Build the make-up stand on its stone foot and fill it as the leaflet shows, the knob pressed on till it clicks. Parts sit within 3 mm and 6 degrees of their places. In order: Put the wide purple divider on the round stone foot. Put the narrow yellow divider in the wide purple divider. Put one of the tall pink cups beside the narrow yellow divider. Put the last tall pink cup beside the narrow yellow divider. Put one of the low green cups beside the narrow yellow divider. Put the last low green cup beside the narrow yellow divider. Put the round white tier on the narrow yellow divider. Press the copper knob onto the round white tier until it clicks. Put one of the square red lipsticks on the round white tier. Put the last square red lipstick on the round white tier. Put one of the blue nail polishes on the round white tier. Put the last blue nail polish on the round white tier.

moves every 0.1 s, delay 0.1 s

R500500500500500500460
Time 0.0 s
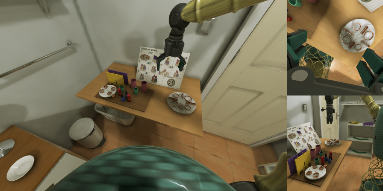C546 R533574373500600500600500495112e614476293

R496501502500499500460
R491502505500497500460
R482504510500493500460
R472506517500489500460
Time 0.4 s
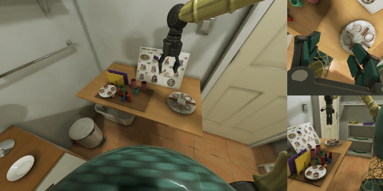C546 R531575374500600500600500498064e612476294

R463509522500486500464e475509534
R457510525500485500500e472512537
R456511526500484500500e469514537
R456511527501484500500e468515536
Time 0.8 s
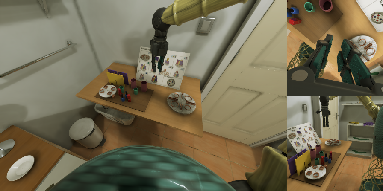C546 R514579384501600500598499519022e602479307

R456510527501483501500
R456510527501483501500
R456511526500484500500
R455511526500484500500e465522531
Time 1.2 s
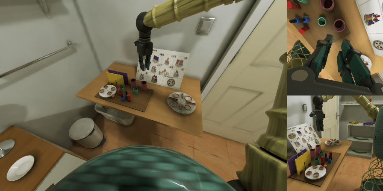C546 R496584395501600500591500542022e587486322

R455511527501483501500e466525530
R457511527501483501500e465524527
R456510527501483501500e462525525
R455510526501483500500e461526524
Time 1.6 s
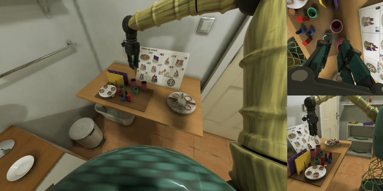C546 R474588408500600499575500566022e567499338

R456511526501484500500e460528522
R456511527501484500500e458528519
R457511527501484501500e457529517
R458511526501484501500e457530515
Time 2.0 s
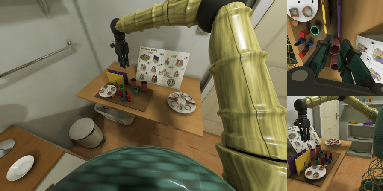C546 R457593417501600499560500580022e553508345

R463515523501485500500e461531512
R470518518501487500500
R479519513501489500500
R488519508501492500500
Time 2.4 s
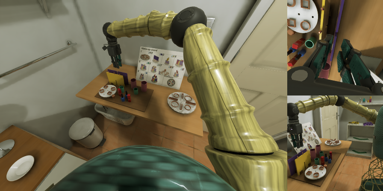C546 R442599426500600499542501591022e536521350

R494516505501494500500
R498511502501496501500
R499505500
hold
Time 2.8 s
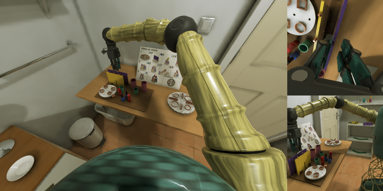C546 R440606428500600499534501594022e531527352

R500500500
hold
hold
R500502499
R498507497
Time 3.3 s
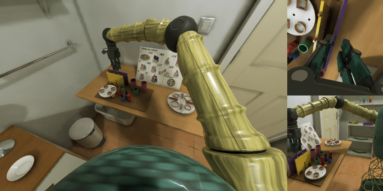C546 R440606428500600500534500594022e532527352

R498513497
R498519498e500510504
R499521499e500510504
R500519499e500509504
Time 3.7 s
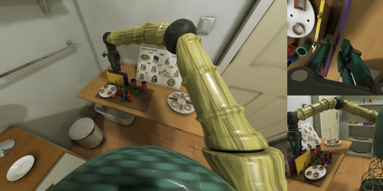C546 R439612427500600500534500594022e532529353

R500513499e500505502
R500509499e500505502
R500505500
hold
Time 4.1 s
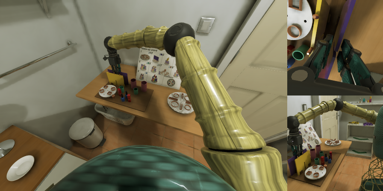C546 R439618427500600500534500594022e532532354

hold
R500499500500499499478
hold
R500500500500500500500
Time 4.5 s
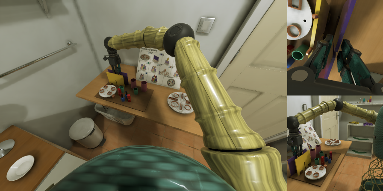C546 R439618427500600500533500594016e531532354

hold
hold
hold
R499493499
R500484499
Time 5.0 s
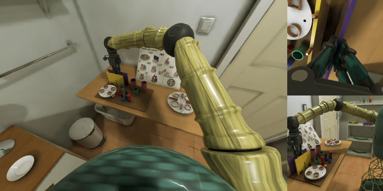C546 R439618427501600500534500594006e531532354

R501469499
R503458498e504481494
R510454495e513476492
R521458490e524473492
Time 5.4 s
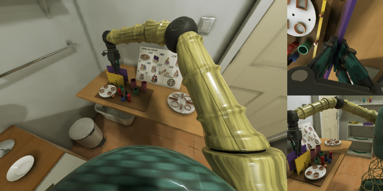C546 R440606426500600500534500594006e532527352

R534467485e538470491
R543476480e548471490
R549487478e553475489
R550494477e554479487
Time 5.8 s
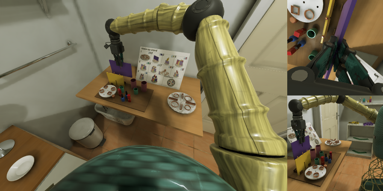C546 R453592420500600501534499594006e547514348

R551498476e553482486
R551499476e552485485
R551500476e551488484
R552501476e551490482
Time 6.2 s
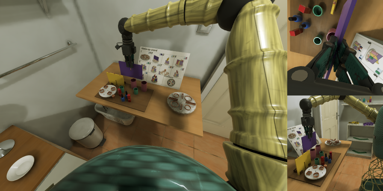C546 R474591411500600501534499594006e570506342

R551501477e549492481
R551500477e548493479
R551501476e548494477
R551501476e548496475
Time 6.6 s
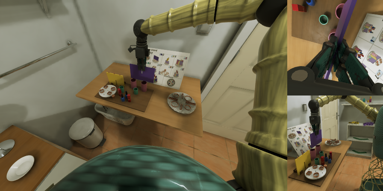C546 R496591401500600500534500594006e592502334

R551501476e547498474
R551501476e547500472
R551501476e546502471
R551501476e545503469
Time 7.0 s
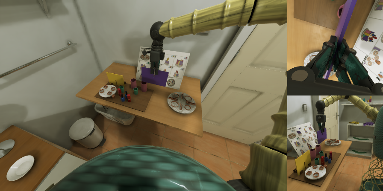C546 R520591390500600500534500594006e617501319

R551501476e544506468
R550501476e543507466
R550502476e543510465
R550503477e542513464
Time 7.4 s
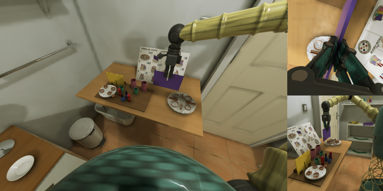C546 R540592381500600500534500594006e631503309

R550508477e540517465
R547514478e537519467
R538521483e529519475
R528525487e522519483
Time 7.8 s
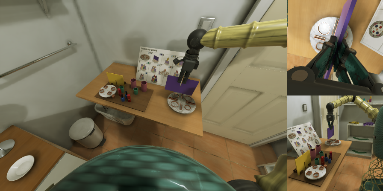C546 R561595372500600500534500594006e649510294

R517526491
R509523495
R503516498
R501510500
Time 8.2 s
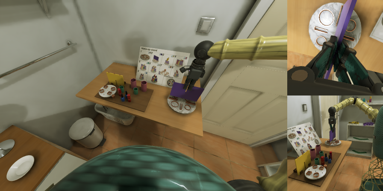C546 R569606368500600500534500594006e655516290

R500504500
hold
hold
R499499500
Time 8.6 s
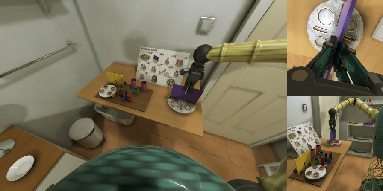C546 R570609368501600500534500594006e655517290

hold
R499499500
hold
R499499500
hold
R499499500
hold
R499500500
R499502500
R499504500
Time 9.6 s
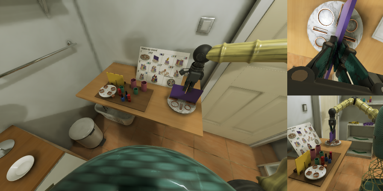C546 R570609368500600500534500594006e655517290

R499505500500499500500
R499505500
R499505500
R500504499
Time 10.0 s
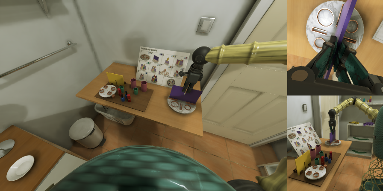C546 R569611368500600500533500594006e655517291

R500504500
R500505500
R499505500
R499503500
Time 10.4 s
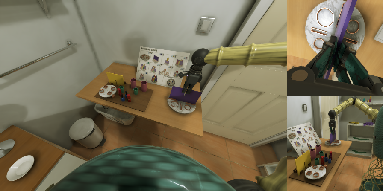C546 R569614368500600499533500594006e655518292

hold
hold
R500500500500500500512
hold
hold
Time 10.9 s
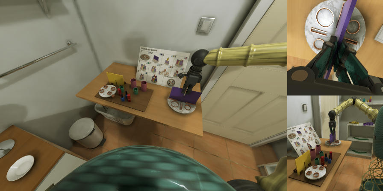C546 R569614368501600499533500594007e655518292

hold
R499499500
hold
hold
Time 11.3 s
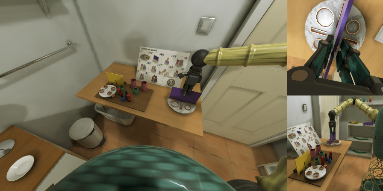C546 R569614368501600499533500594018e655518292

hold
R500494500e502501498
R499486500e502499496
R498476500e500493494
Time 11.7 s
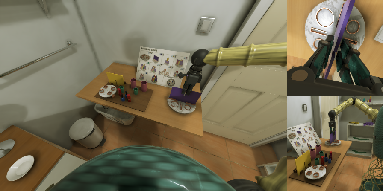C546 R569613368501600499533500594018e655518292

R494471502e496489496
R480476507e486485509
R466486512500500500506e475482523
R455493517e466482533
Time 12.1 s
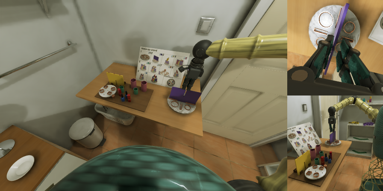C546 R566603370500600500533500594018e652514292

R451498518e462485537
R450500518e460488537
R450500519e460490535
R449500519e459492534
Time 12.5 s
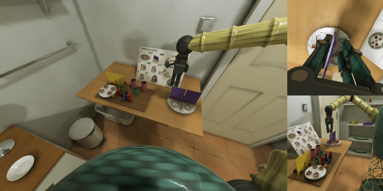C546 R546601377501600499533500594024e637507307

R449500519e459493532
R449500519e458495531
R449500519e457497529
R450500519e457499527
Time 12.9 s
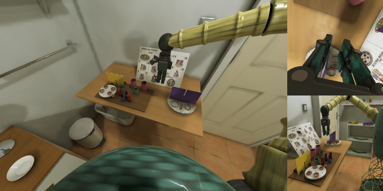C546 R524602384501600499533501594024e618504321

R450500519e457501526
R450499519e456502524
R449500519e456504523
R449500519e455505521
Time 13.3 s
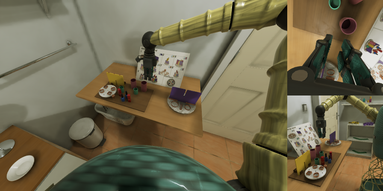C546 R502602392501600499533501594024e599504332

R450500519e455506519
R450500519e455508518
R450500519e454509517
R450500520e453511515
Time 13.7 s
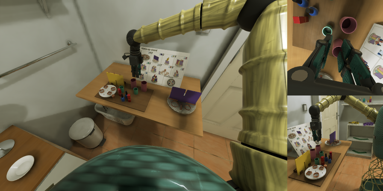C546 R481601400500600499533501594024e579506341

R450500520e452512513
R450500519e452514512
R450500519e452515510
R451500519e451517508
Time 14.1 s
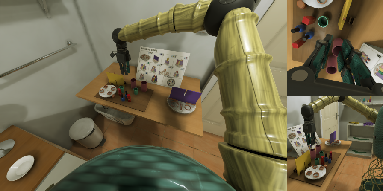C546 R459601408500600499533501594024e558512347

R453500518e452518506
R457500517e456517504
R463500515e461517503
R471500512e469514501
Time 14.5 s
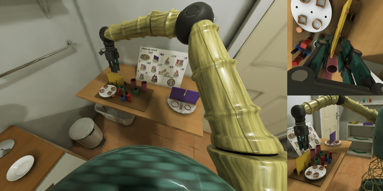C546 R439601415500600499533501594024e537520350

R478500509e476511500
R486499506e484506499
R492500504e491504499
R496500502501501500500e496503500
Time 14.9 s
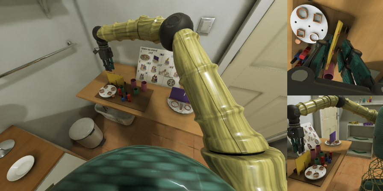C546 R429602419500600499533501594024e526525350

R499500501
hold
hold
hold
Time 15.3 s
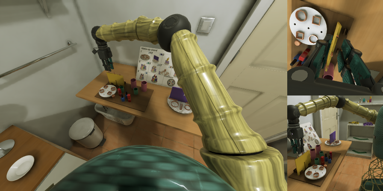C546 R427602419500600500534500594024e525526350

hold
hold
R501500500
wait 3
R501505499
R501512499
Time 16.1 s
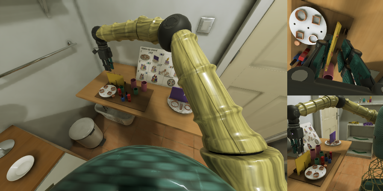C546 R428602420500600500534500594024e525526350

R501520500
R500524500
R500524500
R500521499
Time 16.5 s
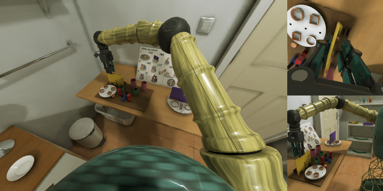C546 R428609419500600500534500594024e525528351

R500515500
R500509500
R500504500
hold
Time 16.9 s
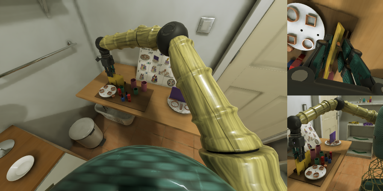C546 R428616419500600500534500594024e525531352

hold
R500499500500500500476
hold
hold
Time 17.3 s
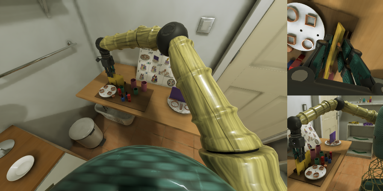C546 R428617419500600500534500594019e525531352

hold
hold
hold
R500494500e502500500
R500486499e503496499
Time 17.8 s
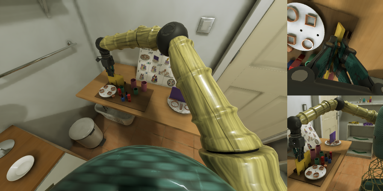C546 R428616419500600500534500594006e525531352

R502472499500502500500e503487496
R504461498500505500500e505479493
R513456495500510500500e514473492
R525459492500513500500
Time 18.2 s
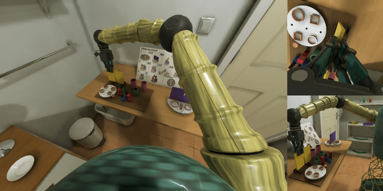C546 R429604419500600500539500592006e526526351

R537466489500514500500
R544475486499514500500
R547482485499514499500e545473489
R549487485499514499500e546476488
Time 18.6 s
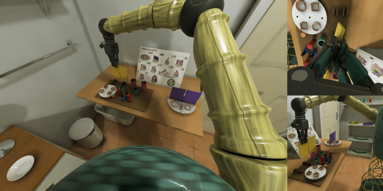C546 R445591414499600501557500582006e541512346

R550491484499514500500e546477486
R551492483499515500500e545478484
R550492483499515499500e543480483
R551492484499514499500
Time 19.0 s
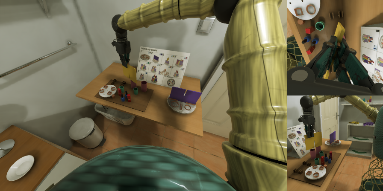C546 R469586407500600501575500566006e565499338

R551492485499514500500
R551492484499515500500e540483478
R551492484499515499500e540485477
R550492484499514499500e538487476
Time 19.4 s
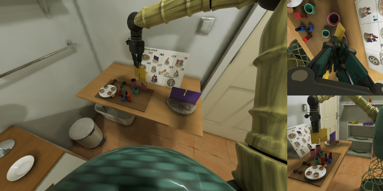C546 R488583401499600501586500551006e579493331

R550492484499514499500e538487474
R551492484499515499500e537489473
R551492484499515500500e537490471
R550493484499514500500e535491471
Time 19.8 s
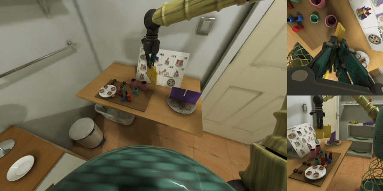C546 R510580395500600501595500531006e595487320

R550492484500514499500e534492470
R550492484500514499500e534494469
R551492484499515499500e533496468
R551493484499515499500e532497468
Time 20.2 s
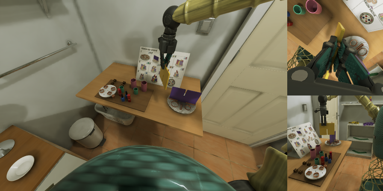C546 R531577388500600501599500511006e611484307

R550493485499514499500e531498467
R550492485499514500500e530499467
R550492485499514500500e529501466
R548494485500514499500e527503468
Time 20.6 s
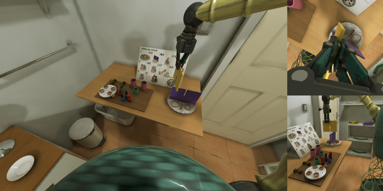C546 R553574382499600500599501490006e625484293

R542500487500512499500
R535505489499511499500
R524511493499509499500
R514515496499506499500
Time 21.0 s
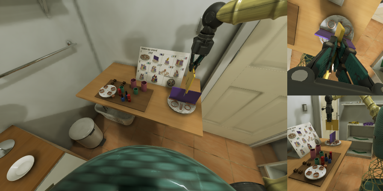C546 R570574377499600500596501472006e635485281

R507514498500504499500e504504500
R502509499500503500500
hold
hold
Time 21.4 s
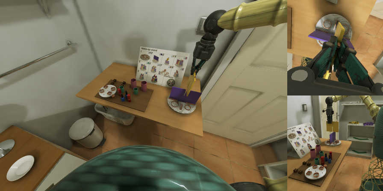C546 R572579376500600500594500467006e637487280

R499499500
hold
R500500500
R500503499
R499506499500500499500
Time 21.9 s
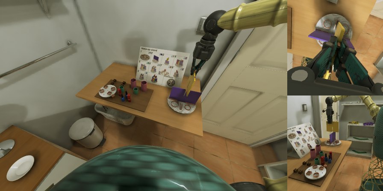C546 R573580376500600500594500467006e638487280

R499508499
R499509499
R499514499
R500518500e503506507
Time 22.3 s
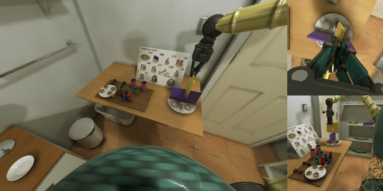C546 R573583375501600500594499467006e637487281

R500522500e503508509
R499524500e502507509
R499520500
R499515499
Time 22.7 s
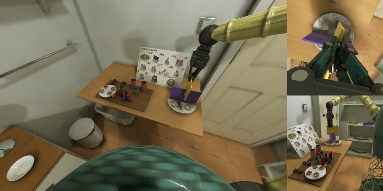C546 R572592375501600500594499467006e637490285

R500511500
R500510500
R500512500
R499516500
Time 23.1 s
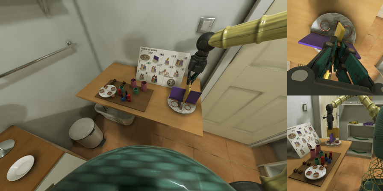C546 R572598375501600500594499467006e637491287

R500519500e501507508
R500520500e502508509
R500517499e501506508
R500514500e500504506
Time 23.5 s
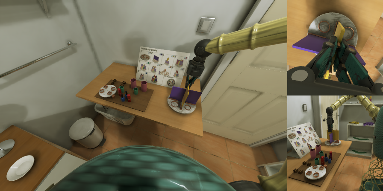C546 R573606376501600500594499467006e637493290

R499510500
R500508500
R500507500
R500506500
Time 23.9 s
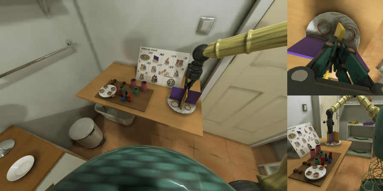C546 R572611375500600500594500467006e637495293

hold
hold
hold
R500500500500500500512
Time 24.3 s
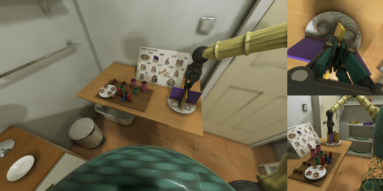C546 R572613375500600500594500467006e637495293

hold
hold
hold
hold
hold
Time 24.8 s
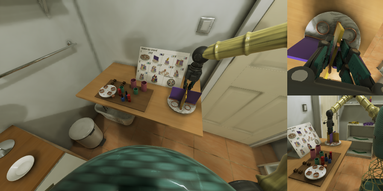C546 R573613375500600500594500467018e637495294

R499493500
R499484500
R499472500e502493488
R498465500500501500500e501491486
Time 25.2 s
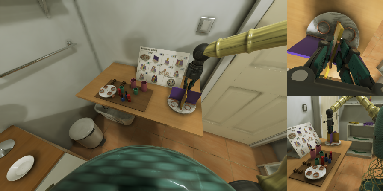C546 R572609375500600500594500467018e637494292

R491467503500505500500e494489492
R481476507499509501540
R467491514498511501540
R457504518498513501540e464490532
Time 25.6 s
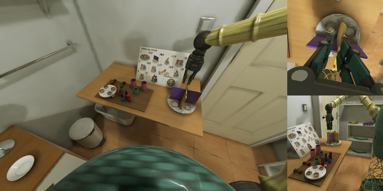C546 R567596378499600500591501458026e634489289

R451512520498515502525e461495537
R450515519498515503500e461498537
R451516519498515503500e460500536
R450517520498515502500e459502535
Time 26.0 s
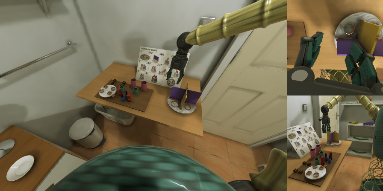C546 R546601386496600496580501440061e618486304

R450517520499515502500e459504533
R450516519499515503500e460506531
R451516519499515503500e460507529
R452516519499515502500e461509527
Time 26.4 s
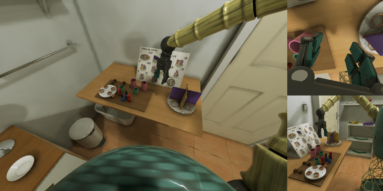C546 R525609394493600494565500424061e599487318

R456514518499514502500
R463512515499512502500
R471510512499509502500
R477508510500507502500
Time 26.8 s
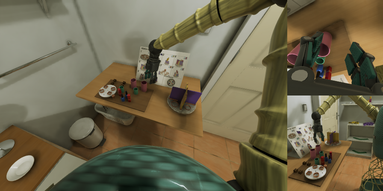C546 R507614401490599494549499413061e583491328

R484505507500505501500
R491502503500503501500
R496501501
hold
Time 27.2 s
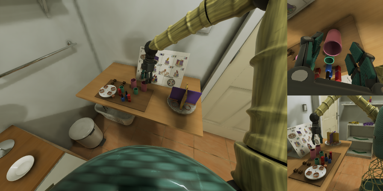C546 R501616403488599494543500410061e576493332

hold
R499499500
Re503501501
hold
R501503501
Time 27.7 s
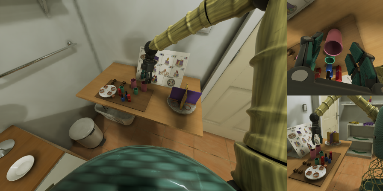C546 R501617403488599494543500410061e577493332

R500508501
R500514501
R500518501
R500517501
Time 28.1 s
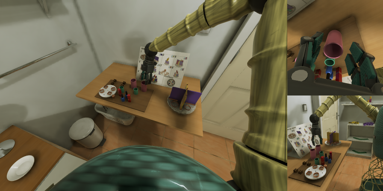C546 R501620403488599494543500410061e576495334

R500511500
R500505500
hold
hold
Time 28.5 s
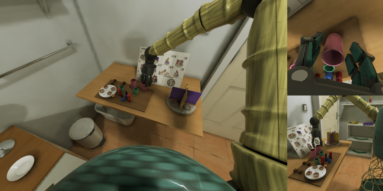C546 R501625404488599494543500410061e575497336

R500500500500500500478
hold
hold
hold
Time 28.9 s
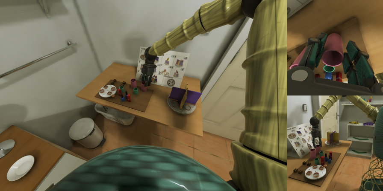C546 R501625404487599494543500410046e575497336

hold
R500500499500500500492
hold
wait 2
R500494500e503499498
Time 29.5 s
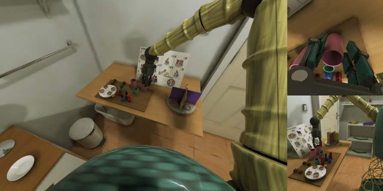C546 R501625404487599494543500410045e575497335

R502487500e506496495
R511477497e513489488
R521470493e521483481
R533469488e530482476
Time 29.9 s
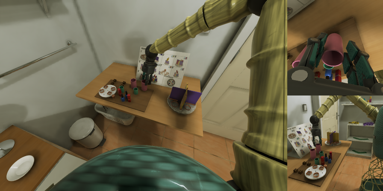C546 R503620403488599494543500410045e578495333

R541472486e535484473
R544474486e537486472
R544474486e536487472
R544475486e535488471
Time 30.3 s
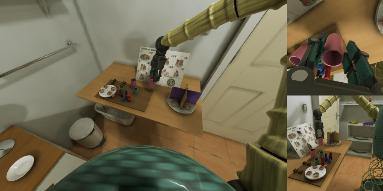C546 R522606397487599495543501410045e596486318

R544475485e534490469
R544474486e533492468
R544474486e532494468
R544474486e532495467
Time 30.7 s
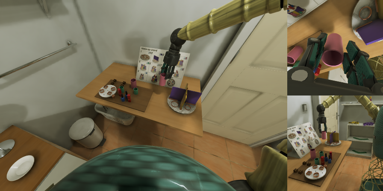C546 R538597392487599495543501410045e608483308

R544475486e531496467
R544475486e529498467
R544474486e528499466
R545475485e527501466
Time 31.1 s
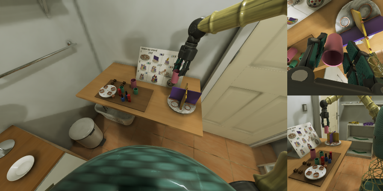C546 R558586386487599495543501410045e622482294

R545478485e526503468
R544485486e525505471
R541493488e523507475
R534508490e519510484
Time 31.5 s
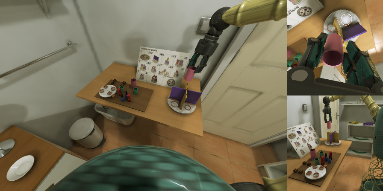C546 R577577380487599495543501410045e634483280

R525522492e515511493
R514537496e510512504
R505547499500500499500e505512513
R500551500e503513517
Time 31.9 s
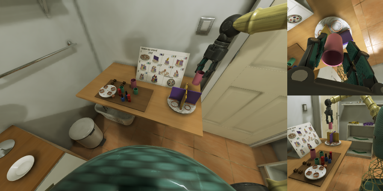C546 R588585377487599494543500410045e641488276

R500549500e503513518
R500544499e503512517
R500538499e502511515
R499530500e500509512
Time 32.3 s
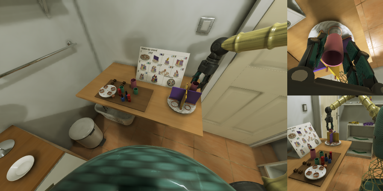C546 R589606377488599494543500410045e642494284

R499523500e500507510
R500514500e500504506
R500509499e501503503
hold
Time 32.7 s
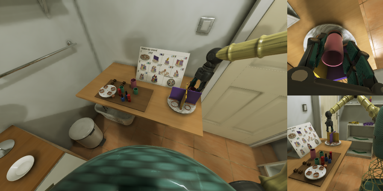C546 R589617377488599494543500410045e642497288

hold
hold
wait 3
R499501500
R500503500
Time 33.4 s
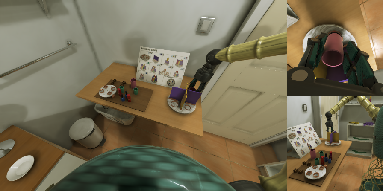C546 R589618377488599494543500410045e642497289

R500504500
R500504500500500501500
R500504500
R500505500
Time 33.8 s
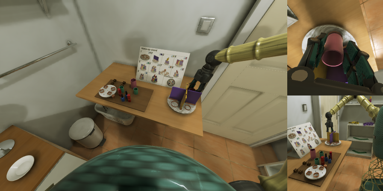C546 R589619377487599494543500410045e642498289

R499505500
R499504500
R499502500
R500501500
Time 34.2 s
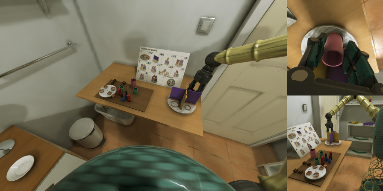C546 R589621377487599494543500410045e642499290

hold
hold
R500501500500500500510
R499501500500500499507
hold
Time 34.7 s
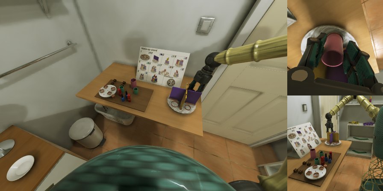C546 R589622377487599494543500410053e643499290

R499499500
hold
hold
hold
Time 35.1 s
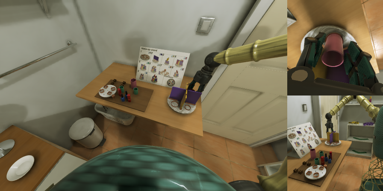C546 R589622377488599494543500410053e642498291

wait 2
R500493500
R500484500e502497493
R499471500e501492487
R498460500500500499500e497486484
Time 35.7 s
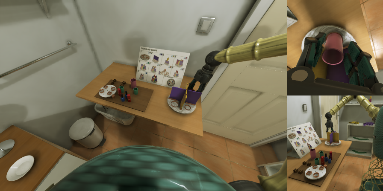C546 R589619377488599494543500410053e642498289

R491456502501500498500e491481487
R481460505501500497508e485480494
R469471508501500497500e476480507
R459483511501500497500e469481517
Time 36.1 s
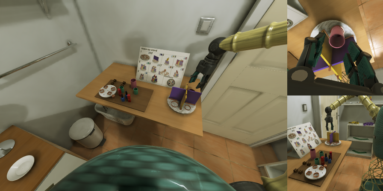C546 R585602378490599496543500410053e639491284

R452493513501500497500e464483525
R448501514501500497500e460487530
R448506514501500497500e459490531
R448509514502500498500e457492531
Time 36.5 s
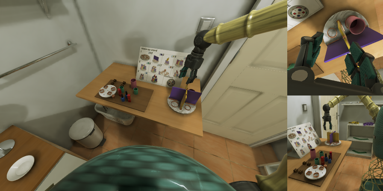C546 R566598383495600497543500410061e624483294

R447510514502500498500e456493530
R447510514502500498500e455496529
R448511514502500498500e454498528
R449510514502500497500e453499526
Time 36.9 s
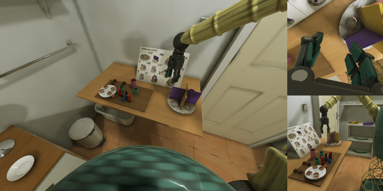C546 R540602389500600499543499410061e599480310

R448510514502500497500e452501525
R447510514502500498500e452503524
R448510514502500498500e452505522
R449510515502500498500e452507520
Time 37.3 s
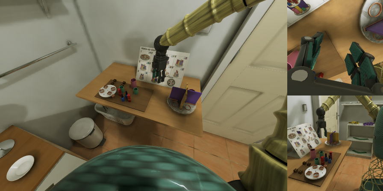C546 R521607394503600501543499410061e583480318

R448510514502500497500e451509519
R448510514502500497500e451510517
R448510514502500498500e452512516
R450509514502500498500e454514514
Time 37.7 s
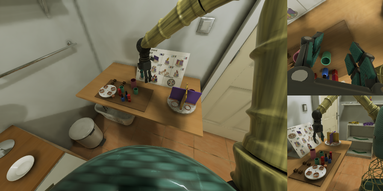C546 R498611400508600503543499410061e561484326

R456508512502500498500e459514511
R461507510502500498500e464513509
R469506508
R476505507501500499500
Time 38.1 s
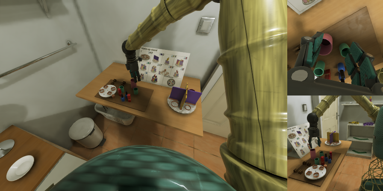C546 R479615405512599505543499410061e543490332

R485504505
R491502503
R496500501501500500500
hold
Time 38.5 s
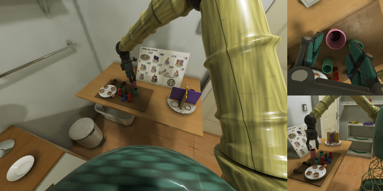C546 R471617408513599505543499410061e536494333

hold
hold
R501505500
R501511500
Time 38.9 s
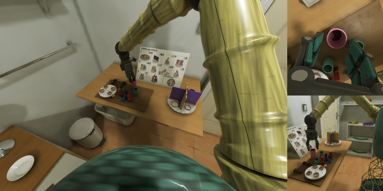C546 R471617407513599506543500410061e535493333

R500517500
R500519500e499510507
R500515500
R500509500
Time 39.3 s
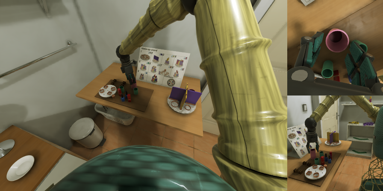C546 R471623408513599506543500410061e534496335

R500503500
hold
hold
R500500500500500500478
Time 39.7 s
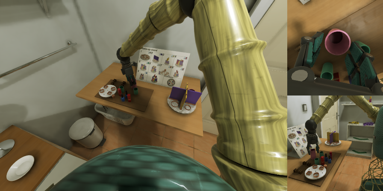C546 R471625408513599506543500410061e534497336

hold
hold
hold
hold
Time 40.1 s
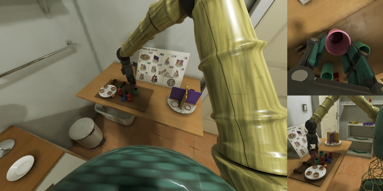C546 R471625408513599506543500410045e534497336

R499500500500500500492
hold
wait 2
R500493500
R501485499
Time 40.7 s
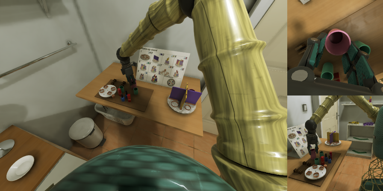C546 R471625408513599506543500410045e534498336

R503473498
R506464496e514481487
R515460491e522476484
R525461485e527472479
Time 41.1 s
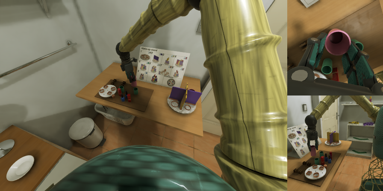C546 R472615407513599506543500410045e537492332

R533467479e532471476
R538473475e535473475
R542480474e536475474
R544485473e536477474
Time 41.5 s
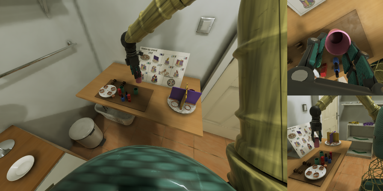C546 R485601399512599507543501410045e550480322

R544487472e536480474
R544488472e537482473
R545489472e537484472
R545490472e537485470
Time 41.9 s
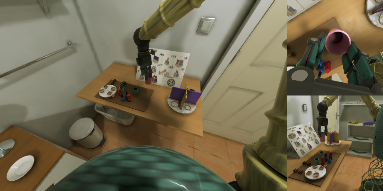C546 R504595387512599507543501410045e566471310

R545489472e537487469
R545489472e537489467
R545490472e537491467
R545492472e537493466
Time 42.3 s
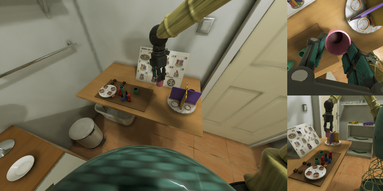C546 R523590376512599507543501410045e582465297

R544497472e535495468
R542504474
R535513478
R527522483
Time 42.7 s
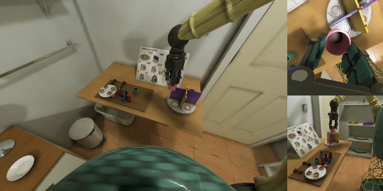C546 R544589363512599507543501410045e599463282

R518533489e506506507
R510540495e499508520
R504542498
R500538499
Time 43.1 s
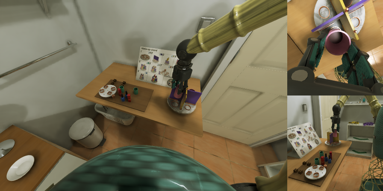C546 R551601359513599506543500410045e600465285

R499530499e489507521
R500523499
R500516500
R499510500
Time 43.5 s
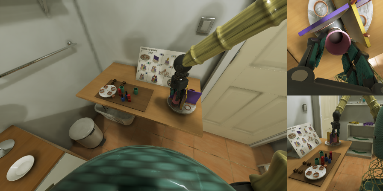C546 R551615359513599506543500410045e595468295

hold
hold
hold
R500501500
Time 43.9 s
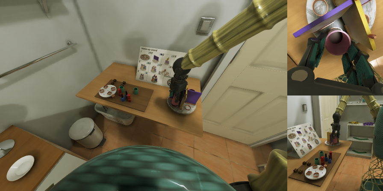C546 R551618359513599506543500410045e593468297

R500503500
R500505500
R500505499
R500505499
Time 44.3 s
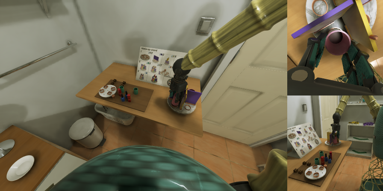C546 R551619359513599506543500410045e593469298

R500505499
R500505500
R499505500
R499503500
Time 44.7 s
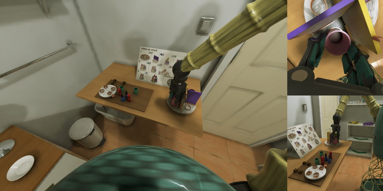C546 R551622359513599506543500410045e591469299

R500501500
R500500500
hold
hold
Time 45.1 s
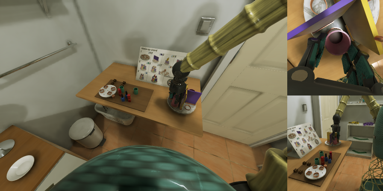C546 R551622359513599506543500410045e591469300

hold
hold
hold
R500500500500500500510
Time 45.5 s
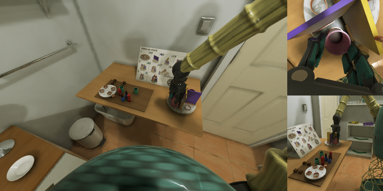C546 R551622359513599506543500410045e591469300

R500500500500500500507
hold
hold
hold
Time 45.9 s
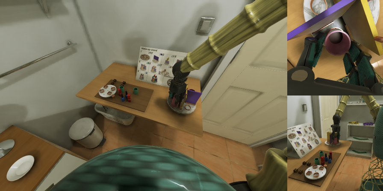C546 R551622359513599506543500410053e591469300

hold
R500494500
R499486500
R497475500500499501500
R494467502499498501500e520496479
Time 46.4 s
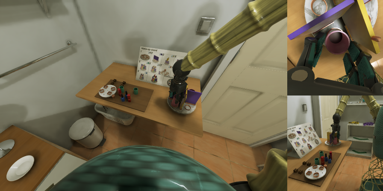C546 R551620359513599506543500410053e592468297

R486467506499498502500e516498486
R476472511499497502496e504500497
R464482516498497502500e490502511
R455490519498497502500e482506522
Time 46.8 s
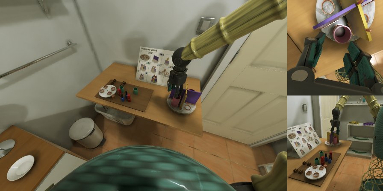C546 R543605362510599505546500411048e595467293

R452498521499497502500e477508528
R452504521499497503500e475511531
R452507521499496503500e474513532
R452508520499496503500e474514531
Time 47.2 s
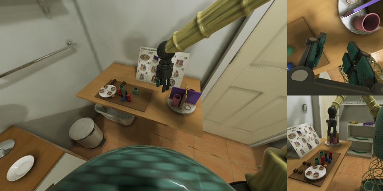C546 R526604370507600503550499413049e587470303

R451508520499497503500e473516530
R452507521499497503500e473517529
R452507521499496503500e473518528
R452508521499497503500e472519527
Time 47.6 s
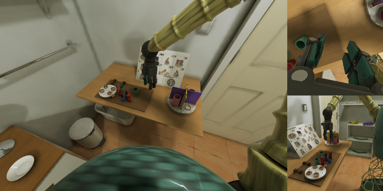C546 R505608378504600501554499416049e575476315

R452508520499497503500e472520526
R452508521499496503500e472521525
R452508521499496503500e471522524
R452508521499497503500e471523523
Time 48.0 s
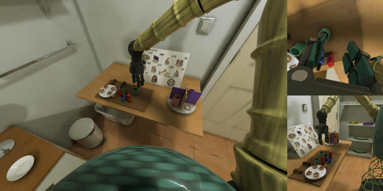C546 R484611387501600499559499419049e563485327

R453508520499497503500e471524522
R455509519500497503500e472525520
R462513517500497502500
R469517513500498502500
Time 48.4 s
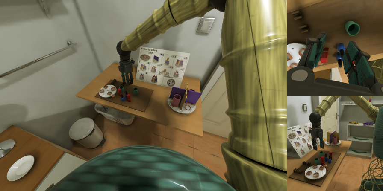C546 R464614395497600496562499422049e550495336

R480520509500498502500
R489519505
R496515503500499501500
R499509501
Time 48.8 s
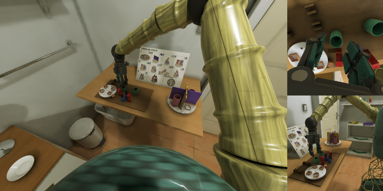C546 R454622399495600495565500424049e542503341

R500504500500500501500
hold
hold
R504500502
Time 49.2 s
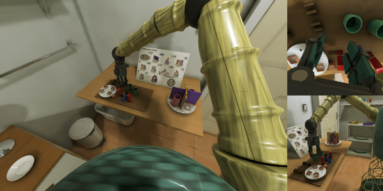C546 R454624399494600495565500424049e542505342

R510500504e510502502
R519500507e516502502
R525501509e518501502
R525502509e517500502
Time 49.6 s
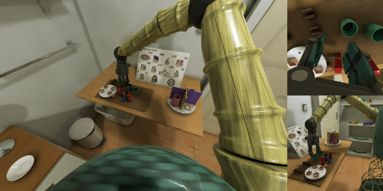C546 R458624401494600495565500424049e545505343

R522504508e515502502
R516508506e510504503
R511512505e505506503
R505514503e500507504
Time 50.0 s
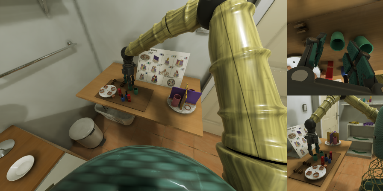C546 R467626405494600495565500424049e552506344

R501515500e498507504
R500511500e498505503
R500507500e498503502
R500503500e499501501
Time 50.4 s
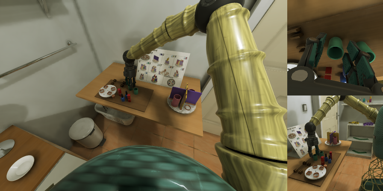C546 R469632405494600495565500424049e552509345

hold
hold
R500500500500500500478
hold
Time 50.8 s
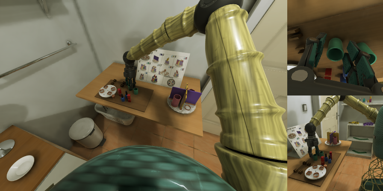C546 R468633405494600495565500424049e551509346

hold
hold
hold
R500500500501500500492
hold
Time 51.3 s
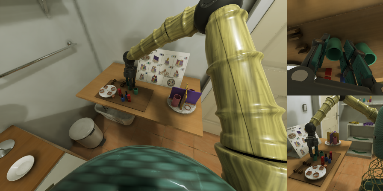C546 R469633405494600495565500424034e551509346

hold
R500494500
R501486499500498500500
R505474498500494500500e513491494
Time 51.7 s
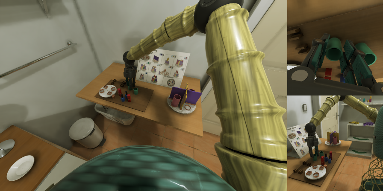C546 R469632405494600496565501424034e551509345

R512466497500489500500e521488492
R523465495499486500500e529486490
R533468493499485500500e537486488
R541474491499485500500e543488487
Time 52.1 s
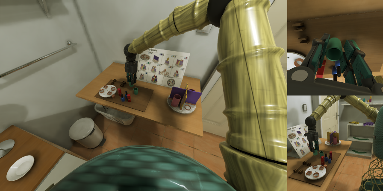C546 R474620404495600495575501434034e560503341

R547480490500484499500e546491486
R551485489500484499500e548494486
R552489488499484499500e548497485
R552491489499483500500e547498484
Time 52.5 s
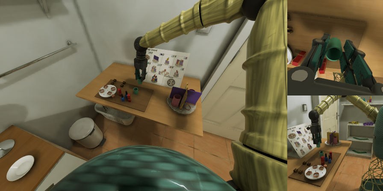C546 R493610400496600495588501453034e579498335

R551492489499483500500e546500482
R552491489500484499500e546502481
R552491489500484499500e546503479
R552491488499483499500e545504478
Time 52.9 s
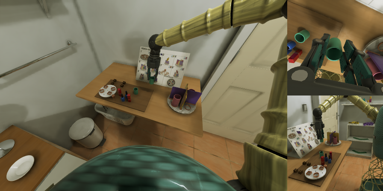C546 R515606396498600494597501476034e600498327

R552492488499483499500e543505477
R552494489500484499500e542507476
R552496489500484500500e542509475
R550503490499484500500e538512477
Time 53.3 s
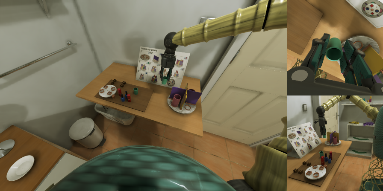C546 R540602391500600494600500504034e624502315

R545510491499485499500e534515481
R535520492500487499500
R526528494500487499500
R515534497500488499500
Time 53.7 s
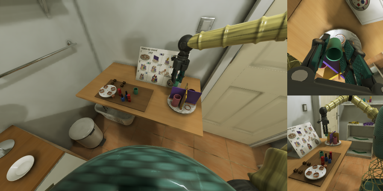C546 R556606387501600494597501522034e634507309

R506536499500489499500e504517510
R501531500500491500500e503516510
R500525499500492500500e501512508
R500516499501495500500e500507505
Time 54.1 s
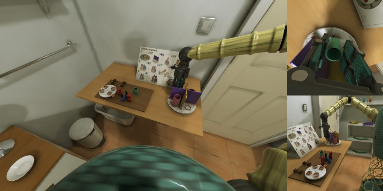C546 R561621387503600493592500538034e637514312

R499509499501497500500e500504503
R499503500
hold
hold
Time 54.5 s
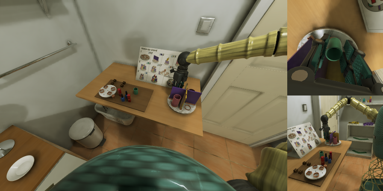C546 R561626387503600494590500543034e637516314

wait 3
R500500499
R501501497499500499500
R501502496
R501502496
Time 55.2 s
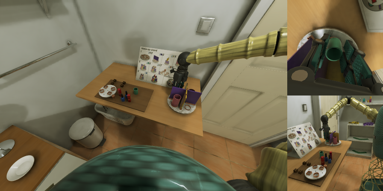C546 R561626386503600494590500543034e637516314

R501502497
R501503498
R500504498
R500505499
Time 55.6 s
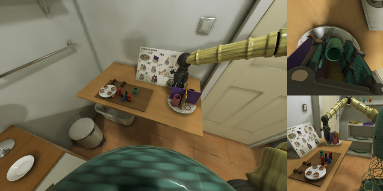C546 R561627385504600493590500543034e637516314

R499504500
R499504500
R500505500
R500505500500500500500
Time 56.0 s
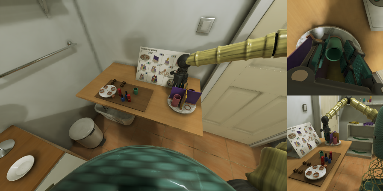C546 R562629385504600493590500543034e637516314

hold
hold
R500500500
hold
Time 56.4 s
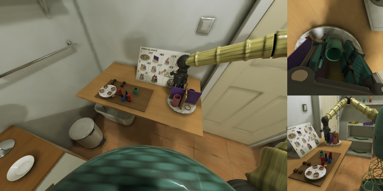C546 R562630385504600493590499543034e637516315

hold
hold
R499500500500500500510
R499500500500500500508
hold
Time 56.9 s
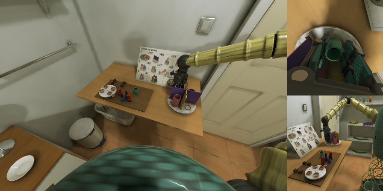C546 R562630385504600493590500543037e637516314

hold
hold
hold
R500494500
R500487500
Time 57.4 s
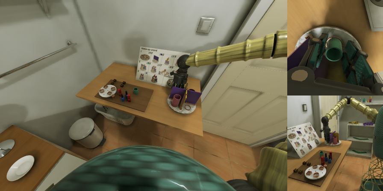C546 R561630385504600493590500543042e637516314

R499473500
R499462500501500500500e504487486
R499456500502500500500e506487483
R498458500502500501507
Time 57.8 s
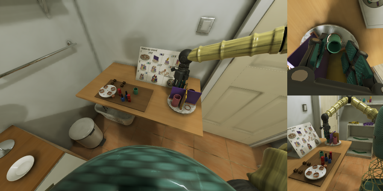C546 R561619385503600494590500543042e638512310

R491464501
R483471501
R473481502501500500500e485489506
R465490502e482492512
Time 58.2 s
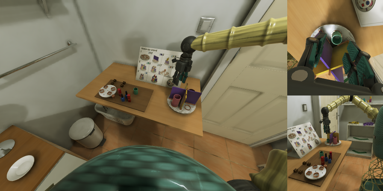C546 R558604385502600496590500543049e636506306

R458501502502500501500e475493519
R451508503e470494524
R449514502502500501500e467496526
R449517502502500502500e466498527
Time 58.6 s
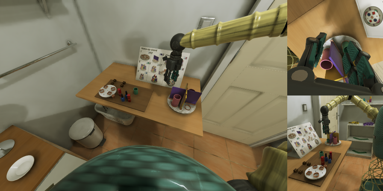C546 R541603386502600498590499543049e626502314

R450519502502500502500e465500526
R450519503502500502500e463501526
R449519502503500502500e462503525
R449518502e462503523
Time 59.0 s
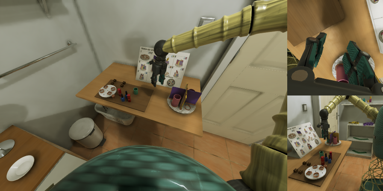C546 R519611386500600500590500543049e610502325

R451519502502500501500e460505523
R453518503503500502500e462505520
R457516502e465505517
R464513501502500501500e470505514
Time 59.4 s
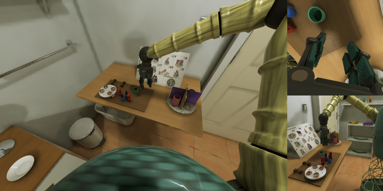C546 R498619387499600504590500543049e592504335

R471511501502500501500
R477509501
R485505501
R491503500
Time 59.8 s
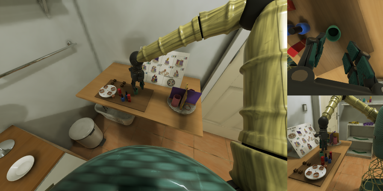C546 R484624387498600506590500543049e581505340

hold
R499500500
hold
hold
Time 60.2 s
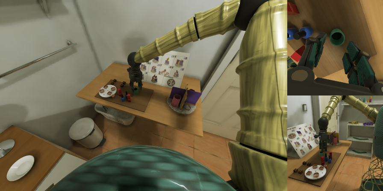C546 R482625388497600506590500543049e578506341

R500505500
R501511500
R500516500e500508505
R500517500e499509506
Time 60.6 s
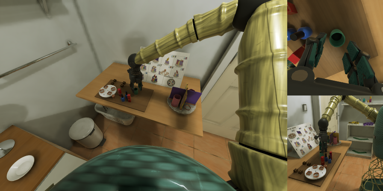C546 R482628388497600506590500543049e578506341

R500513500e498506504
R500507500e499503502
R499503500
hold
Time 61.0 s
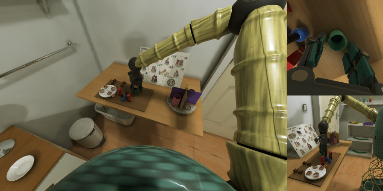C546 R482633388497600506590500543049e577510343

hold
R500500499500500500478
hold
hold
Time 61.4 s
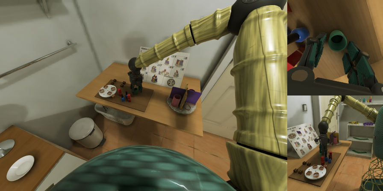C546 R482633388497600506590500543043e577510343

hold
hold
R500500500500500500491
hold
hold
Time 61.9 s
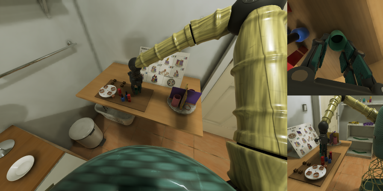C546 R482633388497600506590500543034e577510343

R500493500
R502486499
R511478495
R522473490e527485483
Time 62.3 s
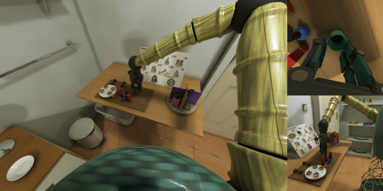C546 R483629387497600506590500543034e578508342

R535474486e539484478
R543478483e543486475
R545480481e545487473
R545480481500500500500e545489471
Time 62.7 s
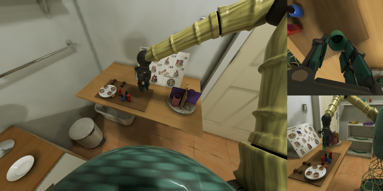C546 R498618381497600507590500543034e592501333

R545480481e545490469
R546481481e544493467
R546480481e544496465
R545480481e543498464
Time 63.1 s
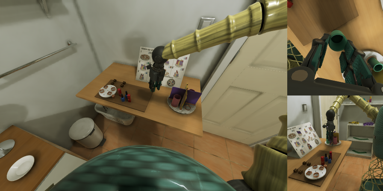C546 R518610373496600507590500543034e612497320

R546480481e543500462
R545480482e542502461
R545480481e541505459
R546480481e540508457
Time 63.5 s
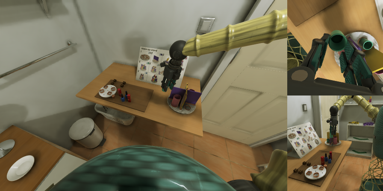C546 R537601366496600507590500543034e631498303

R546481481e539511456
R546481482e537514456
R546484482e536518456
R546487481e535522457
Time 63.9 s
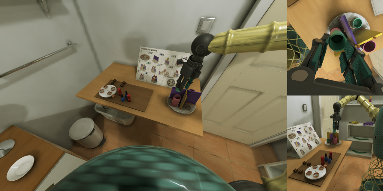C546 R557593358496600507590501543034e649502284

R543496482e532526462
R538507484
R528523489
R518535493
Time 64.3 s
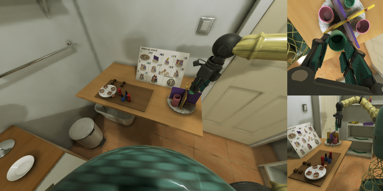C546 R576595350496600507590501543034e665516266

R508545497e507518506
R502548499e504515512
R500545500e502512514
R499538500e502510512
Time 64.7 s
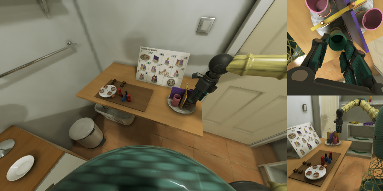C546 R578612349497600506590500543034e667521268

R499530499
R499523499
R500515500
R500509500
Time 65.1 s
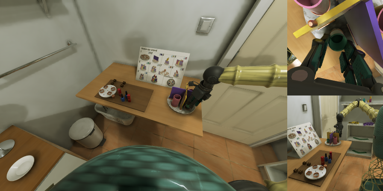C546 R578625349497600506590500543034e667525273

R500504500
hold
hold
R499499500
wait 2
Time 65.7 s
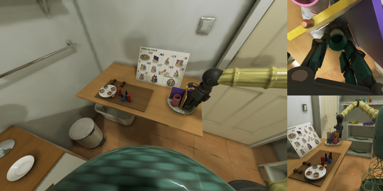C546 R578626349497600507590500543034e667525274

hold
R499499500
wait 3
R500501500
R500503499
R500504499499500499500
R500504500
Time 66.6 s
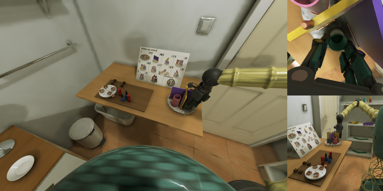C546 R578627349497600506590500543034e666525275

R499504500
R500505500
R500505500
R499505500
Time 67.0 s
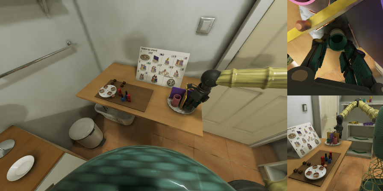C546 R578628349498600506590499543034e666525276

R499503500
R499500500
hold
hold
hold
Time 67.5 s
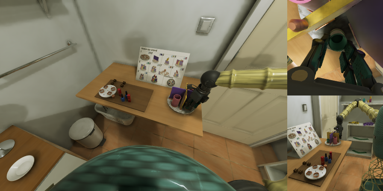C546 R578629349498600506590499543034e666525276

hold
hold
R499500500500500500510
R499500500500500500508
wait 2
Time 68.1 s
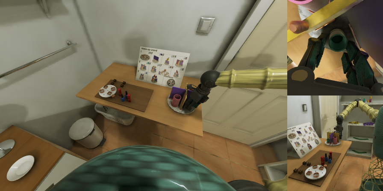C546 R578630349498600506590499543042e666525276

hold
hold
R499493500
R500484500
R500470500500498500500
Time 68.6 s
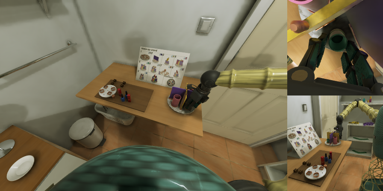C546 R578629349498600506590499543042e666524276

R499458500500496500500e501491485
R496450501500495500500e499489486
R492449503499494500493e495484492
R479456508499494499500e484475508
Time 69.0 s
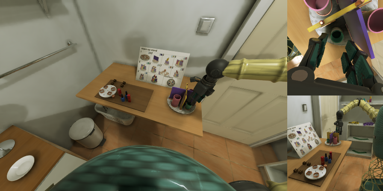C546 R578612349497600506588499547042e666521270

R465465512499494499500
R454480516499494499500
R449490518499494500500e462470542
R447500518500494500500e460477546
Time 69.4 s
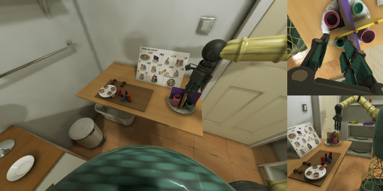C546 R565597354498600505584499555035e656508277

R448505518500494500500e459482546
R447506518500493500500e458485545
R446507518500493501500e457489543
R447507518500494501500e457492541
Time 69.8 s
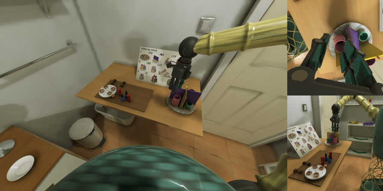C546 R542598361499600504578498562035e638499297

R447507518500494501500e456495540
R447507518500494500500e455498538
R447508518500494500500e455501536
R447507519500494501500e455503534
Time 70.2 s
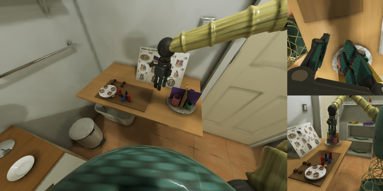C546 R520601369499600503572499569035e618496314

R448507519500494501500e455504532
R447507518500494500500e454507530
R447508518501494500500e454509528
R447508518501493501500e454511527
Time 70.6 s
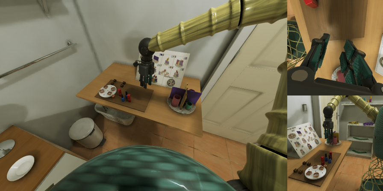C546 R497604376499600502566499575035e598497328

R447507519500493501500e454512525
R447507519500494500500e453514523
R447508518500494500500e453515521
R447508518500494500500e452516519
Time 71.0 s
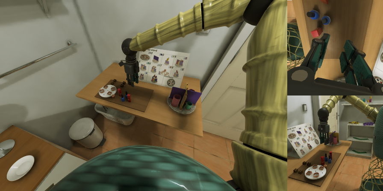C546 R475607384499600501558500581035e578502339

R447507519501494500500e453518517
R447507519501494501500e453520515
R447508518500494501500e452521513
R447508518500494500500e451523511
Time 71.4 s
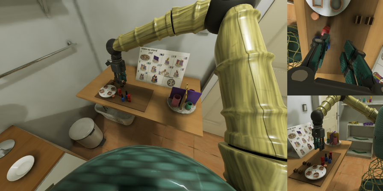C546 R453610391500600501551500586035e557510346

R448508518501494500500e451524509
R448510518501494500500e450527507
R451514517501494500500e451529506
R459520515501494500500
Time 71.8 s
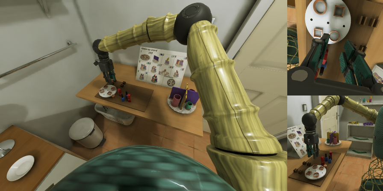C546 R430613398500600500543500590035e535521350

R468524512501495500500
R479524508501496501500
R489522505501497501500
R496517503
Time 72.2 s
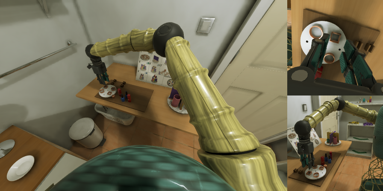C546 R416623403500600499535501593035e520532351

R499511500500499500500
R500505500
hold
R500500500
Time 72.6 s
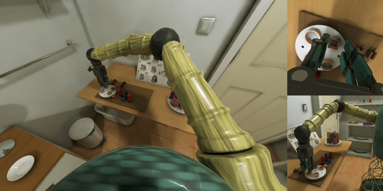C546 R415628404500600499534501594035e518535352

hold
R500501499
R500504498
R500508498501500500500e502505502
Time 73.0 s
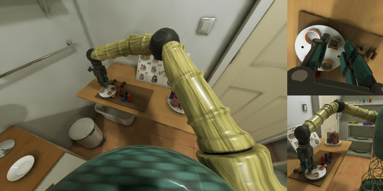C546 R415629403500600500534500594035e518536352

R500513498
R500515499
R500512500
R500507500
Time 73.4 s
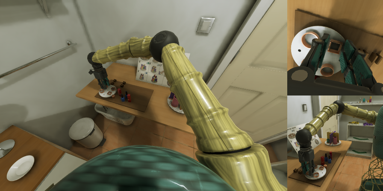C546 R415634403500600500534500594035e518538353

hold
hold
R500500500500500500483
hold
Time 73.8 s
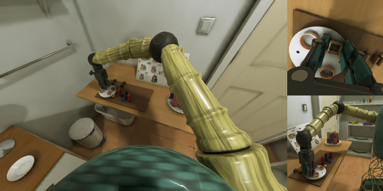C546 R415635403500600500534500594035e518539353

hold
hold
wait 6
R501493500
R501485500
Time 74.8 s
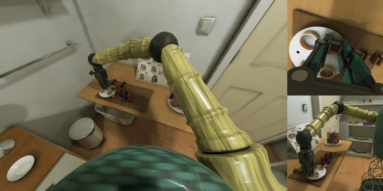C546 R415635403500600500534500594027e518539353

R501472499
R503462498e508482496
R513456497e518476496
R524456495e527471496
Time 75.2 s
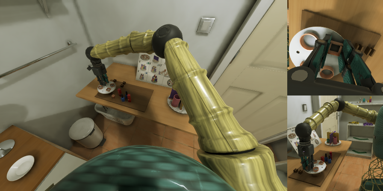C546 R416622403500600501534499594027e520533351

R535463494e537471496
R543472492e544473496
R549482491e548477496
R551487491e549480495
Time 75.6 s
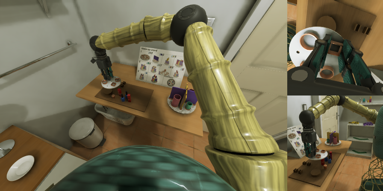C546 R434607399500600501534499594027e540518349

R552491490e549483494
R552492490e549486493
R553493490e549488492
R553494491e548489490
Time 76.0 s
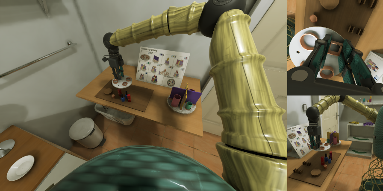C546 R454604396500600501534499594027e557512347

R553494490e547490488
R552493490e547491486
R552493490e547493484
R552494490e546494483
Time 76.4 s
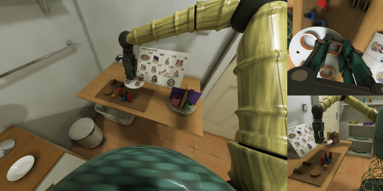C546 R476601392499600501534499594027e578507342

R553494490e546495481
R553493490e545497480
R553494490e545499479
R552494490e544499477
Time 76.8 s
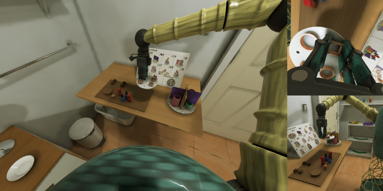C546 R498598388500600501534499594027e598505334

R552494491e543501476
R552493491e543503474
R553494490e542504473
R552494490e541505471
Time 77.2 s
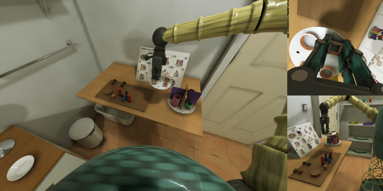C546 R521595385500600501534499594027e617505323

R552493490e540506470
R552494490e537508470
R551494491e536510469
R549496491e534512470
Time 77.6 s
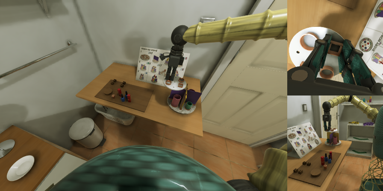C546 R543592381500600501534499594027e635508310

R544501492e529512474
R536507493e523512480
R525512496e515511488
R515515497e509509495
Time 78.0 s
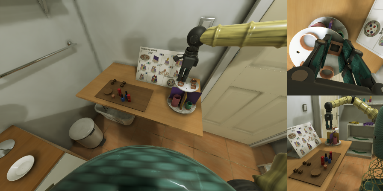C546 R560594378500600501534499594027e648514299

R506513499
R502509499
R500504499
hold
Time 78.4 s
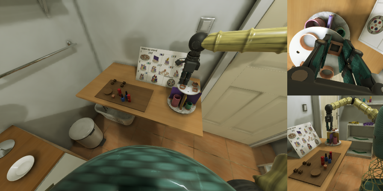C546 R563599377500600500534499594027e651517297

hold
R499501500
R499502499
R499504499
R499504499
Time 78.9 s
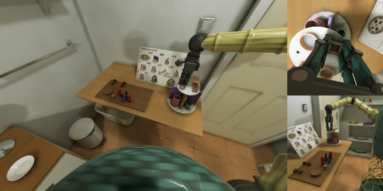C546 R563599377500600500534499594027e651517297

R499504500
R499504500
R499505500
R500505500
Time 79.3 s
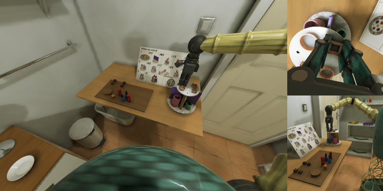C546 R563602377500600500534499594027e651517298

R500504500
R499504499
R499504499
R499504500
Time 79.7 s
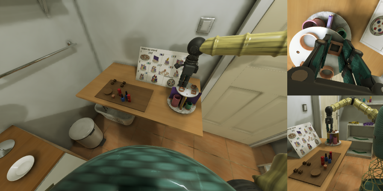C546 R563604377500600500534499594027e651518299

R500503500
hold
hold
R499499500
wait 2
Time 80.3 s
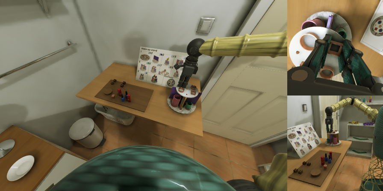C546 R563605377500600500534499594027e650518299

hold
R500500500500500500510
R500500500500500500505
hold
hold
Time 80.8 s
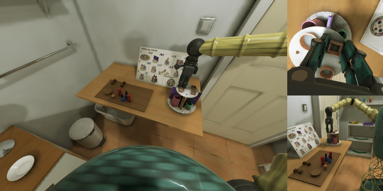C546 R563605377500600501534499594036e651518299

hold
hold
R499494499
R498488499500501500500
R489483500500505500500
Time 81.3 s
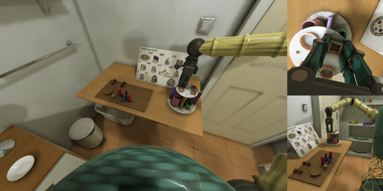C546 R563604377500600500534500594032e650518299

R478483501500510500500
R464491501499515500500e476483518
R454499501500518500508e469483525
R450504501500519500500e464482527
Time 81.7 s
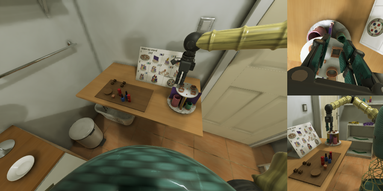C546 R554598377500600500547500588032e644512302

R449504501500519500500e461482527
R449504501500519500500e459483526
R449505501500519500500e458484525
R449505501500518501500e457486523
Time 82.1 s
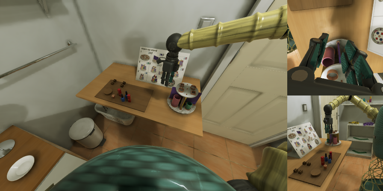C546 R533600377501600500570499572040e627504314

R449504501500518501500e455486521
R449504501500519501500e454487519
R449504501501519501500e453488518
R449504501501519500500e452490517
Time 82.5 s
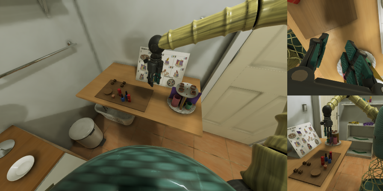C546 R511602378501600500587500550040e607497323

R449505501500519500500
R449505501500519501500
R450504501500518501500e451493510
R450504501501518501500e451496510
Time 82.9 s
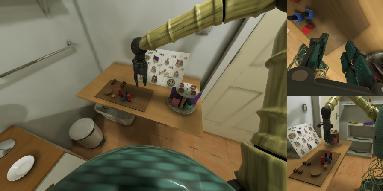C546 R489604378501600500597499524040e585493329

R449505502501519500500e450497508
R449505501500519500500e448498506
R449505501500519501500e449499504
R450508501501519501500e450501503
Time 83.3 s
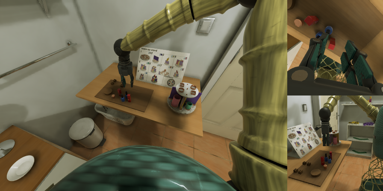C546 R467606378501600500600499496040e563492333

R451512501501518501500e449505503
R454519501500518501500e451509503
R460524501500518501500e454511503
R470529501500516500500e462513504
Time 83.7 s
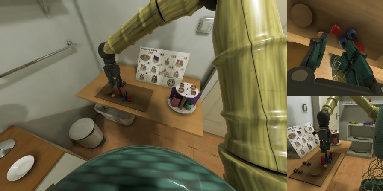C546 R446612378500600500595500468040e541494334

R480531501501514500500e470513504
R490529501501512501500
R496524500501509501500
R500515500500506500500
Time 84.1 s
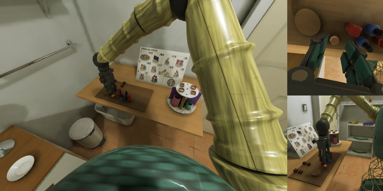C546 R437625378500600500586500449040e527499336

R500509500500504500500
R500504500
hold
hold
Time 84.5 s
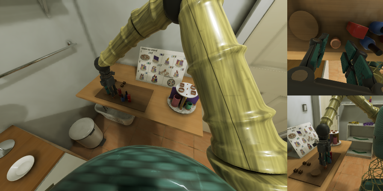C546 R436629378500600500582500443040e524501336

hold
R501505500
R501511500
R501516500
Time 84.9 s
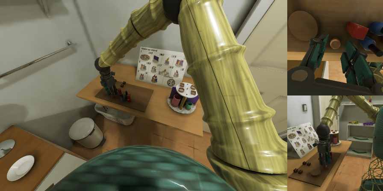C546 R436631379500600500582500443040e524501336

R500517500e497509506
R500514499e498508505
R500509500e498505503
hold
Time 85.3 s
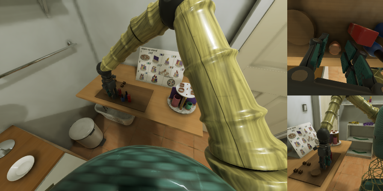C546 R436637378500600500582500443040e523504338

hold
R500500500500500500477
hold
hold
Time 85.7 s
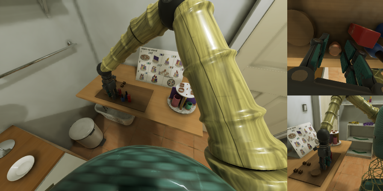C546 R436638379500600500582500443030e522505338

hold
hold
R500499500500500500493
R500499500500500500504
hold
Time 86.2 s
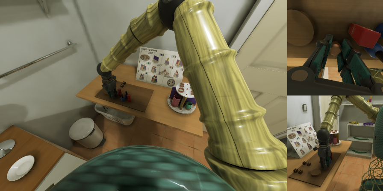C546 R436638379500600500582500443022e522505338

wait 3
R500494499
R500486499
R500473500
R501462500e513483491
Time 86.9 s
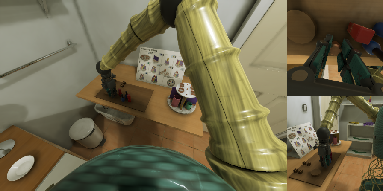C546 R436634378500600500582500443022e523503337

R507455499e520478489
R515453498e525475487
R527458497e532475486
R537467497e538477487
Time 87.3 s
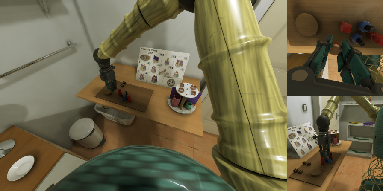C546 R441615378500600500582500443022e531494333

R545475496e543480488
R549481496e544483488
R551487495e544485488
R551491495e543487487
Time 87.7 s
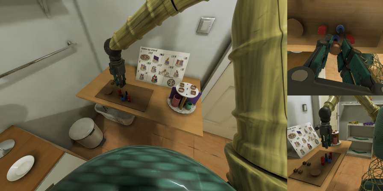C546 R460604377499600500582501443022e548485327

R552493495e543489487
R552492495e544491485
R553492495e544492484
R553493495e544494483
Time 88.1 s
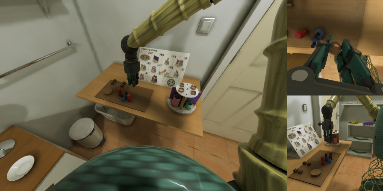C546 R482601375500600500582500443022e567480321

R552492496e543495482
R552492495e543496480
R552492495e543497479
R552493495e542499478
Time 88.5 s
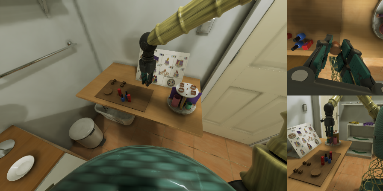C546 R505597373499600500582501443022e587477313

R552493496e542501476
R552492495e542503475
R552492495e541503474
R552492495e540505474
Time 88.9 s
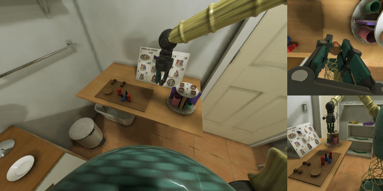C546 R527594371499600500582501443022e605478303

R551492496e539506473
R552493496e538508472
R551493496e535509472
R549494496e533510473
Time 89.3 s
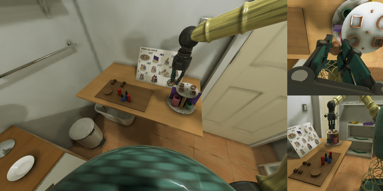C546 R549591369499600500582501443022e623481291

R543499496e528511477
R536506497
R525512498
R514514499
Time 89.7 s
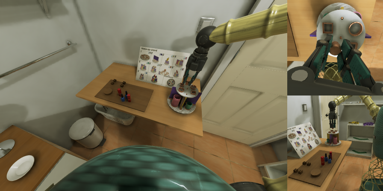C546 R567591368500600500582500443022e636486281

R507513500
R502509501
hold
hold
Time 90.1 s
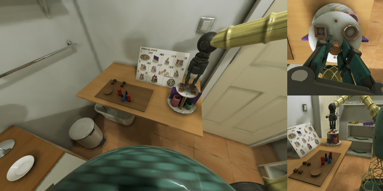C546 R569596367500600500582500443022e637488282

hold
R500500499
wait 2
R499500499
hold
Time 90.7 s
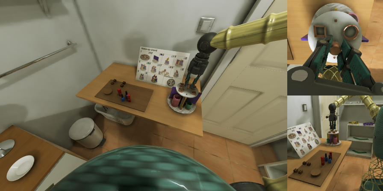C546 R570596367500600500582500443022e637488282

hold
hold
R500502500500500501490
R500505500
R500506500e503504503
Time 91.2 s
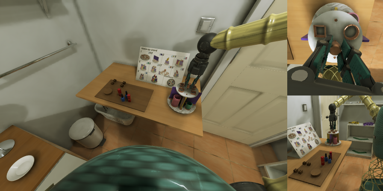C546 R570597367500600500582500443022e638488282

R500506501e502504504
R500506500
R500507500
R499507499
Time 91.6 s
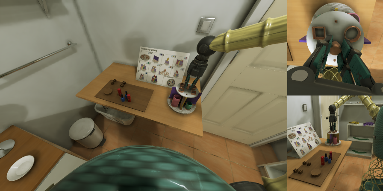C546 R570600367499600500582500443022e638489283

R499507499
R499506499
R500509499
R500511499
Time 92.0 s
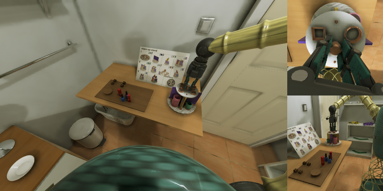C546 R570601368500600501582501443022e638489284

R500512499
R500512499
R500511499
R500507499
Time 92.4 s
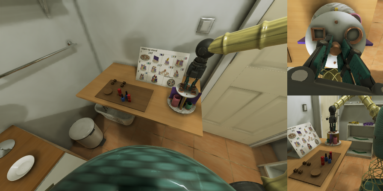C546 R570602368500600501582501443022e638489285

R500504499e503503501
R500501499e503503500
R500499499
R499498499
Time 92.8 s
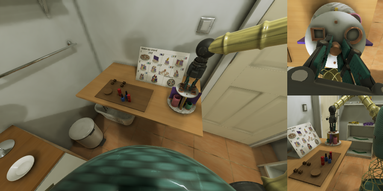C546 R570602367499600501582501443022e638490284

R499498499
hold
hold
R500499500500500500514
hold
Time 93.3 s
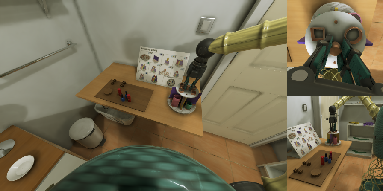C546 R570602367499600501582501443022e638490283

hold
hold
hold
hold
hold
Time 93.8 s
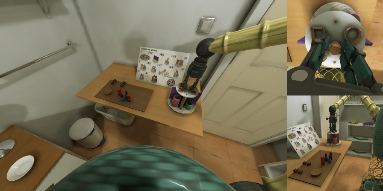C546 R570602367499600500582501443036e638490284

hold
R499499500
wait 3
R500493500
R498486500
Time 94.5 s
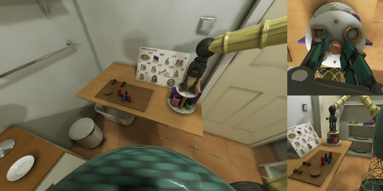C546 R570601367499600500582501443036e638489284

R493477501e497494495
R484474502e492491499
R469483505e480487511
R455496507499500500496e468486525
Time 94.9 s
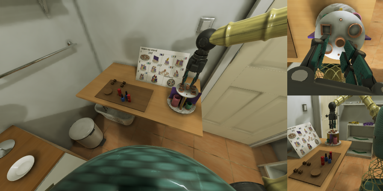C546 R565592368499600501582501443036e636487282

R447506508e462488533
R446511508500500500500e461491534
R447514508e460494534
R447514508e459496533
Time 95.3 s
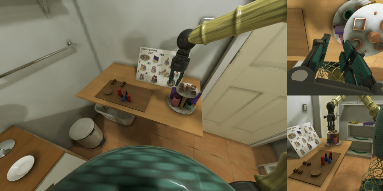C546 R543595371500600500582500443032e621481294

R446513508e458497532
R446513508501501501500e457499530
R447513508e456501529
R446513509e455503528
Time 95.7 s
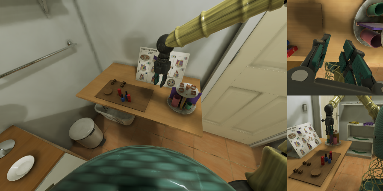C546 R520601374500600500582500442032e602480308

R446513508e455505526
R446513508e455507525
R447513508500501500500e455508524
R447513508e454510523
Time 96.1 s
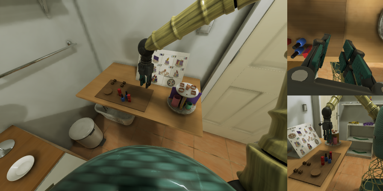C546 R497606378500600500582500442032e582481319

R446514508e455511520
R447513509e455513518
R447513508e456514517
R449512508e458515515
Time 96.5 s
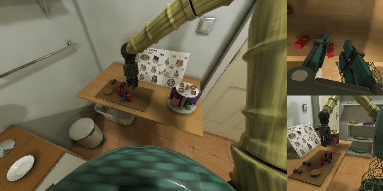C546 R474612381501600499581499442032e562486328

R454512507e461514512
R460510507e466513510
R468508506e474511507
R475506504e481510505
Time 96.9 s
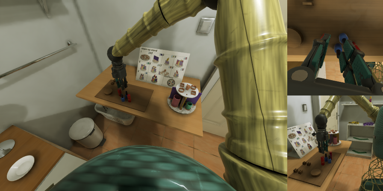C546 R455617384501600499581499442032e545493334

R483504502e487507503
R490501502e493503502
R495501501
hold
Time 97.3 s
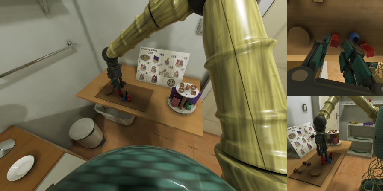C546 R449619384500600500581500442032e538496335

hold
hold
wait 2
R500506500500499500500
R501512500500497500500
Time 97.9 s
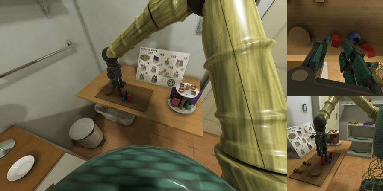C546 R449619385500600500581500442032e538496336

R501518500500497500500
R500520500
R500516500e497508505
R500509500e499506504
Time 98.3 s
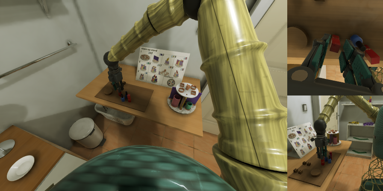C546 R449626385500600500583500444032e536499338

R500504500
hold
hold
R500500499500500500479
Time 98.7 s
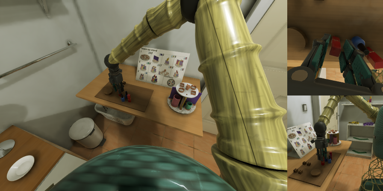C546 R449628385500600500583500444032e536501339

hold
hold
hold
hold
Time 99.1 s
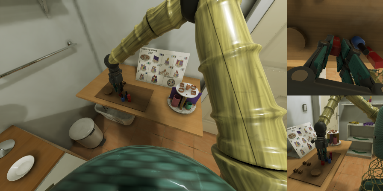C546 R449628385500600500583500444019e536501339

hold
R500493500
R500484500500499500500
R500471500e509488492
R502461500500498500500e513484490
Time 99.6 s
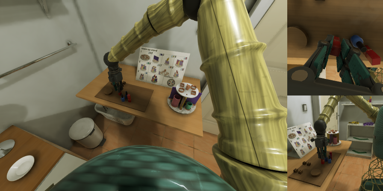C546 R449624385500600500583500445019e537499338

R507454500500498500500e518481488
R514455498500498500500e523480486
R526460497500497500500e531481486
R536466497e538482486
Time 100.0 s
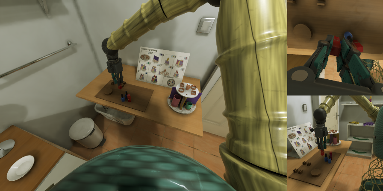C546 R453605384500600501585501447019e545491332

R545474497499498500500e543485486
R550480496499497499500e545487485
R552486496500497499500e546490486
R553489496500497500500e546492485
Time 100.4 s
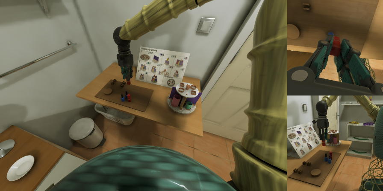C546 R473594383500600501587501451019e562484326

R554491496499497500500e547495484
R554491496499498499500e546497483
R553491495500498499500e545498482
R553491495500497499500e545499480
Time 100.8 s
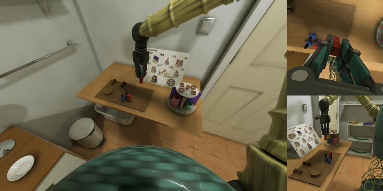C546 R496590381499600500589501454019e583481319

R554490496499497499500e544501479
R554491496499497499500e544503478
R554491496e543504476
R554491496500498500500e542505475
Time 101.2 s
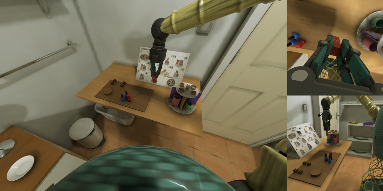C546 R519586380500600500591501458019e603482310

R553490496500497500500e541506475
R553491496500497499500e540508475
R552492496500497499500e537510475
R551492497e535512475
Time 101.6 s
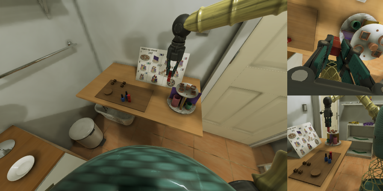C546 R541582378499600501592501462019e621485299

R546497497499498499500e530512478
R539503497499498499500e524512484
R527511498500498499500
R517515499
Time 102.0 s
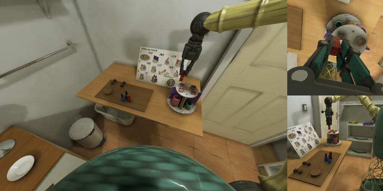C546 R560582377499600500594501465019e635490289

R508514500500499499500
R502509500
R499505500
hold
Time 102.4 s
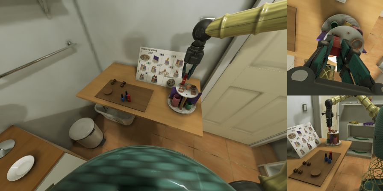C546 R563587377500600500594500466019e638493289

hold
R500499500
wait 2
R499501500
R499503500
R500504500
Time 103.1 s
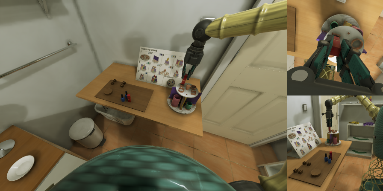C546 R563587377500600500594500466019e638493289

R500504500
R500505500
R499505500
R499504500e503504502
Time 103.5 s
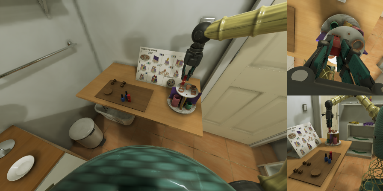C546 R563589377500600500594500466019e638493290

R499504500
R500505500
R500505499
R499503499
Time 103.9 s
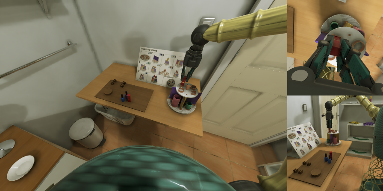C546 R563591377500600500594500466019e638494291

hold
hold
R500501500500500500510
R500501500500500500509
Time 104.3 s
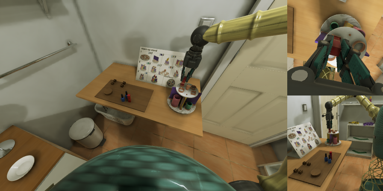C546 R563592377500600500594500466019e638494291

hold
hold
hold
hold
R499493500
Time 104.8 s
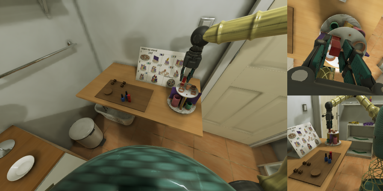C546 R563592377500600500594500466028e638494291

R499486500
R496477499500499500500
R492473499500498500500e497493495
R480481498500498500500e490493503
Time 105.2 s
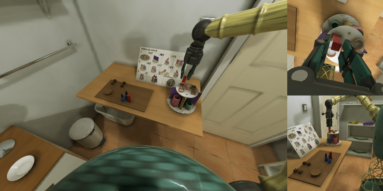C546 R562585377500600500594500467028e638493289

R467495497500498500504e482491512
R456508496500497500500e475491520
R452516495500497500500e471492524
R452520494500497500500e469494526
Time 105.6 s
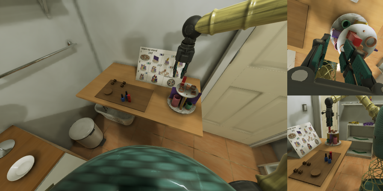C546 R548584375500600500596500470032e631489293

R452521494500496501500e468495527
R451521495500496501500e467496528
R451521495500497501500e465497528
R451521495500497501500e464499527
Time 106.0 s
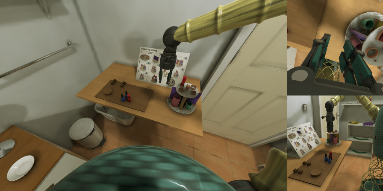C546 R527594373500600500597500475032e616486305

R452521494500496500500e463500526
R452520495500496500500e461501525
R452520495500497501500e460502524
R451520495501497501500e460504524
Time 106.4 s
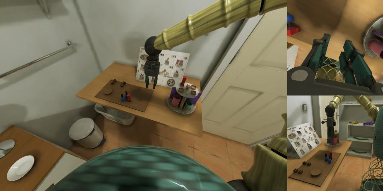C546 R506602370501600500598499480032e599485316

R452521495501497501500e459506523
R453521495500497501500e458507521
R454520495500497501500e459508519
R459517496500497501500e463508516
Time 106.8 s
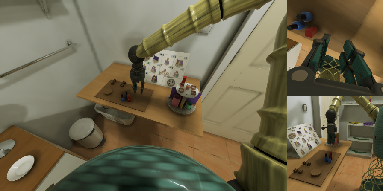C546 R486611368500600500599500485032e581487326

R465514496500497501500e468508513
R473511498e476506510
R479509498501498500500e481506508
R485506499e487504505
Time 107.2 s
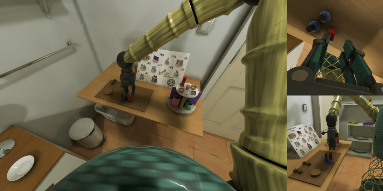C546 R472617366500600500599500488032e567491332

R491504499e493502502
R496502499500500501500e497501501
hold
hold
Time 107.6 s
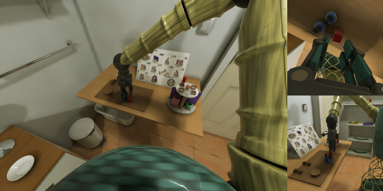C546 R469619366500600500599500490032e562492333

R500506500
R500512501500499500500
R501518501
R501519501
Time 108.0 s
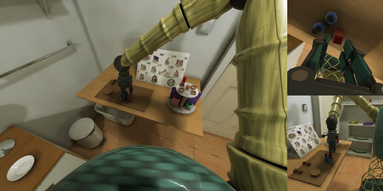C546 R469622366500600500600500490032e561493334

R500515500e496507506
R499509499e498506505
R500504499e499503502
hold
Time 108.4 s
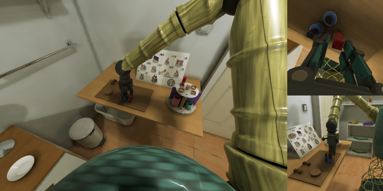C546 R469628366500600500600500490032e560496336

R500500500
R500500500500500500479
hold
hold
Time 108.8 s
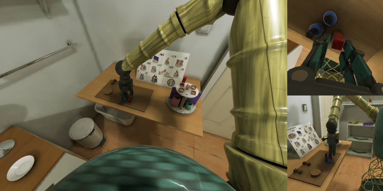C546 R469628366500600500600500490026e560496336

hold
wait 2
R500494500
R502486500
R511477498500501500500
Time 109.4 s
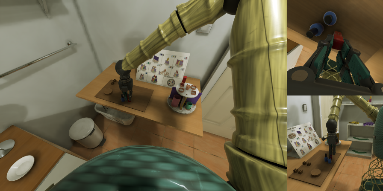C546 R469627366500600500600500490019e560495336

R523472496500502500500e528485485
R536472496500503500500e540485481
R545475495500503500500e545486479
R547477494499503500500e546487477
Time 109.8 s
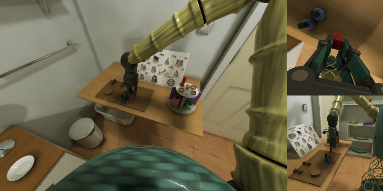C546 R481615365499600501599501487019e571489330

R547477494499503499500e545488475
R548478494499503499500e545491473
R548478494500503499500e546493471
R548477494500503499500e545494469
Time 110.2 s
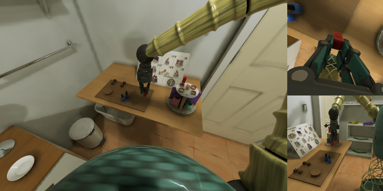C546 R501606362499600500599501483019e591484319

R548477494499503499500e544496468
R547477494499503499500e543498468
R548478495500503499500e542500466
R548478495500503499500e541502465
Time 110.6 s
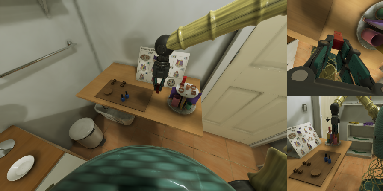C546 R522596360499600500598501479019e611483305

R548477494499503499500e540504464
R547477494499503499500e538506464
R547478495500503499500e536508463
R548478495500503499500e534510463
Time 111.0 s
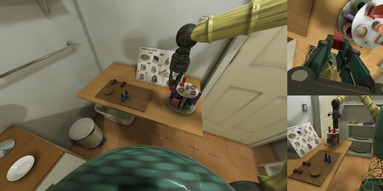C546 R542586358499600500597501474019e629485290

R548479494499504499500e533512464
R547483494499503499500e531514467
R545490495500503499500e528516471
R539501497
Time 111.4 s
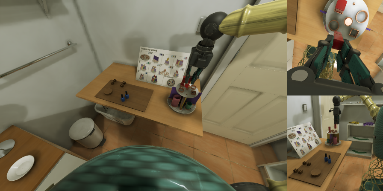C546 R562578356499600500595501470019e644491274

R532511497499502499500
R520518498499502499500
R510519499500502499500
R503515500e503505503
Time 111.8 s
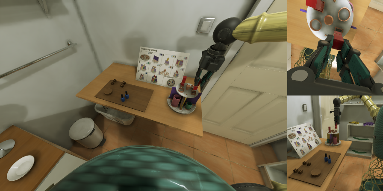C546 R574583354499600500594501467019e653498267

R500510500e502504504
Re501502502
R500501500
hold
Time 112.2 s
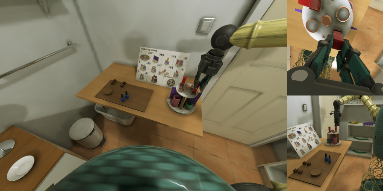C546 R575587354500600500594500467019e654499268

hold
R500501500
R500502500
R500504500
R500505500
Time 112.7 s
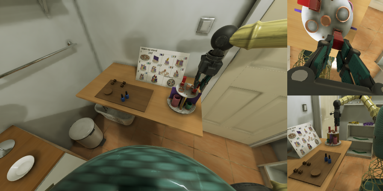C546 R575588354500600500594500466019e654499268

R499505500
R499504500
R499504500
R499505500
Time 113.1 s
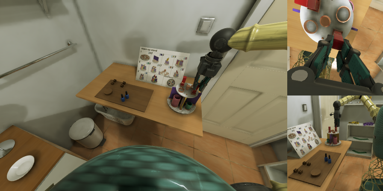C546 R575590355500600500594500466019e654500269

R500505500
R500504499
R499502499
R499501500
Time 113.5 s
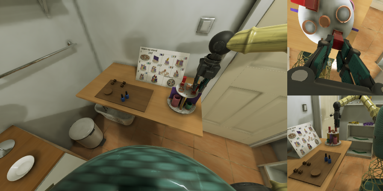C546 R575592354500600500594500466019e654500270

hold
hold
hold
R500500500500500500510
R500500500500500500509
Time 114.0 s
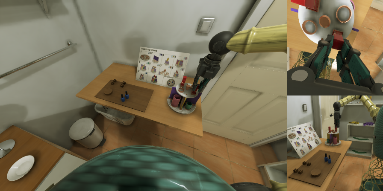C546 R575592355500600500594500466019e654500270

hold
hold
hold
R499500500
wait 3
R499494499
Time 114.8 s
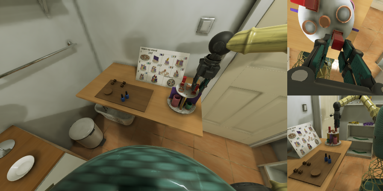C546 R575592355500600500594500466028e654500270

R499486500e500498496
R496477500500501500500e498495495
R491473501e493490497
R478480504500502500500e483483508
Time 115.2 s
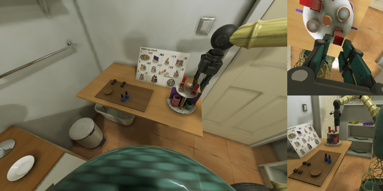C546 R574585354499600500594501466028e653499268

R464492506500503499500e474479520
R455505507499503499500e468479530
R451513507500503500500e465481535
R451517507500503501500e464482536
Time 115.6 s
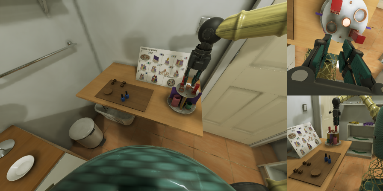C546 R558583357501600500593499462028e643490275

R451517507500503501500e462485536
R450517508500503501500e460488535
R450518508501503501500e459490534
R450517507501503501500e458492534
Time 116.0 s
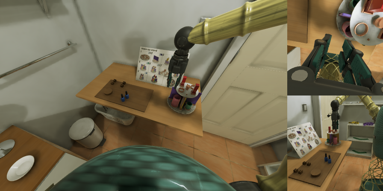C546 R537591360501600499591499458028e626483291

R451517507500503501500e457494533
R450517508500503501500e455496532
R450517508501503501500e455499530
R450517508501503501500e454500528
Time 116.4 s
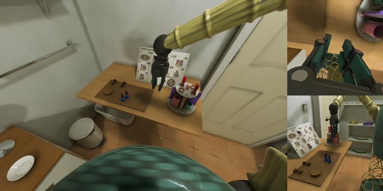C546 R516598363501600500589499454028e606480305

R451517507500503501500e453502527
R450517508500503501500e453504526
R450517508501503501500e453506525
R451518508501503500500e453508523
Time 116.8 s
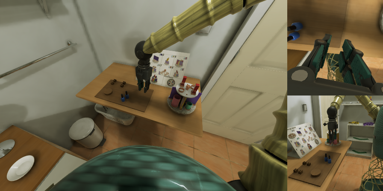C546 R495606366500600499587499450028e585481317

R451517508501503500500e453509521
R451517508500503501500
R453516508500503501500
R458515507501502501500e461512513
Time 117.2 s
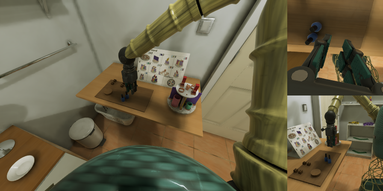C546 R474613369501600499584499446028e565485326

R464512506501502501500e469511510
R472509504e475509508
R479507504e481507506
R485505502501501500500e487505504
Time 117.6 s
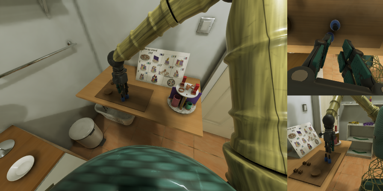C546 R459618371500600500583500444028e550489331

R491503501e492503502
R496501501e497501501
R499500501500500501500
R500500500
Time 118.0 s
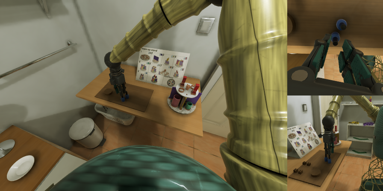C546 R456619371500600500582500443028e546491332

hold
hold
hold
R500506501
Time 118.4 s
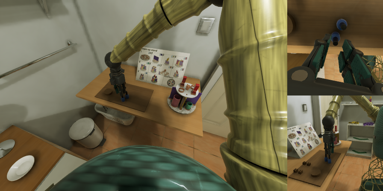C546 R456619371500600500582500443028e546491333

R500513501
R500519500
R501521500
R501516500
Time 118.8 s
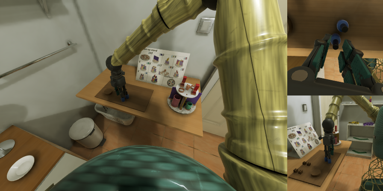C546 R456625371500600500582500443028e544493334

R500510500
R500504500
hold
R500500500
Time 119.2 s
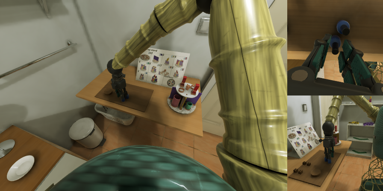C546 R456629372500600500582500443028e542495335

R500500500500500500481
hold
hold
hold
R500500500500500500497
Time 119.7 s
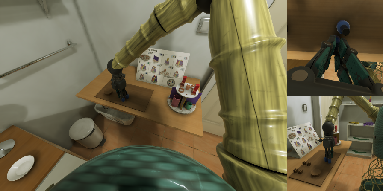C546 R456629372500600500582500443010e542495335

hold
hold
R500493500
R500484500e506495496
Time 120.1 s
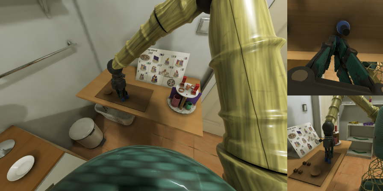C546 R456629372500600500582500443009e542495335

R500471499e511489492
R501461499e514485488
R506455499e519481485
R513456498e524481484
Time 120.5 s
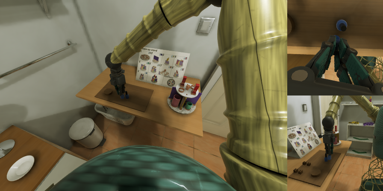C546 R456618371500600500582500443009e547490332

R525460498e532482483
R536466497e539484482
R544472496e544486482
R549478496e546488482
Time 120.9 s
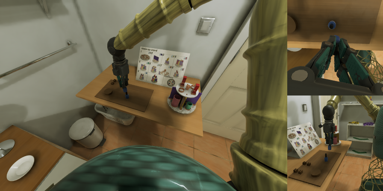C546 R466601371500600500582500443009e560482324

R552484496e547491481
R554488496e547494480
R554490495e547497480
R554490495e547498479
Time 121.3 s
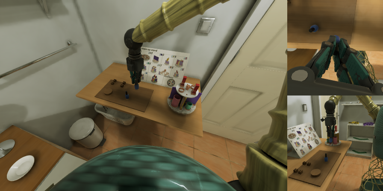C546 R488593369499600500582501443009e581478316

R553490495e545500477
R553490496e544501475
R553490496e544503475
R554489496e544505474
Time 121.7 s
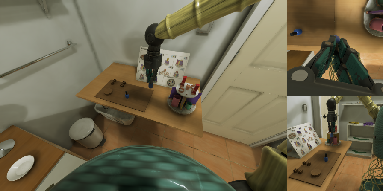C546 R511588367499600500582501443009e601478306

R554490495e543507472
R553490496e541508471
R552490496e539510471
R551491496e537511472
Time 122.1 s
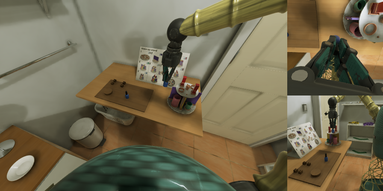C546 R534584366499600500582501443009e620481294

R547496496e533512475
R540502497e526512481
R527511498e517511490
R517515500e510508497
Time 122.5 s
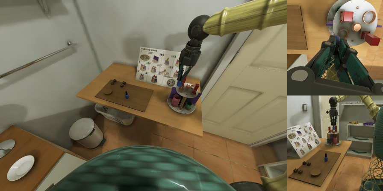C546 R555583364499600500582501443009e637488282

R508514500e504504502
R503509500e500501503
R500505500e499500502
Re499500501
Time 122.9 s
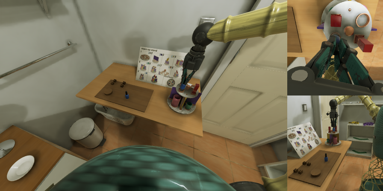C546 R559588364500600500582500443009e638489283

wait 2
R499500500
R499502500499500501500
R499504500
R500505500
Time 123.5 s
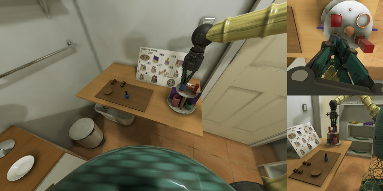C546 R559588364500600500582500443009e638489283

R500506500
R499505500
R499505500
R500505500
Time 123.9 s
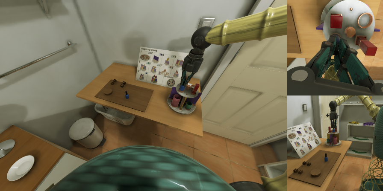C546 R559591364499600499582500443009e638490285

R500505500
R500504500
R499503500
hold
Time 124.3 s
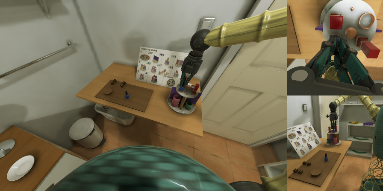C546 R559593364499600499582500443009e638490285

hold
hold
R500501500500500500515
hold
hold
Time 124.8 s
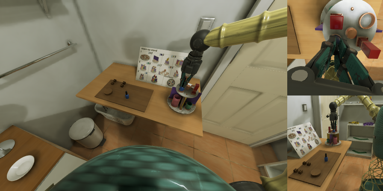C546 R559593364499600499582500443009e638490285

hold
hold
hold
R500493500e503502498
R499486500
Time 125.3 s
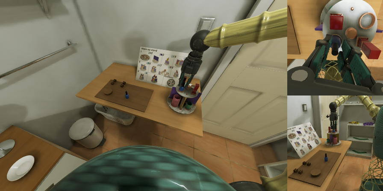C546 R559594364499600499582500443024e638490285

R497477500
R492472500
R479480503e487490505
R467493505500500500504e478490518
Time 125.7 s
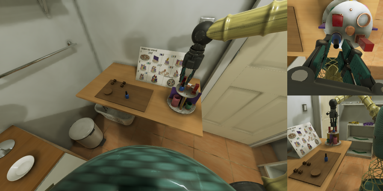C546 R557585365499600499582500443024e637488283

R458508508e469489527
R453516508e463491533
R450520508e461493535
R451521508e460496534
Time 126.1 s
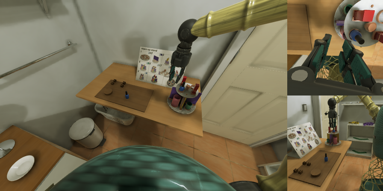C546 R541586367500600499582500443028e624483293

R451521508e459498533
R451520508e459500532
R451520508e458501532
R451521508501500500500e457503531
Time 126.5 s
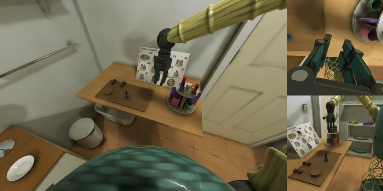C546 R520595371500600499582500443028e606482307

R451521508e455505529
R451521507e455507527
R451521508e455509526
R451521508e456510524
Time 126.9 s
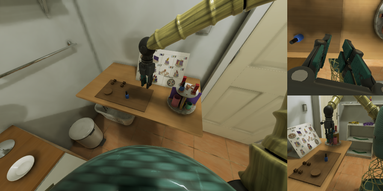C546 R499604374500600499582499443028e587483320

R452521508e456512522
R454519508e458513520
R459517507e462513517
R464515506e467512514
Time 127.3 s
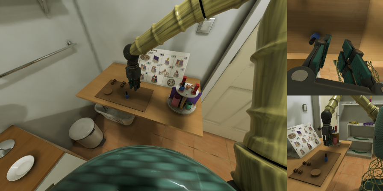C546 R479612377500600499582499443028e567488329

R471512505e474510511
R478510503501500500500e480508508
R486506502
R491504501
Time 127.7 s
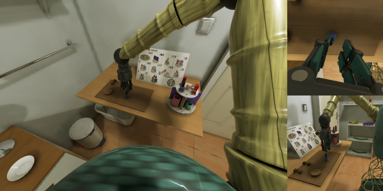C546 R466618379500600500582499443028e555493334

hold
hold
R500500500
hold
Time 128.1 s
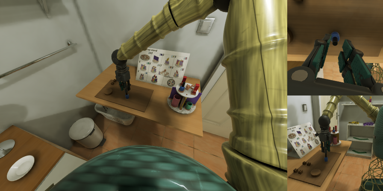C546 R463619379500600500582500443028e553494335

R500501500
R500506501
R500512502
R500519501
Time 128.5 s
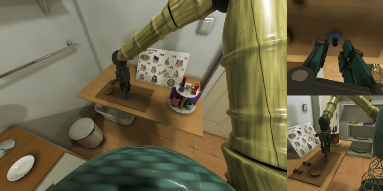C546 R463621379500600500582500443028e553494335

R500521500
R500517500e497509506
R500510500
R500504500
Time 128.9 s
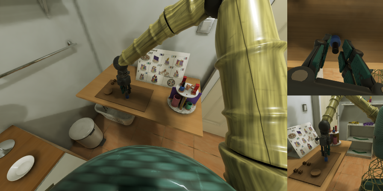C546 R463629380500600500582500443028e550498338

hold
hold
R500500500500500500481
hold
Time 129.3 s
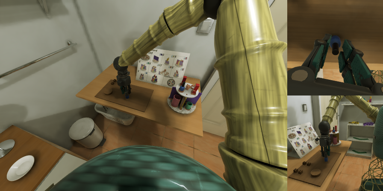C546 R463629380500600500582500443028e550498338

hold
hold
R500499500500500500497
hold
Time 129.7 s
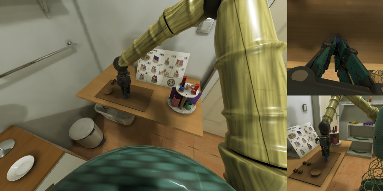C546 R463629380500600500582500443010e550498338

hold
R500500500
hold
R500497500
R500490500
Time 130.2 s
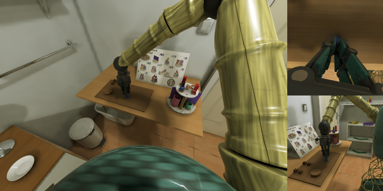C546 R463629380500600500582500443009e550498338

R506482499
R517474498e523486489
R529470497e534484486
R540471496e541483483
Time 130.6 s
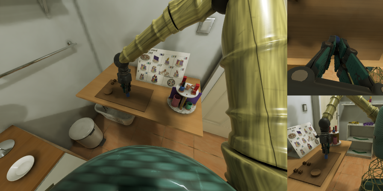C546 R467622379500600500582500443009e555494335

R545473496e544483481
R545474496e544485480
R546474496e544487479
R546475496e544489477
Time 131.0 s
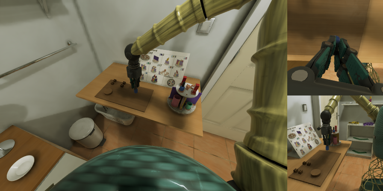C546 R485610378500600501582501443009e573487327

R547474496e544491476
R546475495e543492475
R546474496e542493473
R546475496e541496472
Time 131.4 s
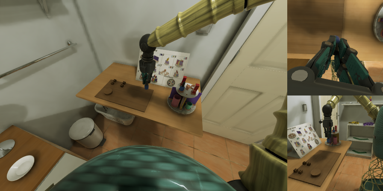C546 R504599376500600501582501443009e592483317

R546474496e540498471
R546474496e539498470
R546475496e537500471
R546475496e536502470
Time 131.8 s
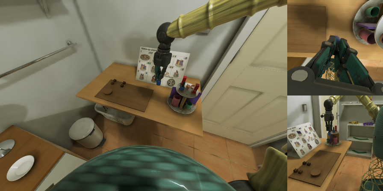C546 R524588375500600501582501443009e610482304

R546474496e535503469
R546474496e533504470
R546474496e531505470
R546475497e529507470
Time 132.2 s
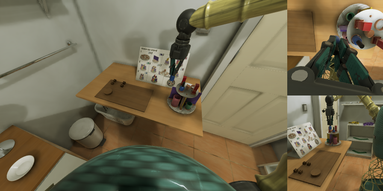C546 R547576373500600501582501443009e629484288

R546476497e528509471
R547478496e527510473
R546485496e525511475
R543495497e523513480
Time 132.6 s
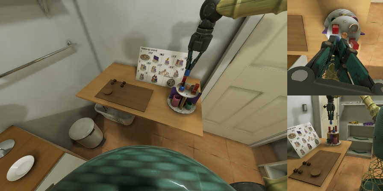C546 R564567372500600501582501443009e639488279

R535510498
R524525499
R513535499e510514502
R504536500e507512507
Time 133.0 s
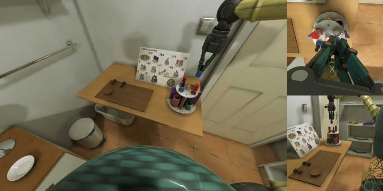C546 R579570371500600500582500443009e647494273

R500533500500500500500
R499527500
R499519499
R500512500
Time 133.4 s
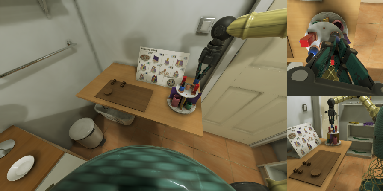C546 R580585371500600500582500443009e649498276

R500506500
hold
hold
hold
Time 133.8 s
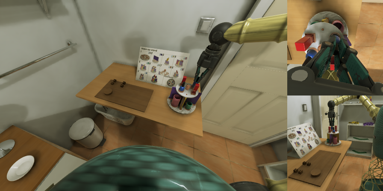C546 R581588371500600500582500443009e650498277

R499500500
hold
R499502500
R500503500
R500504500e502504502
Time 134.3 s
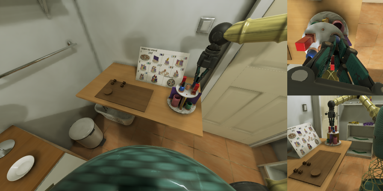C546 R581589371500600500582500443009e650498277

R500504500
R499505500
R499505500
R499505500
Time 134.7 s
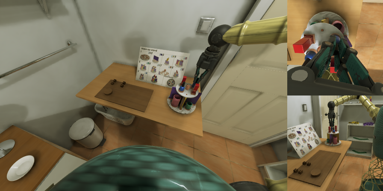C546 R581591371500600500582500443009e650499278

R500505500
R500504500
R499503500
hold
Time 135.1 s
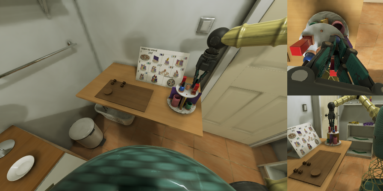C546 R581593371500600500582500443009e650500278

hold
hold
R500500500500500500515
hold
hold
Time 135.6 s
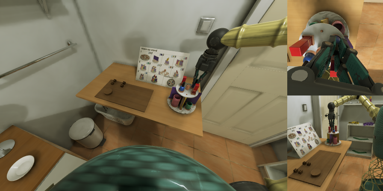C546 R581593371500600500582500443013e650500279

hold
hold
hold
R499493500
R499485499
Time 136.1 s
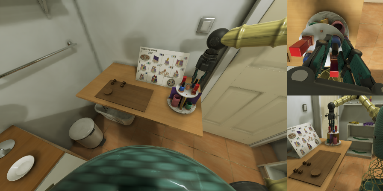C546 R581593371500600500582500443024e650500279

R499476497e501496491
R499471492500500500536e503496487
R499471482e505496480
R498475472e507497474
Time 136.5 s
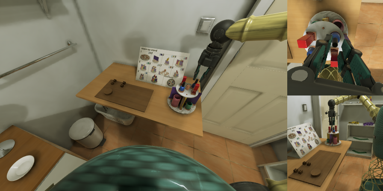C546 R581584369500600501582500443025e650498275

R497479466e513505473
R497482466e521518478
R498485470e523526485
R500489476e519525491
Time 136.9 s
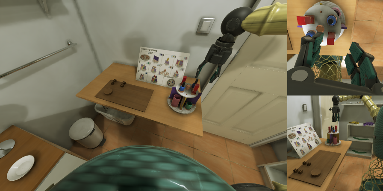C546 R580575356500600501582501443060e657501264

R499492484e513519496
R498495491e508513499
R499499496e503507501
hold
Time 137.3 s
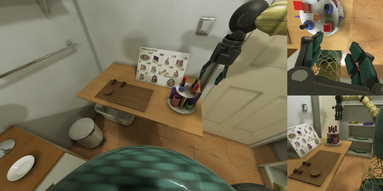C546 R579571349500600501582501443060e663509261

hold
hold
hold
hold
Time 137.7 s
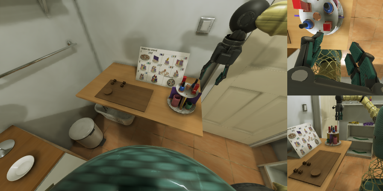C546 R580571348500600500582500443060e663510261

hold
hold
hold
hold
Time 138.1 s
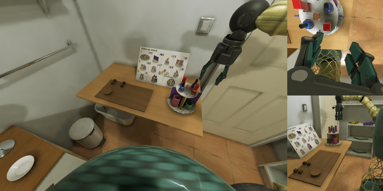C546 R580571348500600500582500443060e663510261

done
